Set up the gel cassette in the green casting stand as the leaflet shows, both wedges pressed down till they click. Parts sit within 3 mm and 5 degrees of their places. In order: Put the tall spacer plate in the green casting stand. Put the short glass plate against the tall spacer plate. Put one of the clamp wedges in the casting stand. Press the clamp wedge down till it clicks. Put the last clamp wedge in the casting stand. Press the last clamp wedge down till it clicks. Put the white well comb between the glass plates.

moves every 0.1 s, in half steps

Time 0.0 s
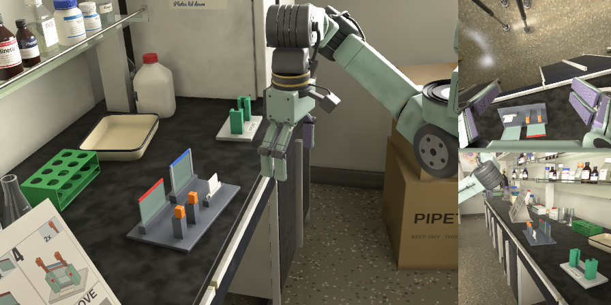C527 R521616467500600500444500417120e552582548

hold
B504498499
B515492496
B529484492
B542477489
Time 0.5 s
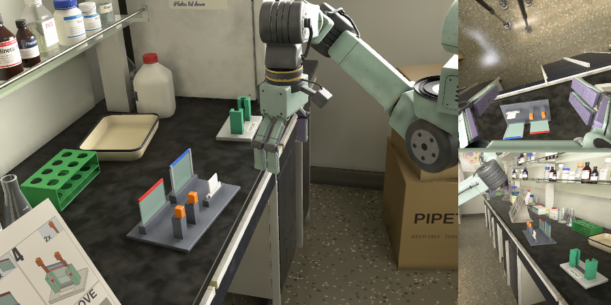C527 R518616476500600500443500418120e550581554

B550473487
B553471486
B550472486
B542477488
B531483491
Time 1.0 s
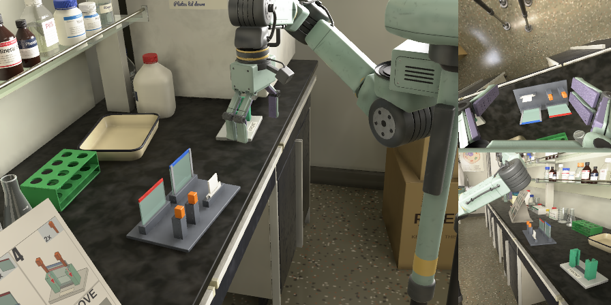C527 R506616507500600500439500421120e542582584

B518491495
hold
hold
hold
hold
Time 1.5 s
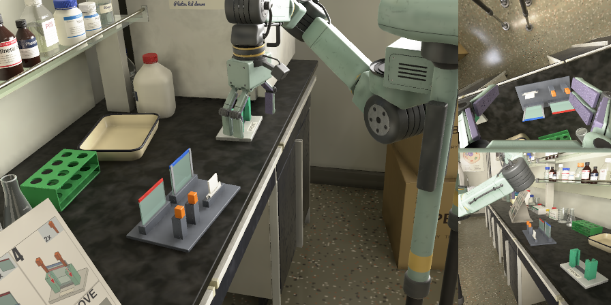C527 R505616510500600500439500421120e541582589

hold
hold
R500500500500500500460
R495502504500504500460
R489506508500510500460
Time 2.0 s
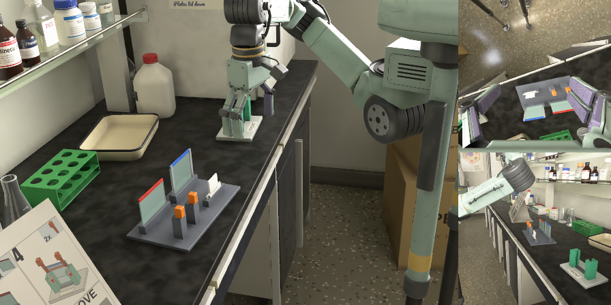C527 R505617511500600500437500422111e541582589

R479512516500520500460
R471516522500530500460
R463518528500536500460
R463520531500540500460
R461522532501540502460
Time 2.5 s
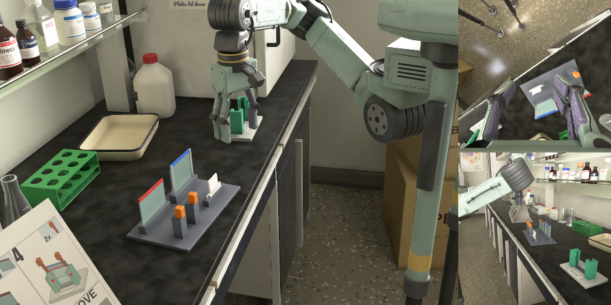C527 R498621516501600500420501440071e544582590

R461522532501540502460
R460522530501540502460
R459522531498542501468
R461522532498542501500
R461522532500540500500
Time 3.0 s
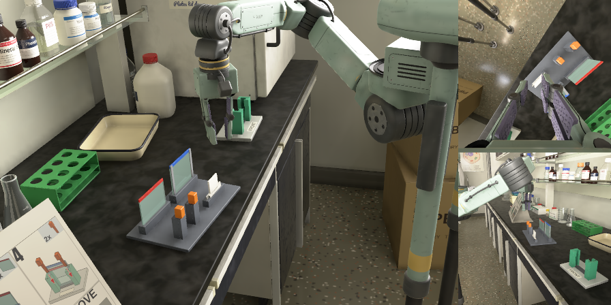C527 R487627525501600500403500477021e546581591

R457524535501540502500e489522506
R451526538501540502500e482532506
R447530543500540500500e485524504
R444532545500542500500e489510498
R443532544501540502500e489510498
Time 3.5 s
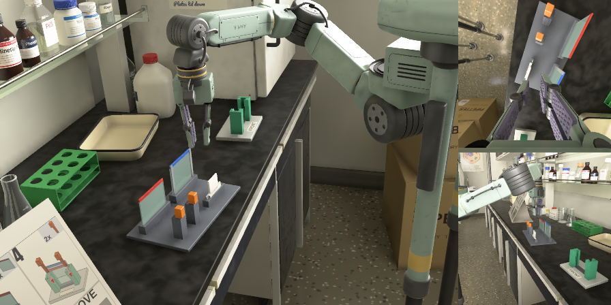C527 R475633535501600500400501509021e543586592

R444532542501540502500
R446530541501538502500
R452526539501534502500
R466518528501524502500
R478512517500516503500
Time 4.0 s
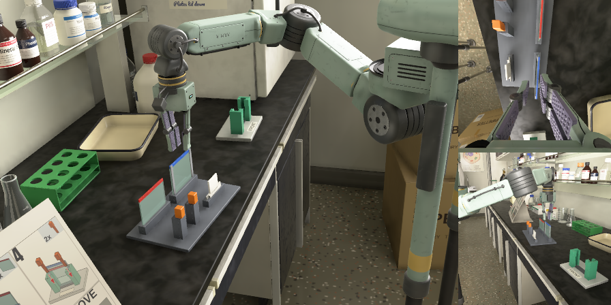C527 R462641545501600500408501540021e539588591

R490506507
R497502502500502500500
hold
hold
hold
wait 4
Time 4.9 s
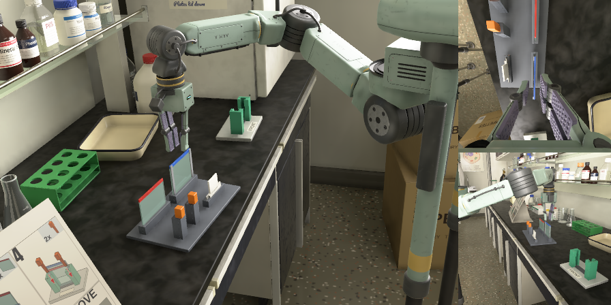C527 R461641545500600500409500542021e538589591

R502512499
R500524497501502502500
R499536498
R500538500
R500538500
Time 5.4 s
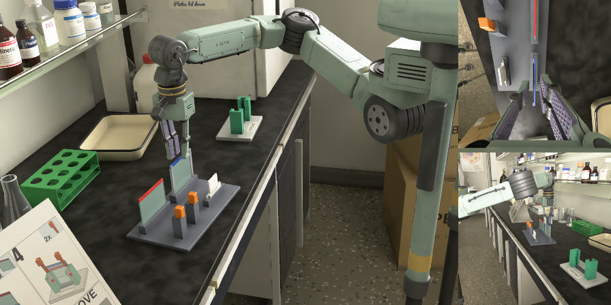C527 R461648545500600501409499542021e538591591

R500530500
R500516500
hold
R500500500
R500500500500500500480
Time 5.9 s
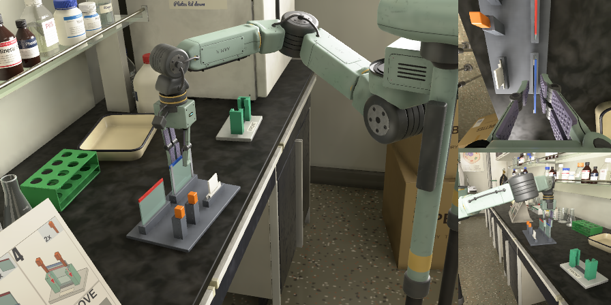C527 R461652545500600500409499542021e538593592

hold
hold
hold
hold
hold
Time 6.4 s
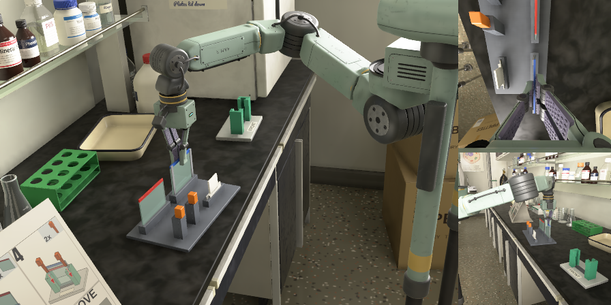C527 R461652545500600500409500542003e538593592

hold
hold
hold
hold
R500488500
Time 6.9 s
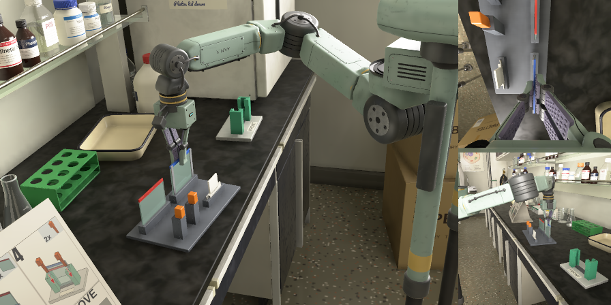C527 R461652545500600500409500542002e538593592

R500472500
R501444502
R503424508
R513420533
R524430562500498500500
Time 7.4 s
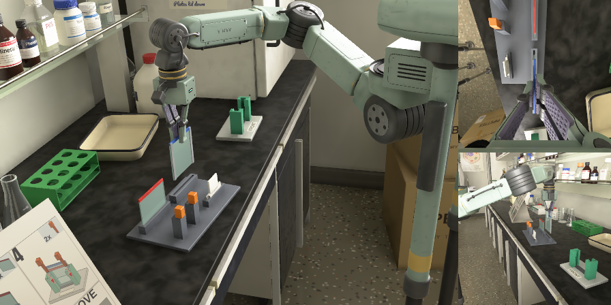C527 R463636549499600501409499542002e541587591

R534454587500496500500
R539476598499494498500
R540486605499494498500
R540486605500494500500
R540486603502494499500
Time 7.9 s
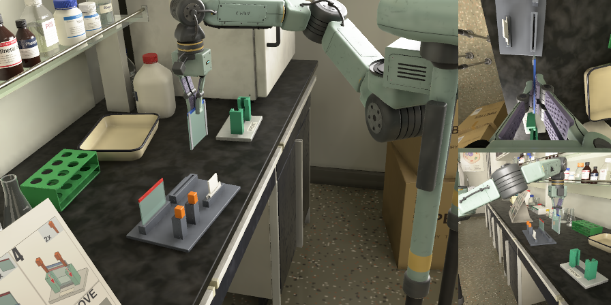C527 R473630575499600500407499538002e556587598

R541488604502494499500
R540488603502494499500
R541486604502494499500
R541488604502494499500
R541490604500494500500
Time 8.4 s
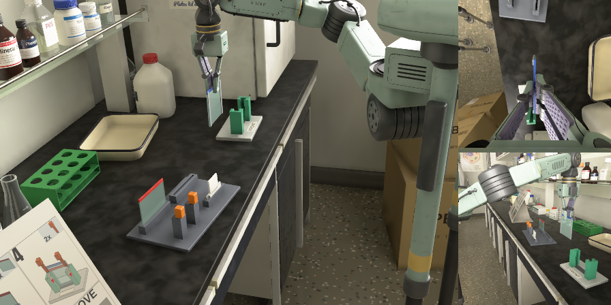C527 R483627601500600500405500532002e569589602

R540494605500494500500
R540496603502494499500
R540502603
R540504603503496500500
R537506595
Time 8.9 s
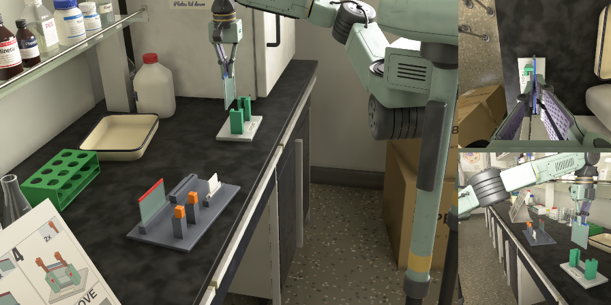C527 R494626628500600500404500528002e576591604

R534508585501496502500
R523506560
R515504536502498499500
R505502516
hold
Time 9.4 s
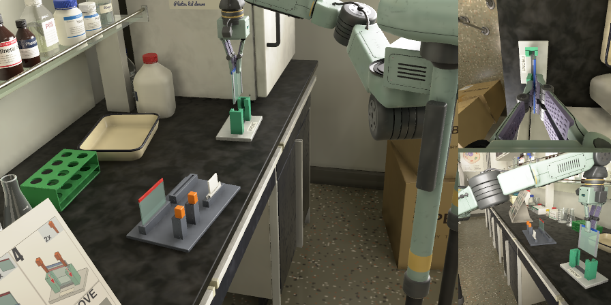C527 R498628639500600500404500526002e578593605

hold
hold
R501498494
R501498492
R502500489
R502500489
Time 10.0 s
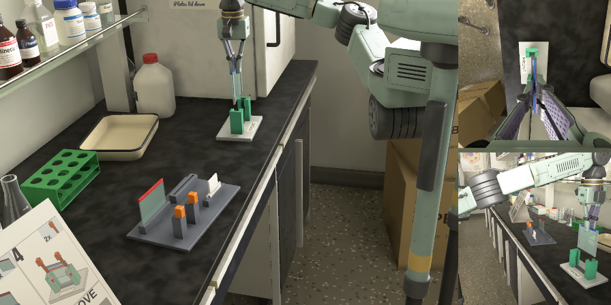C527 R498628638500600500404500527002e578593605

hold
hold
hold
R500508497
R500516497
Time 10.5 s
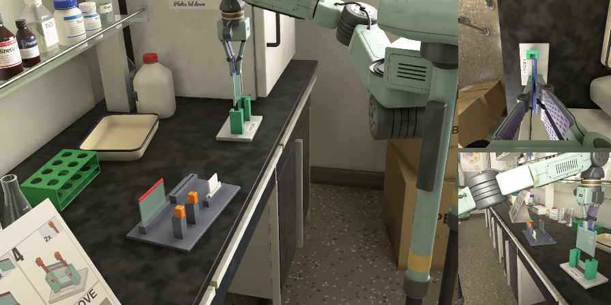C527 R498629637500600500404500526002e579593605

R502522499
R500524500
R500526500
R500526500
R500536500
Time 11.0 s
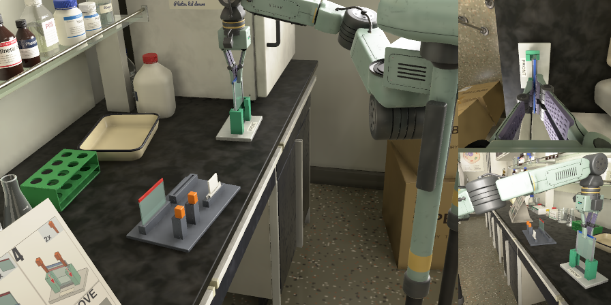C527 R499635637500600500404500527002e580596606

R500546500500498503500
R500552500
R500548500
R500538500
R499526498
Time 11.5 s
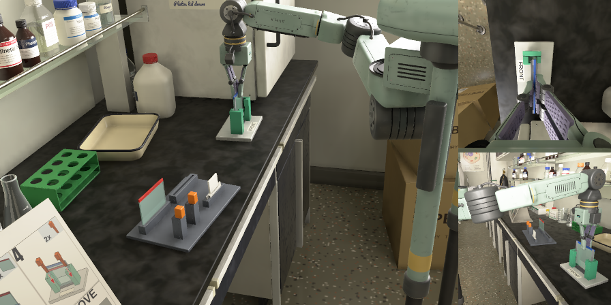C527 R498647637499600500403499526002e583602607

R500518500501500502500
R500512500
R500506500
hold
hold
R500502500500500500512
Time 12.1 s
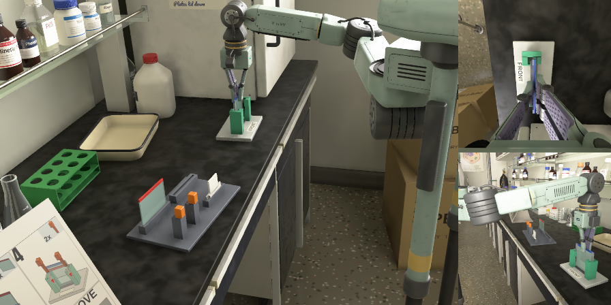C527 R498649637498600501403498526002e584604608

hold
hold
hold
hold
hold
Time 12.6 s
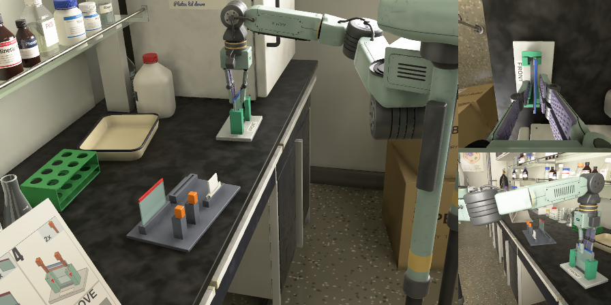C527 R498649637498600501403498526018e584604608

R498492501
R500480500
R496464491
R491448474500502500500
R478454449500502500503
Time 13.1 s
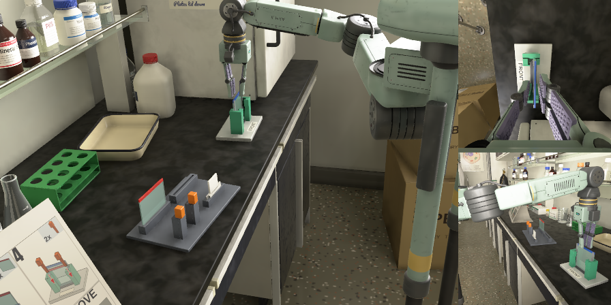C527 R497643635498600501404498526018e583600607

R465476421500502500500
R458498401
R457504397500502500500
R456504395500504500500
R456504395
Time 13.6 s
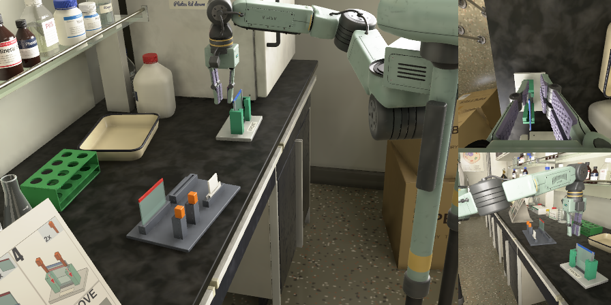C527 R489640614498600501404498528021e577597606

R455504394497504500500
R455502394497506500500
R456502395497508500500
R456502395499506498500
R455502398500506500500
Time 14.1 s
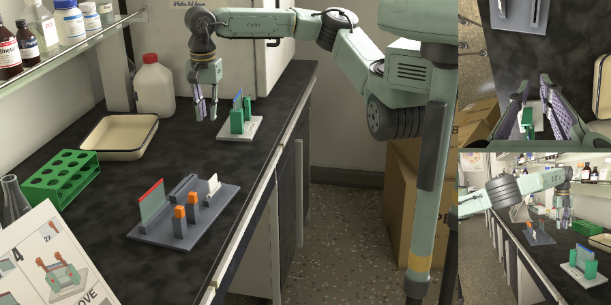C527 R476641584499600501406499533021e564595603

R456502395498506501500
R456502395498506501500
R457504397499506498500
R455504394499506498500
R457504397498506501500
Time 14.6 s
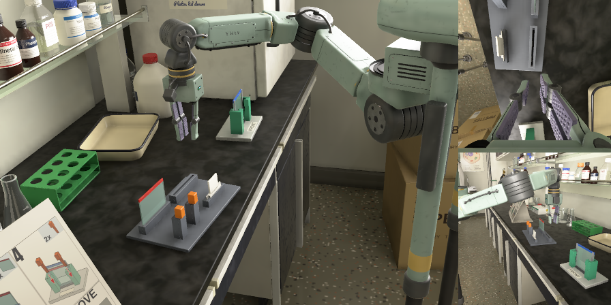C527 R465642558500600501408500538021e546592596

R456504395498504501500
R457506397498504501500
R455506394
R455508394500502500500
R457508400500502500500
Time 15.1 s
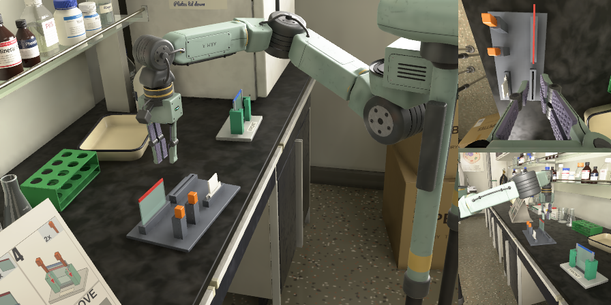C527 R454643531500600500409500541021e527591583

R461508406
R470506427498502501500
R478504449
R488504474
hold
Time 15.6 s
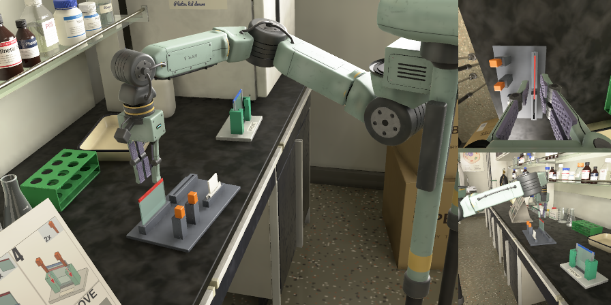C527 R447645514500600500409500542021e516591572

hold
hold
hold
R500506500
R500514500500502500500
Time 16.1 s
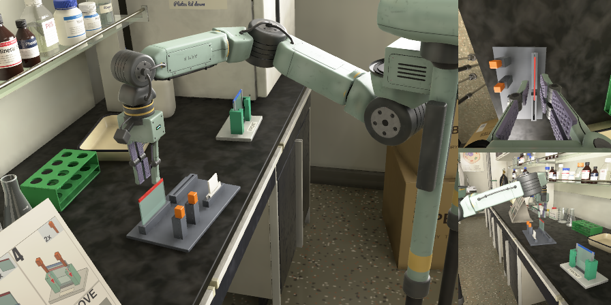C527 R446645514500600500409500542021e516591572

R500526500
R500530500
R500528500
R500520500
R500512500
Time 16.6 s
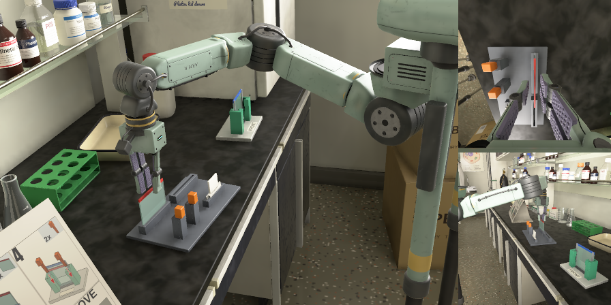C527 R447651514500600500410500543021e516594572

hold
hold
R500500500500500500479
hold
hold
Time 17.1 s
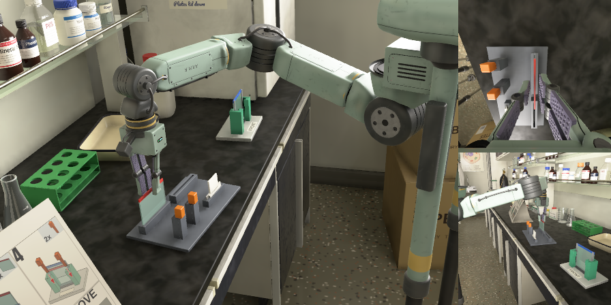C527 R446652514500600500410500543013e515595573

hold
hold
hold
hold
hold
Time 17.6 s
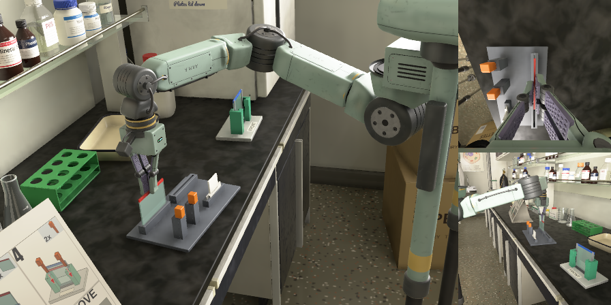C527 R446652514500600500410500543002e515595573

hold
hold
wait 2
R500486500
R500468500
R501438502
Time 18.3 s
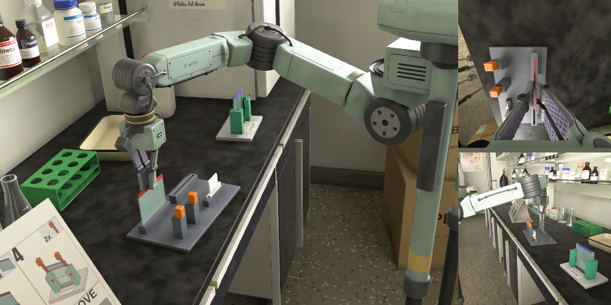C527 R446648514500600500410500543002e516593572

R506418511
R517416539
R531432574500498500500
R540450595
R544456605502498499500
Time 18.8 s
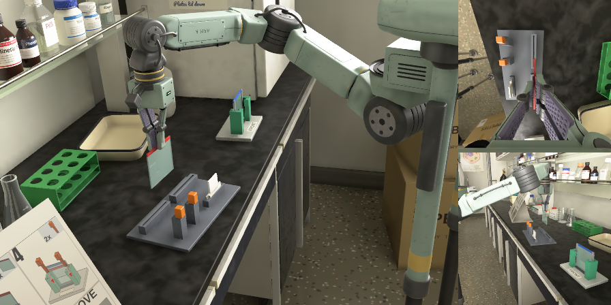C527 R453630530499600500409499542002e525585579

R547466602502498499500
R547470605502496499500
R547476608502494499500
R547478608500494500500
R545484606500494500500
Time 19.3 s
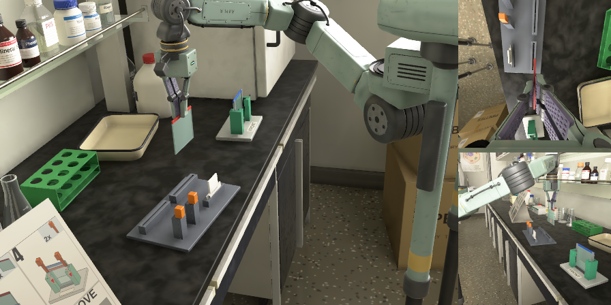C527 R465623556499600500408499538002e543584592

R547488612502494499500
R548490612500492497500
R548492609500494497500
R548492609500494500500
R548492606500494500500
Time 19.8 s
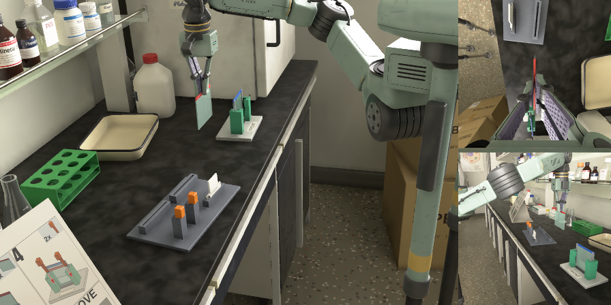C527 R476621582500600500406500533002e561587600

R548492609502492499500
R548496609502494499500
R548500609502494499500e553498507
R548502609e550488502
R548504609e541492501
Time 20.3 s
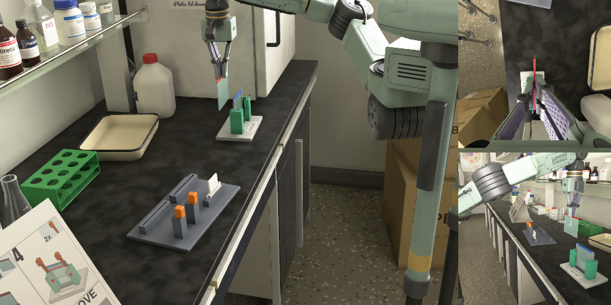C527 R490620613500600500404500528002e574588603

R545506606501498502500
R545508602
R540508593502498499500
R528506567502498499500
R517504542
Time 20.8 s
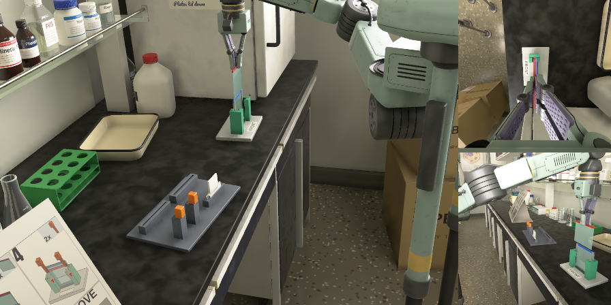C527 R499622635500600500404500526002e579590604

R507500520
hold
hold
hold
R502510499
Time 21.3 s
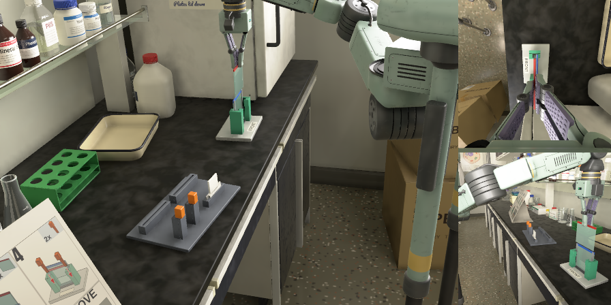C527 R500622636500600500404500526002e579590604

R502520499
R501532502
R498536501
R500536500
R499532498
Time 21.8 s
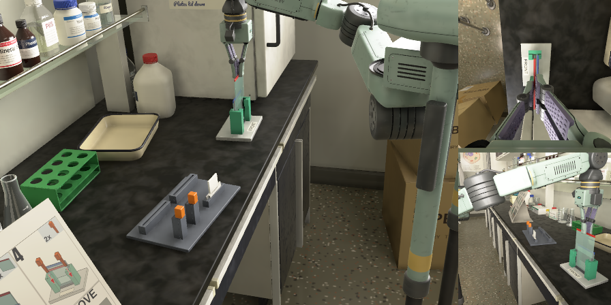C527 R500631636500600500404500527002e581594605

R500526500
R500526500
R500532500
R498538501
R498540501
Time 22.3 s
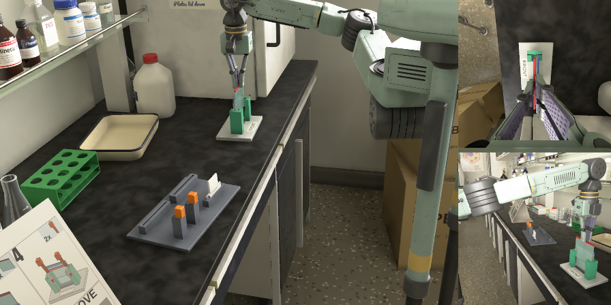C527 R500639637500600500404500526002e583598606

R500534500
R500528500
R500518500
R500510500
hold
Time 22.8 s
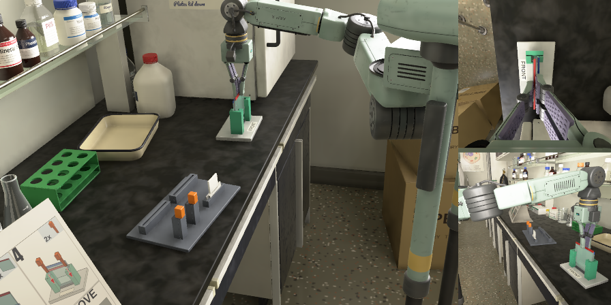C527 R500644637500600500404500527002e584601607

hold
hold
R500500500500500500510
R500500500500500500508
hold
hold
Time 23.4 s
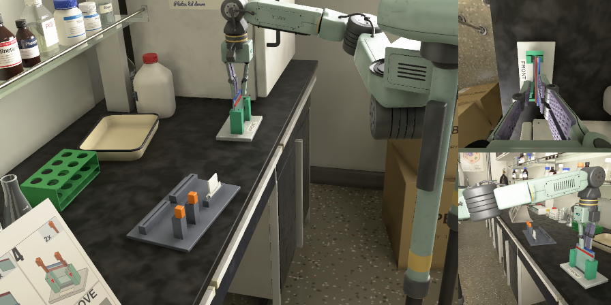C527 R500644637500600500404500527014e584601607

hold
hold
R499494498
R499482496
R495474476500500500518
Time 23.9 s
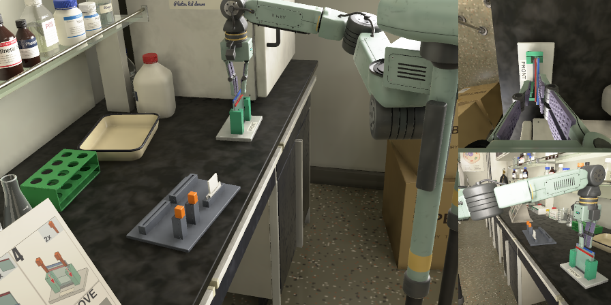C527 R500643636500600500404500527014e583600607

R486478445
R479488416500502500500
R474498397
R475504391500502500500
R474508387
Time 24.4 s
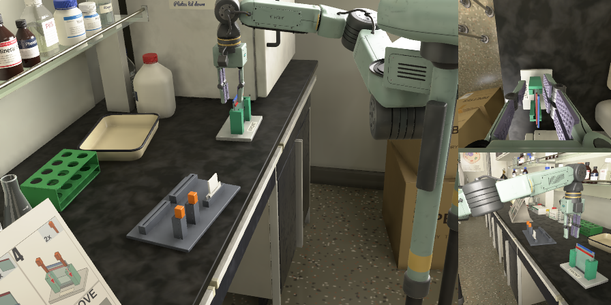C527 R494641613500600501404500528032e583597606

R474506389498504501500
R472506388497506500500
R472506388497508500500
R472506388500506500500
R474506389500506500500
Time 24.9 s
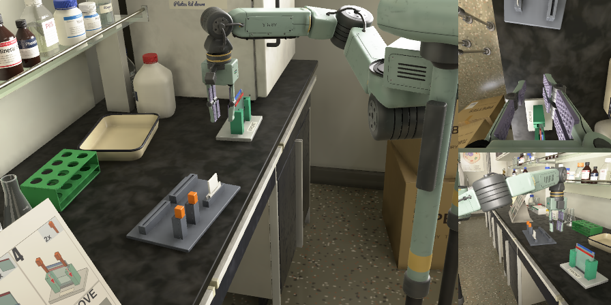C527 R487642584500600501405499533032e575595605

R474504387497506500500
R472506388497508500500
R472506388498506501500
R472506388500506500500
R474506389498506501500
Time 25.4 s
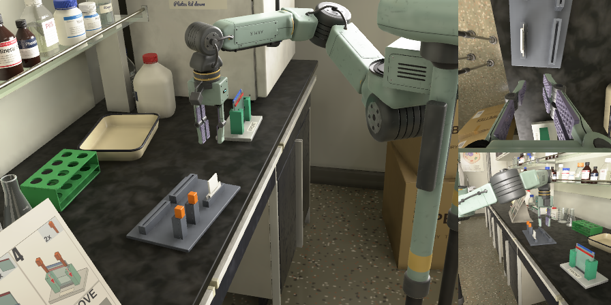C527 R481644558500600501407500538032e560591601

R472506388498506501500
R474508389
R473508385500502500500
R475508391500502500500
R475508394498504501500
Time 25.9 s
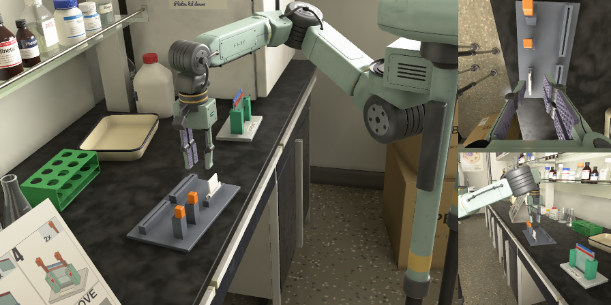C527 R474646530500600501409500541032e540587591

R475508398e422526456
R481506419e433534465
R486506445
R494502472
hold
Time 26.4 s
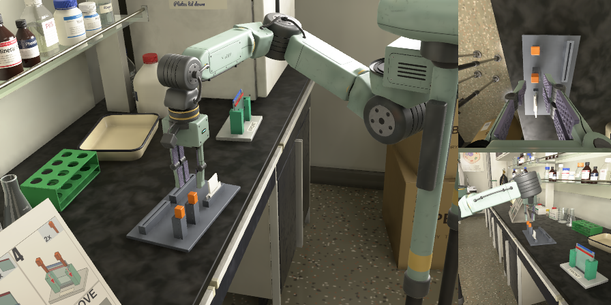C527 R470647511500600501409499542032e526591582

hold
R498500501
hold
R498504501499502498500
R500512503
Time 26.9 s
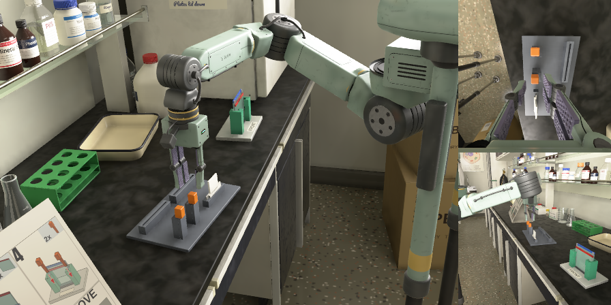C527 R470648511500600500410500543032e526591582

R500520503
R498528501
R498530501
R500526500
R500516500
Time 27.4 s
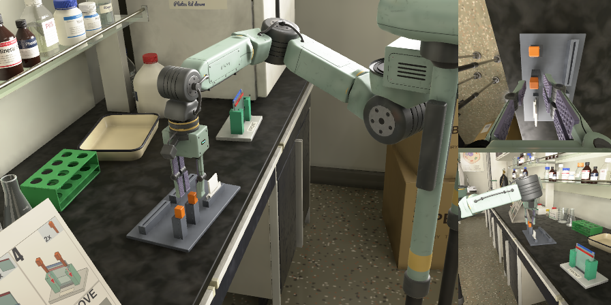C527 R470654511500600500410500543032e525594583

R502508499
hold
R500500500
R498500501500500500477
hold
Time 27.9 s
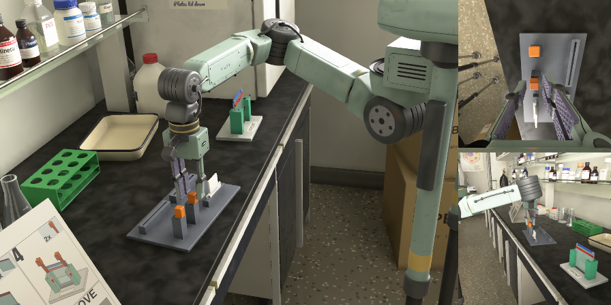C527 R470655511500600500410500543031e525594583

hold
hold
hold
hold
hold
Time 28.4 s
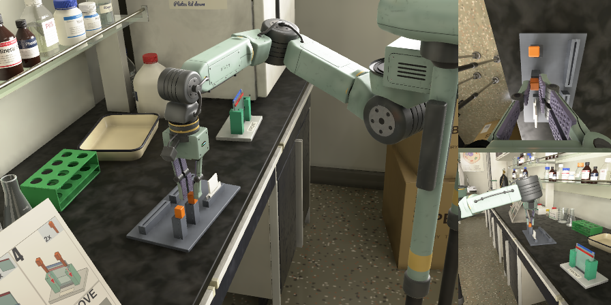C527 R470655511500600500410500543016e525594583

hold
hold
hold
R500488500
R502472499
R500444500
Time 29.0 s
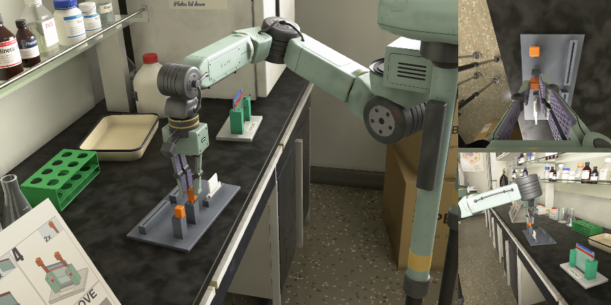C527 R470651511500600500410500543016e525593583

R501422502
R501402504
R504400515
R513422548
R522456581500498500500
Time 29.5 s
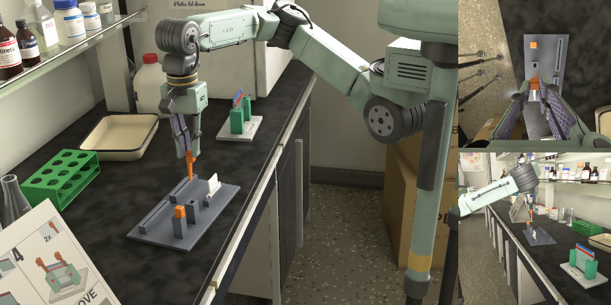C527 R471629517500600500410500543016e530584582

R528482607
R529494608499498498500
R531498610
R530496608502498499500
R529496611502496499500
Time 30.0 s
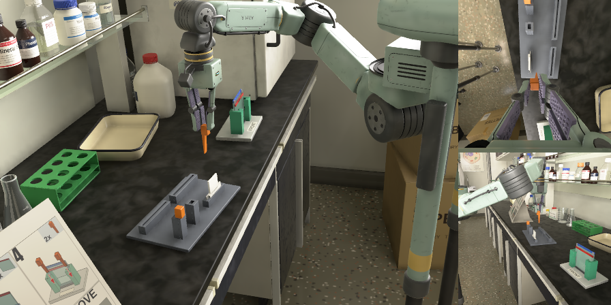C527 R479627545500600499409500541016e549588596

R529496608502494499500
R528494609502494499500
R529492608502494499500e573492517
R529494608502494499500e572488513
R531494610503494500500
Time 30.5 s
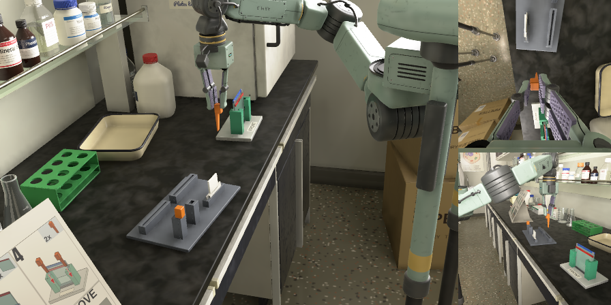C527 R486626573500600499407501536016e567589602

R529494608501494502500
R529494611500494500500e555498506
R529494608502494499500e549482498
R528494607502494499500e542488499
R529496608503494500500
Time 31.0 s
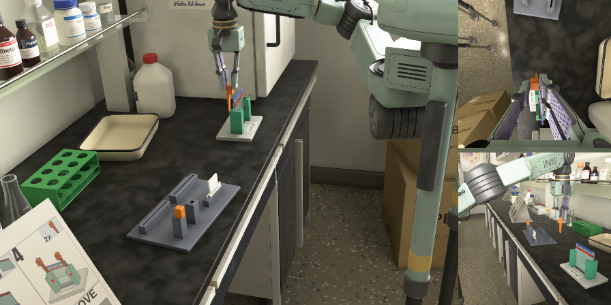C527 R494624601500600499405501530016e579589603

R529500608
R529502608502496499500
R529504608
R528506607
R528508607501498502500
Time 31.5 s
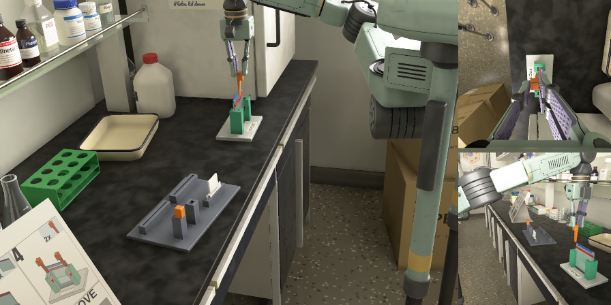C527 R501625626501600499404501528016e584592605

R526508601
R524508587503498500500
R516506564
R509502538
R503500518
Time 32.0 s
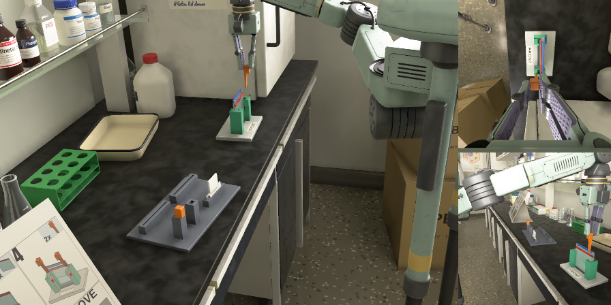C527 R506626645500600500404500527016e582593605

hold
hold
hold
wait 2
R498508501500498500500
R498516501
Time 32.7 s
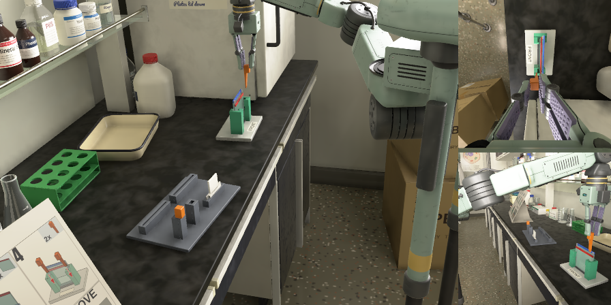C527 R506627646500600500404500527016e582593605

R498526501e506502501
R500530500e513494498
R497530502e504496499
R492526503
R491526502
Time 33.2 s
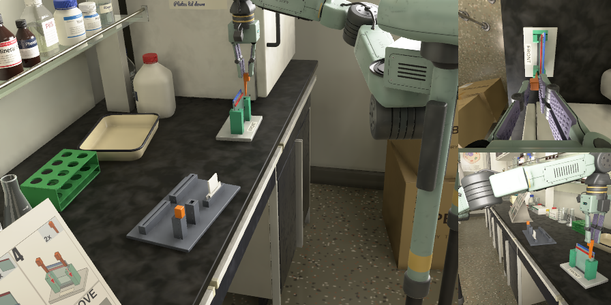C527 R506634647500600500403500526016e583594605

R496526501
R500528500
R500530500
R498530501
R497524500
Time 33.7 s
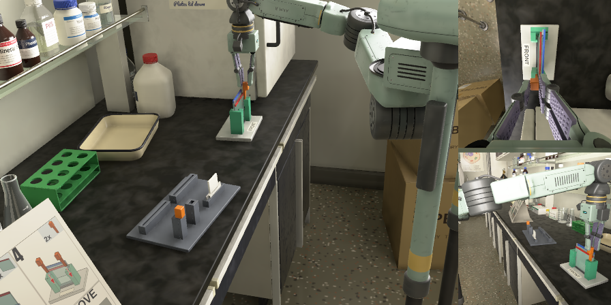C527 R505640647500600500403500526016e584597606

R499518498
R499512498
R500506500
hold
hold
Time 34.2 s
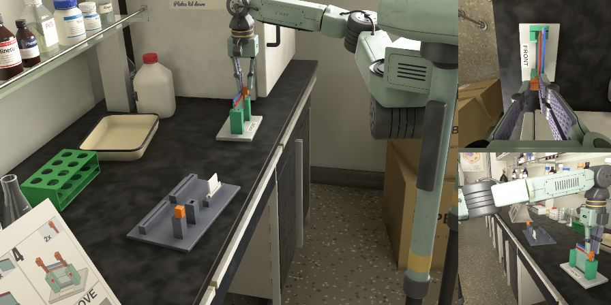C527 R505644647500600500403500526016e584599607

R500500500500500500512
hold
hold
hold
hold
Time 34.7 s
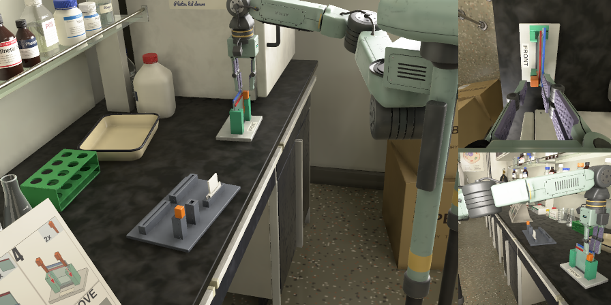C527 R505644647500600500403500526028e584599607

hold
R498500501
R490500503
R481500505
R474502505
R475506507
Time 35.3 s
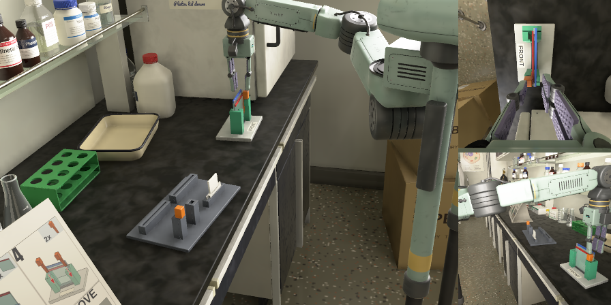C527 R501644648500600500403500526028e580599607

R484512505
R494518502500500500500
R498520501
R497524500
R496532501
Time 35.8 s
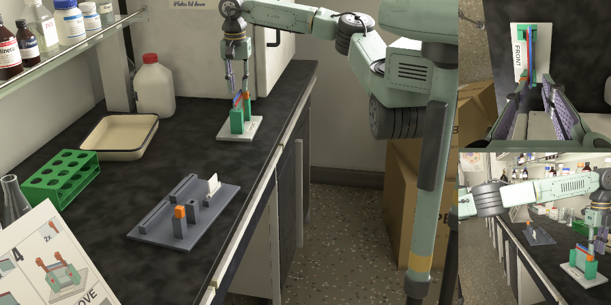C527 R499646648500600500403500526028e578600607

R496536501
hold
hold
R496524501
R494508499
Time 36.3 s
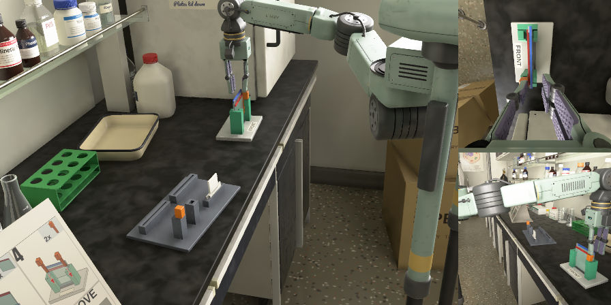C527 R499646648502600500403502526028e577600607

R492482486
R489458468498500504504
R484458436500502503500
R479480406
R475504391500502500500
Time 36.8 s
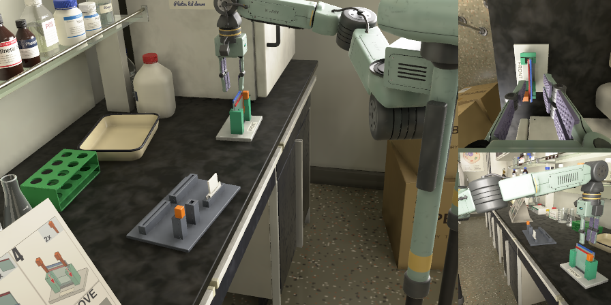C527 R495640633500600500404500527032e579596606

R474506389
R475504391498502501500
R474504389498504501500
R474506389
R472506391500506500500
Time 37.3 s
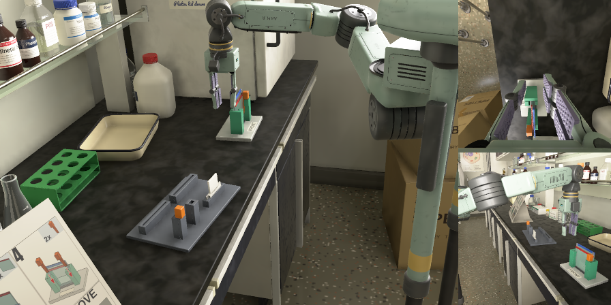C527 R489641605500600500404500529033e578594605

R473504392498506501500
R474504389497506500500
R474504389
R474504389500504500500
R472504388498506501500
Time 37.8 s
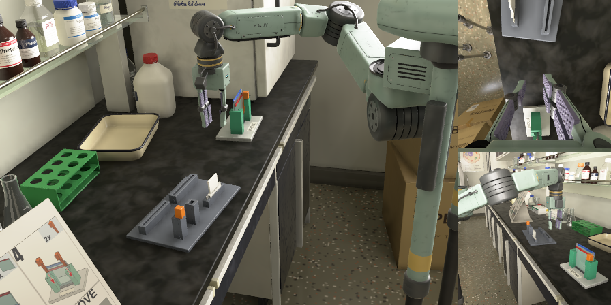C527 R482642577500600501406500534032e569591603

R473504392
R473504392497504500500
R475504388499504498500
R475504391500506500500
R474506389498506501500
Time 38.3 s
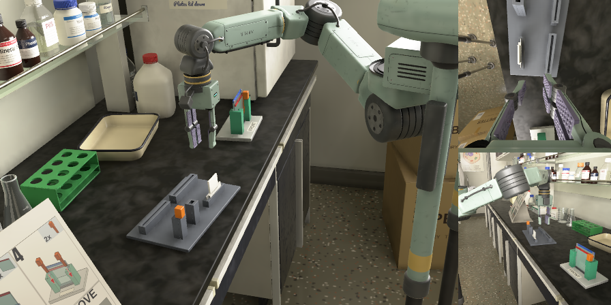C527 R475643549500600500408500538032e553587597

R473506392498506501500e423516471
R473506392e419520466
R475508391498502501500e420512458
R475506391500502500500
R475508391500502500500
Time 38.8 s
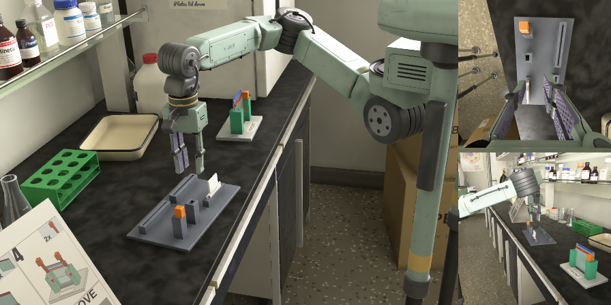C527 R469645521501600500409500541032e533589587

R475508394498502501500
R477508400498502501500
R478508409498502501500
R485506434
R490504460
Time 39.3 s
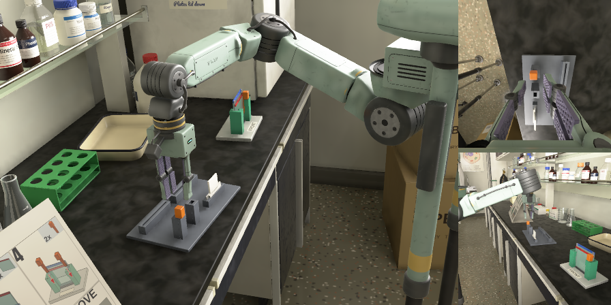C527 R464647499500600500409500542032e518588572

R497500482
hold
hold
hold
R500508500
R500516500
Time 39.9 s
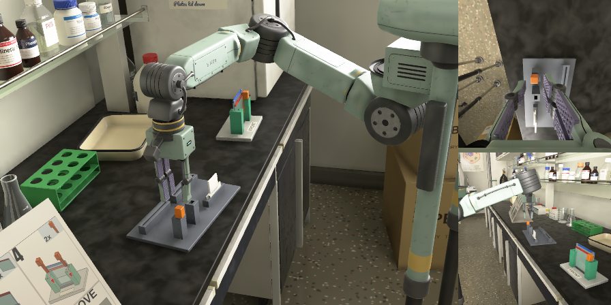C527 R463647498500600500409500542032e517588571

R500526500
R500532500
R501530502
R501520502
R500510500
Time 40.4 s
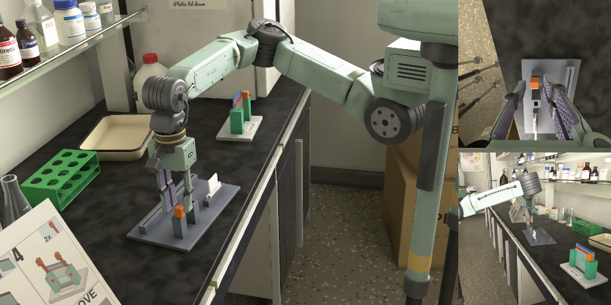C527 R463654498500600500409500542032e516591572

hold
hold
R500500500500500500477
hold
hold
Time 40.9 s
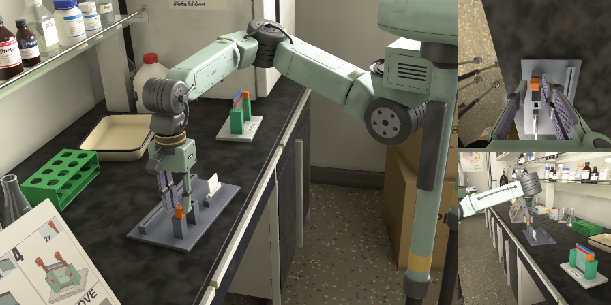C527 R463654498500600500409500542024e516591571

hold
hold
hold
hold
hold
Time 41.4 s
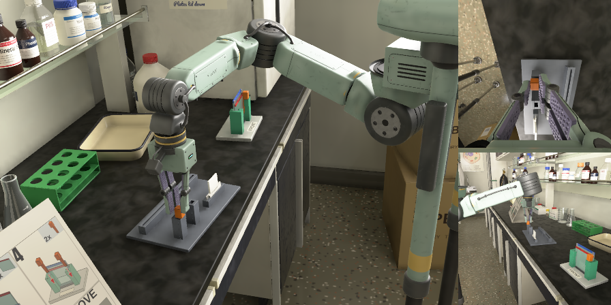C527 R463654498500600500409500542016e516591571

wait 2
R500488500
R500470500
R500440500
R501416502
R503400508e504484495
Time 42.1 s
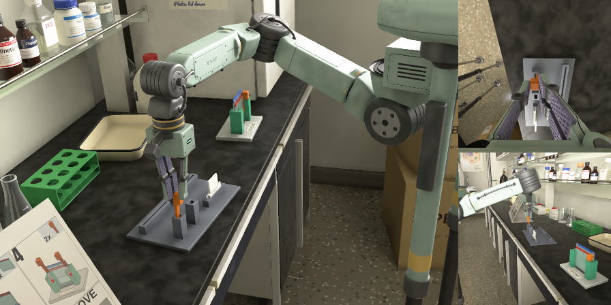C527 R463644498500600499409500542016e517587571

R505394519e506490501
R512406546502500499500
R521428574
R528460597502498499500
R529488608
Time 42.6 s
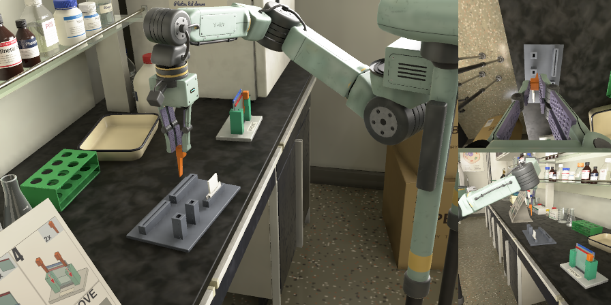C527 R467623511499600500409500542016e525583577

R533500616500496500500
R533502616e580506562
R532502614502496499500e580506555
R532502614502494499500
R532502614502492499500
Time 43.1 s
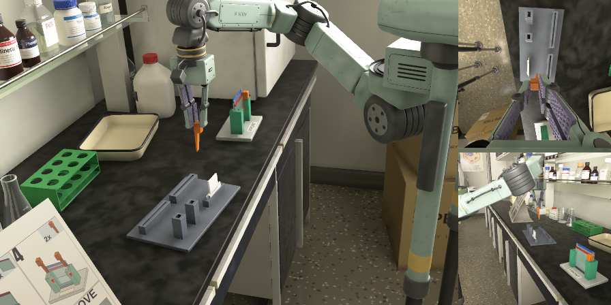C527 R475623537499600500408500539016e545586593

R533502613502494499500
R532500611502494499500e573510533
R532500611500494500500e573506527
R532500614500494500500e575494519
R532502614502494499500e571488511
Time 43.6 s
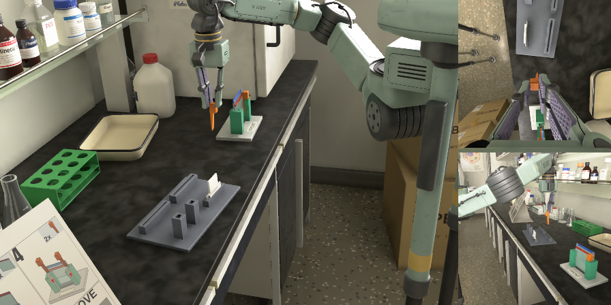C527 R484623569499600499406500533016e564589602

R532502614502494499500e564492509
R532502611500494500500e554510512
R533504616500494500500e548514511
R532506614e547494502
R532508611502498499500e542488499
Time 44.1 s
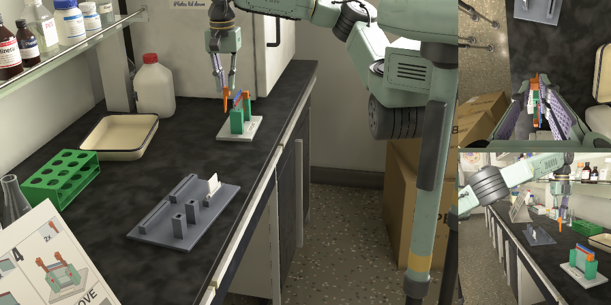C527 R492624598500600498404500528016e578590604

R531508607503498500500
R530508605503498500500
R527508595
R518506567502498499500
R510504543
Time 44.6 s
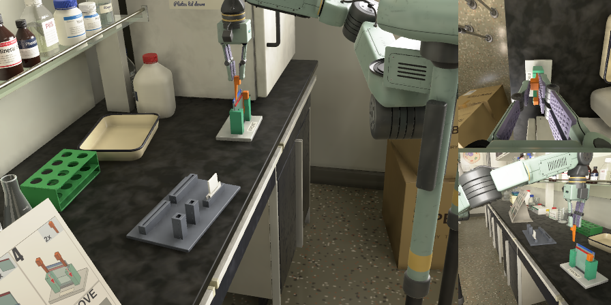C527 R499626622500600499404500527016e584591604

R503502518
R501500504
hold
hold
R500508500
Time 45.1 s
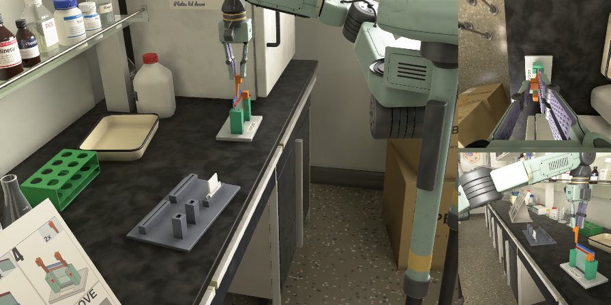C527 R500626625500600500404500527016e583591605

R502516499500498503500
R502526499
R500528500500500500500
R500530500
R498526501
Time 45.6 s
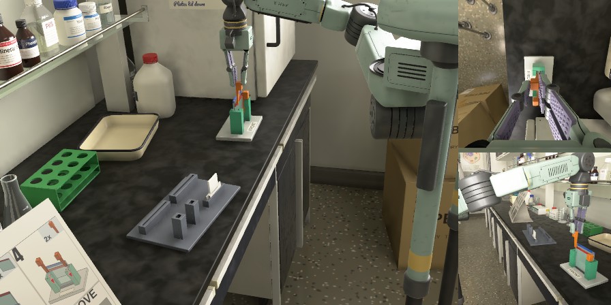C527 R500632625500600500403500526016e585594605

R498526501
R498526501
R497530500
R498530501
R500528500
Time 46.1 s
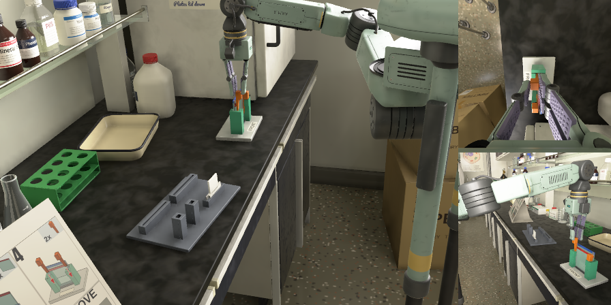C527 R499640625500600500403500526016e585598606

R500524500
R500520500
R498514501
R498506501
hold
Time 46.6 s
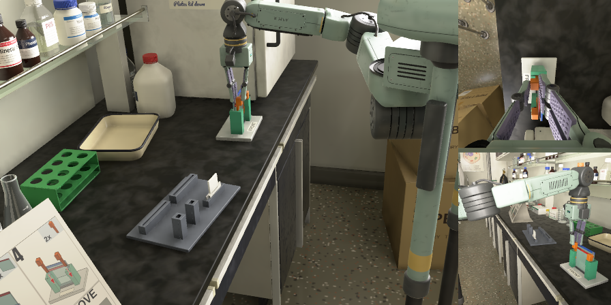C527 R499644625500600500403500526016e586600607

hold
R500500500500500500512
hold
hold
hold
hold
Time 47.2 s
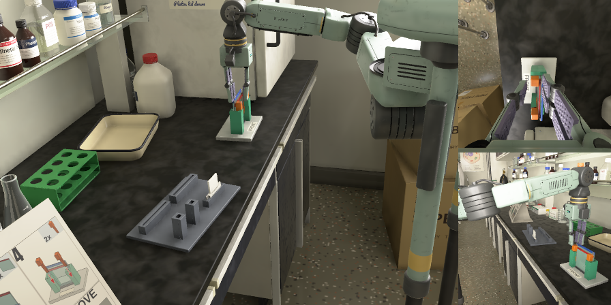C527 R499644625500600500403500526028e586600607

hold
R494500502
R484498502
R476500505
R473502508
R479508506
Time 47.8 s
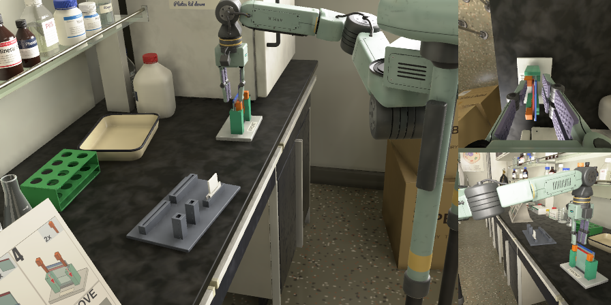C527 R495644626500600499403500526028e581600607

R488516501
R496520501
R497520500
R496528501
R496534501
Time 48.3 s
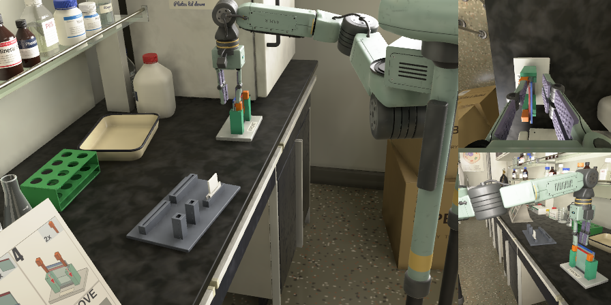C527 R493646627500600500403500526029e580601607

R497536502
R497536502
R494536502500500503500
hold
hold
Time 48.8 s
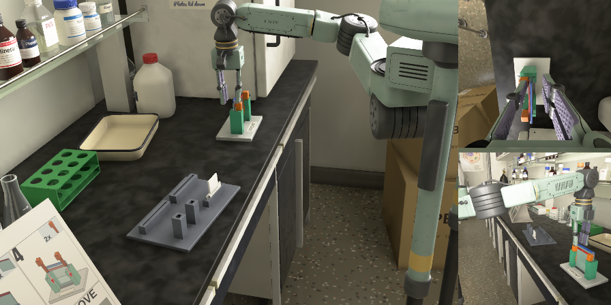C527 R493646627501600500403501526029e579601607

R497524502
R496510501
R494484489
R494462472501500504493
R491464439501504504500
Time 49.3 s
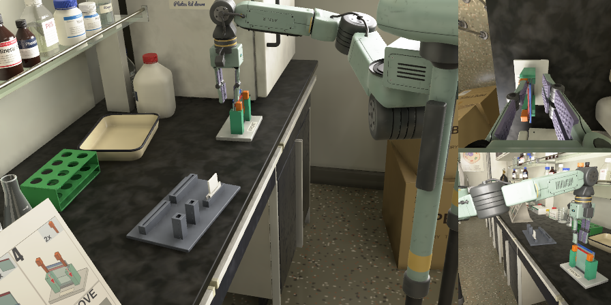C527 R492643624501600500403501526028e579599606

R488490411501506502500
R486510395500508500500
R486516392500506500500
R486514392498506501500
R485516394498506501500
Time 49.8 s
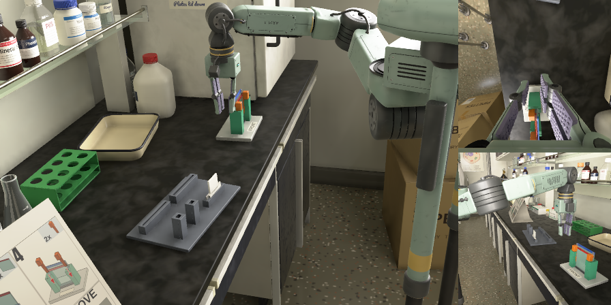C527 R489643599500600501405499531022e578597606

R483516392497508500500
R485516391497508500500
R486514395498506501500
R486516392500506500500
R485516391499506498500
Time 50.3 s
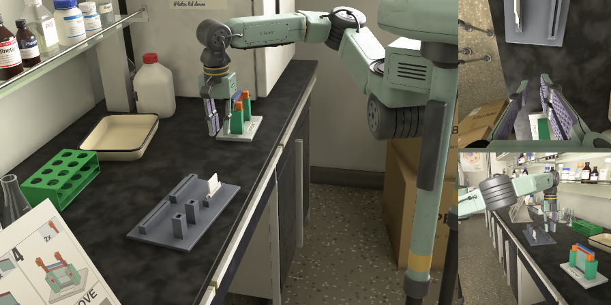C527 R485647572500600501407499537022e569595604

R486516395497506500500
R485516394498504501500
R486514395498504501500
R488512401500504500500
R489512416500504500500
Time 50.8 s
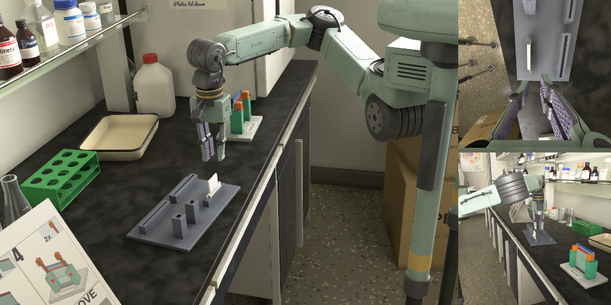C527 R482650547500600500409500541022e554592599

R491510439
R495506461497502500500
R497502482
R499500496
hold
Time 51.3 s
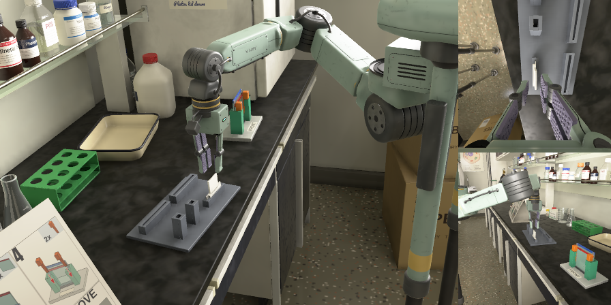C527 R481652536500600500410500543022e547592597

hold
R498512501
R498524501
R500536500
R500538500
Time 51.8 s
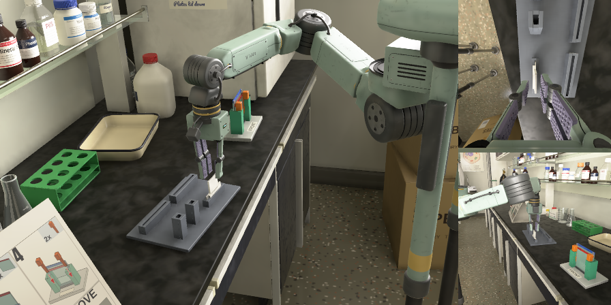C527 R481657536500600500410500543022e547593597

R500536500
R500530500
R500518500501500502500
hold
hold
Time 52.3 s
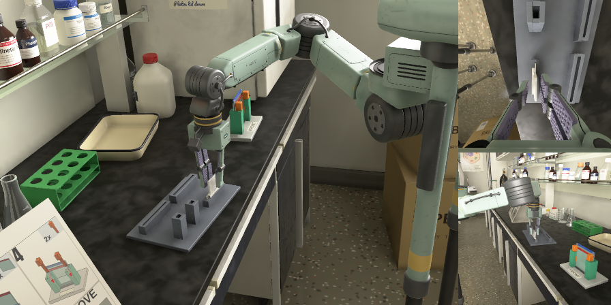C527 R480662536500600500410499543022e546596598

R500498500500500500478
hold
R500500500
hold
hold
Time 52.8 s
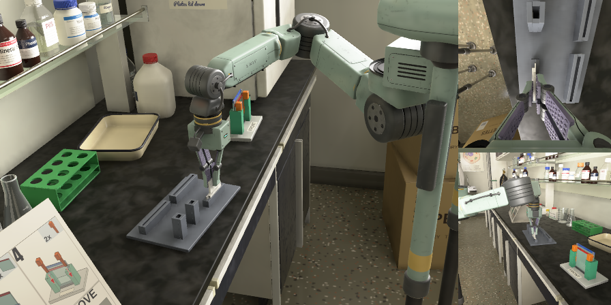C527 R480662536500600500410499543004e546596598

hold
hold
hold
hold
hold
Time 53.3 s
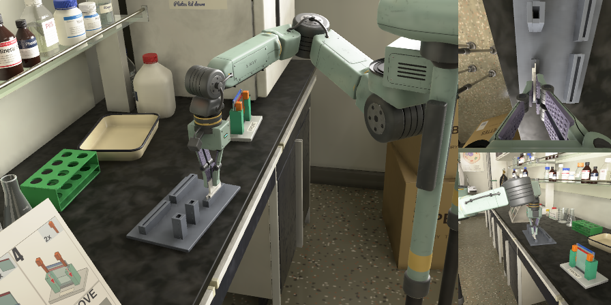C527 R480662536500600500410499543003e546596598

R500488500
R500472500
R501446504
R504426515
R508424544500498500500
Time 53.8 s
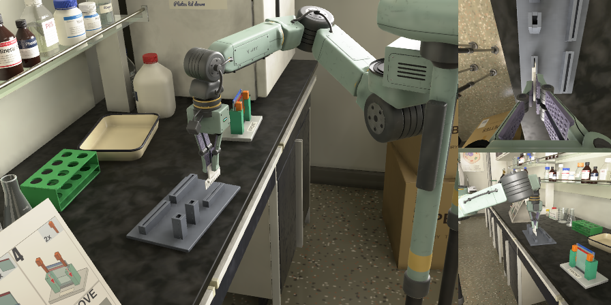C527 R481650538499600500410499543003e548592597

R514436575500496500500
R518456597499494498500
R519470604500494497500
R520480605502494499500
R521478610502494499500
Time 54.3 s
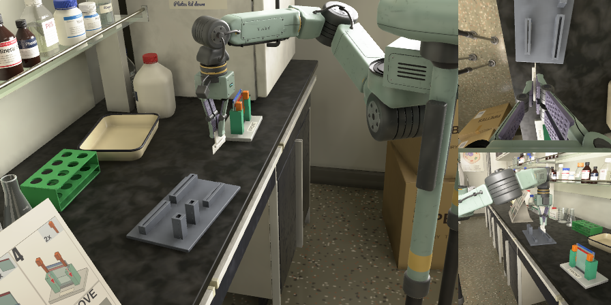C527 R486641563500600500407500538003e564591602

R521478610500494500500
R521478610502494499500
R521480610503494500500
R519478608503494500500
R521480610500494500500
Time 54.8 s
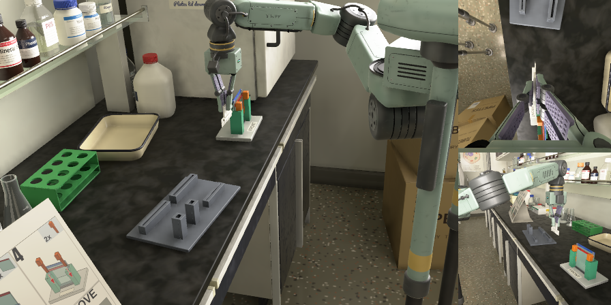C527 R491635591499600500406500533003e577593605

R521482610502494499500
R521488610502494499500
R521492610503494500500e519484495
R522498611e516482495
R519500608503496500500e508490497
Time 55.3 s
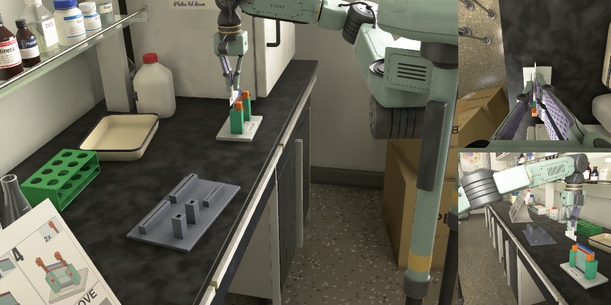C527 R496632619500600500404500529003e583592605

R519504601e497506502
R516508591500496500500e494510502
R511508564
R507506540503498500500
R503502518
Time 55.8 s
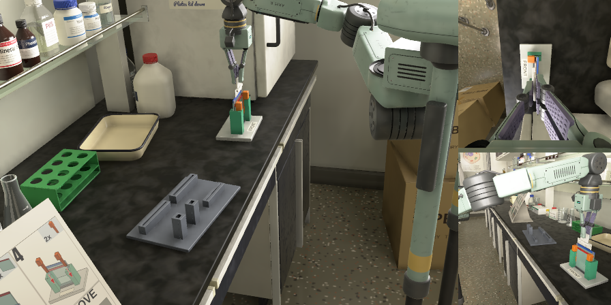C527 R500634636500600500403500526003e582594605

hold
hold
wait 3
R497504500
R497510500
R497512500
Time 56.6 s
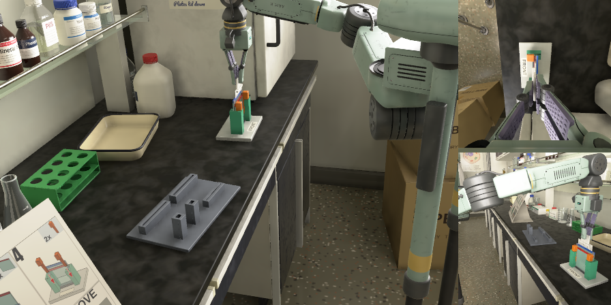C527 R499635637500600500403499526003e582594605

R497512500
R497512500
R497512500
R496512501
R498512501
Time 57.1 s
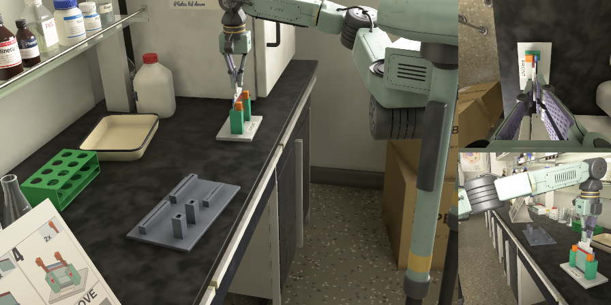C527 R499638637500600500403500526003e582596606

R500512500
R500512500
R500512500
R500512500
R500512500
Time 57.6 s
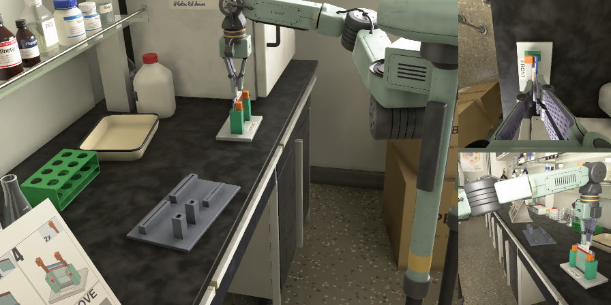C527 R499641637500600500403500526003e582597606

R500512500
R500508500
hold
hold
R500500500
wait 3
R500500500500500500514
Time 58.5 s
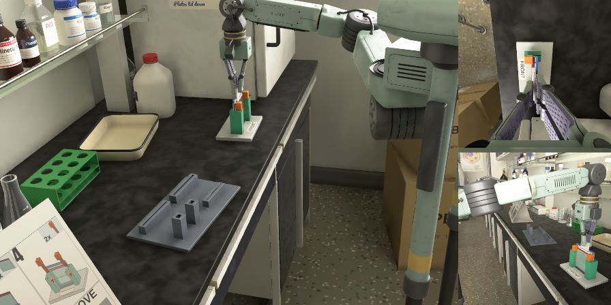C527 R499642637499600500403499526003e583598606

hold
hold
hold
hold
hold
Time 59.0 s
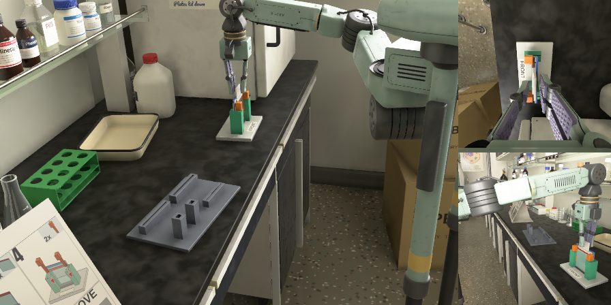C527 R499642637499600500403499526020e583598606

R500498500500500500540
R500488500
R500470500
R504438499
R512416496
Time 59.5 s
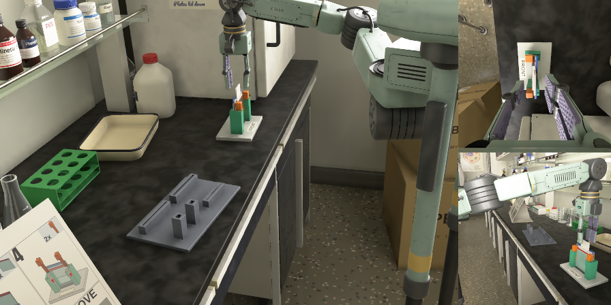C527 R499638637499600500403499526040e582595606

R528408491
R542418489
R538442491
R525466493499500498500
R510486497
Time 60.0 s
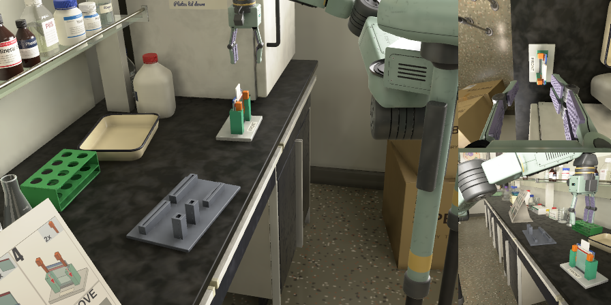C527 R506619635499600501403499526060e587586603

hold
R500500500
hold
hold
hold
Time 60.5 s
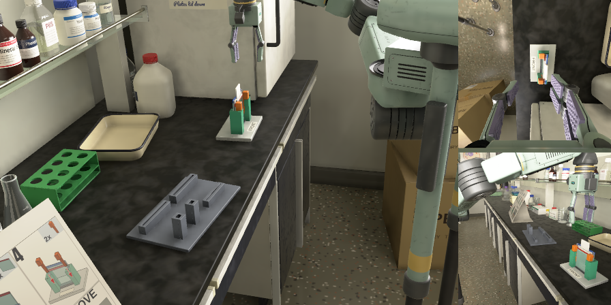C527 R507618634500600500403500526060e586586602

hold
hold
hold
hold
hold
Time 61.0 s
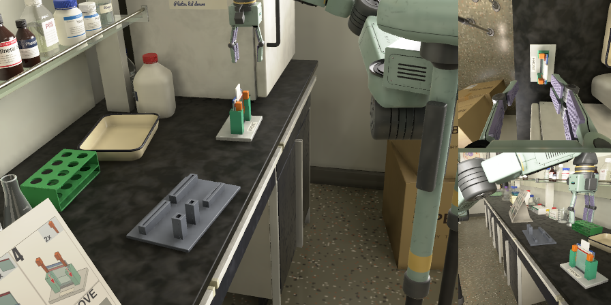C527 R507618634500600500403500526060e586586602

done
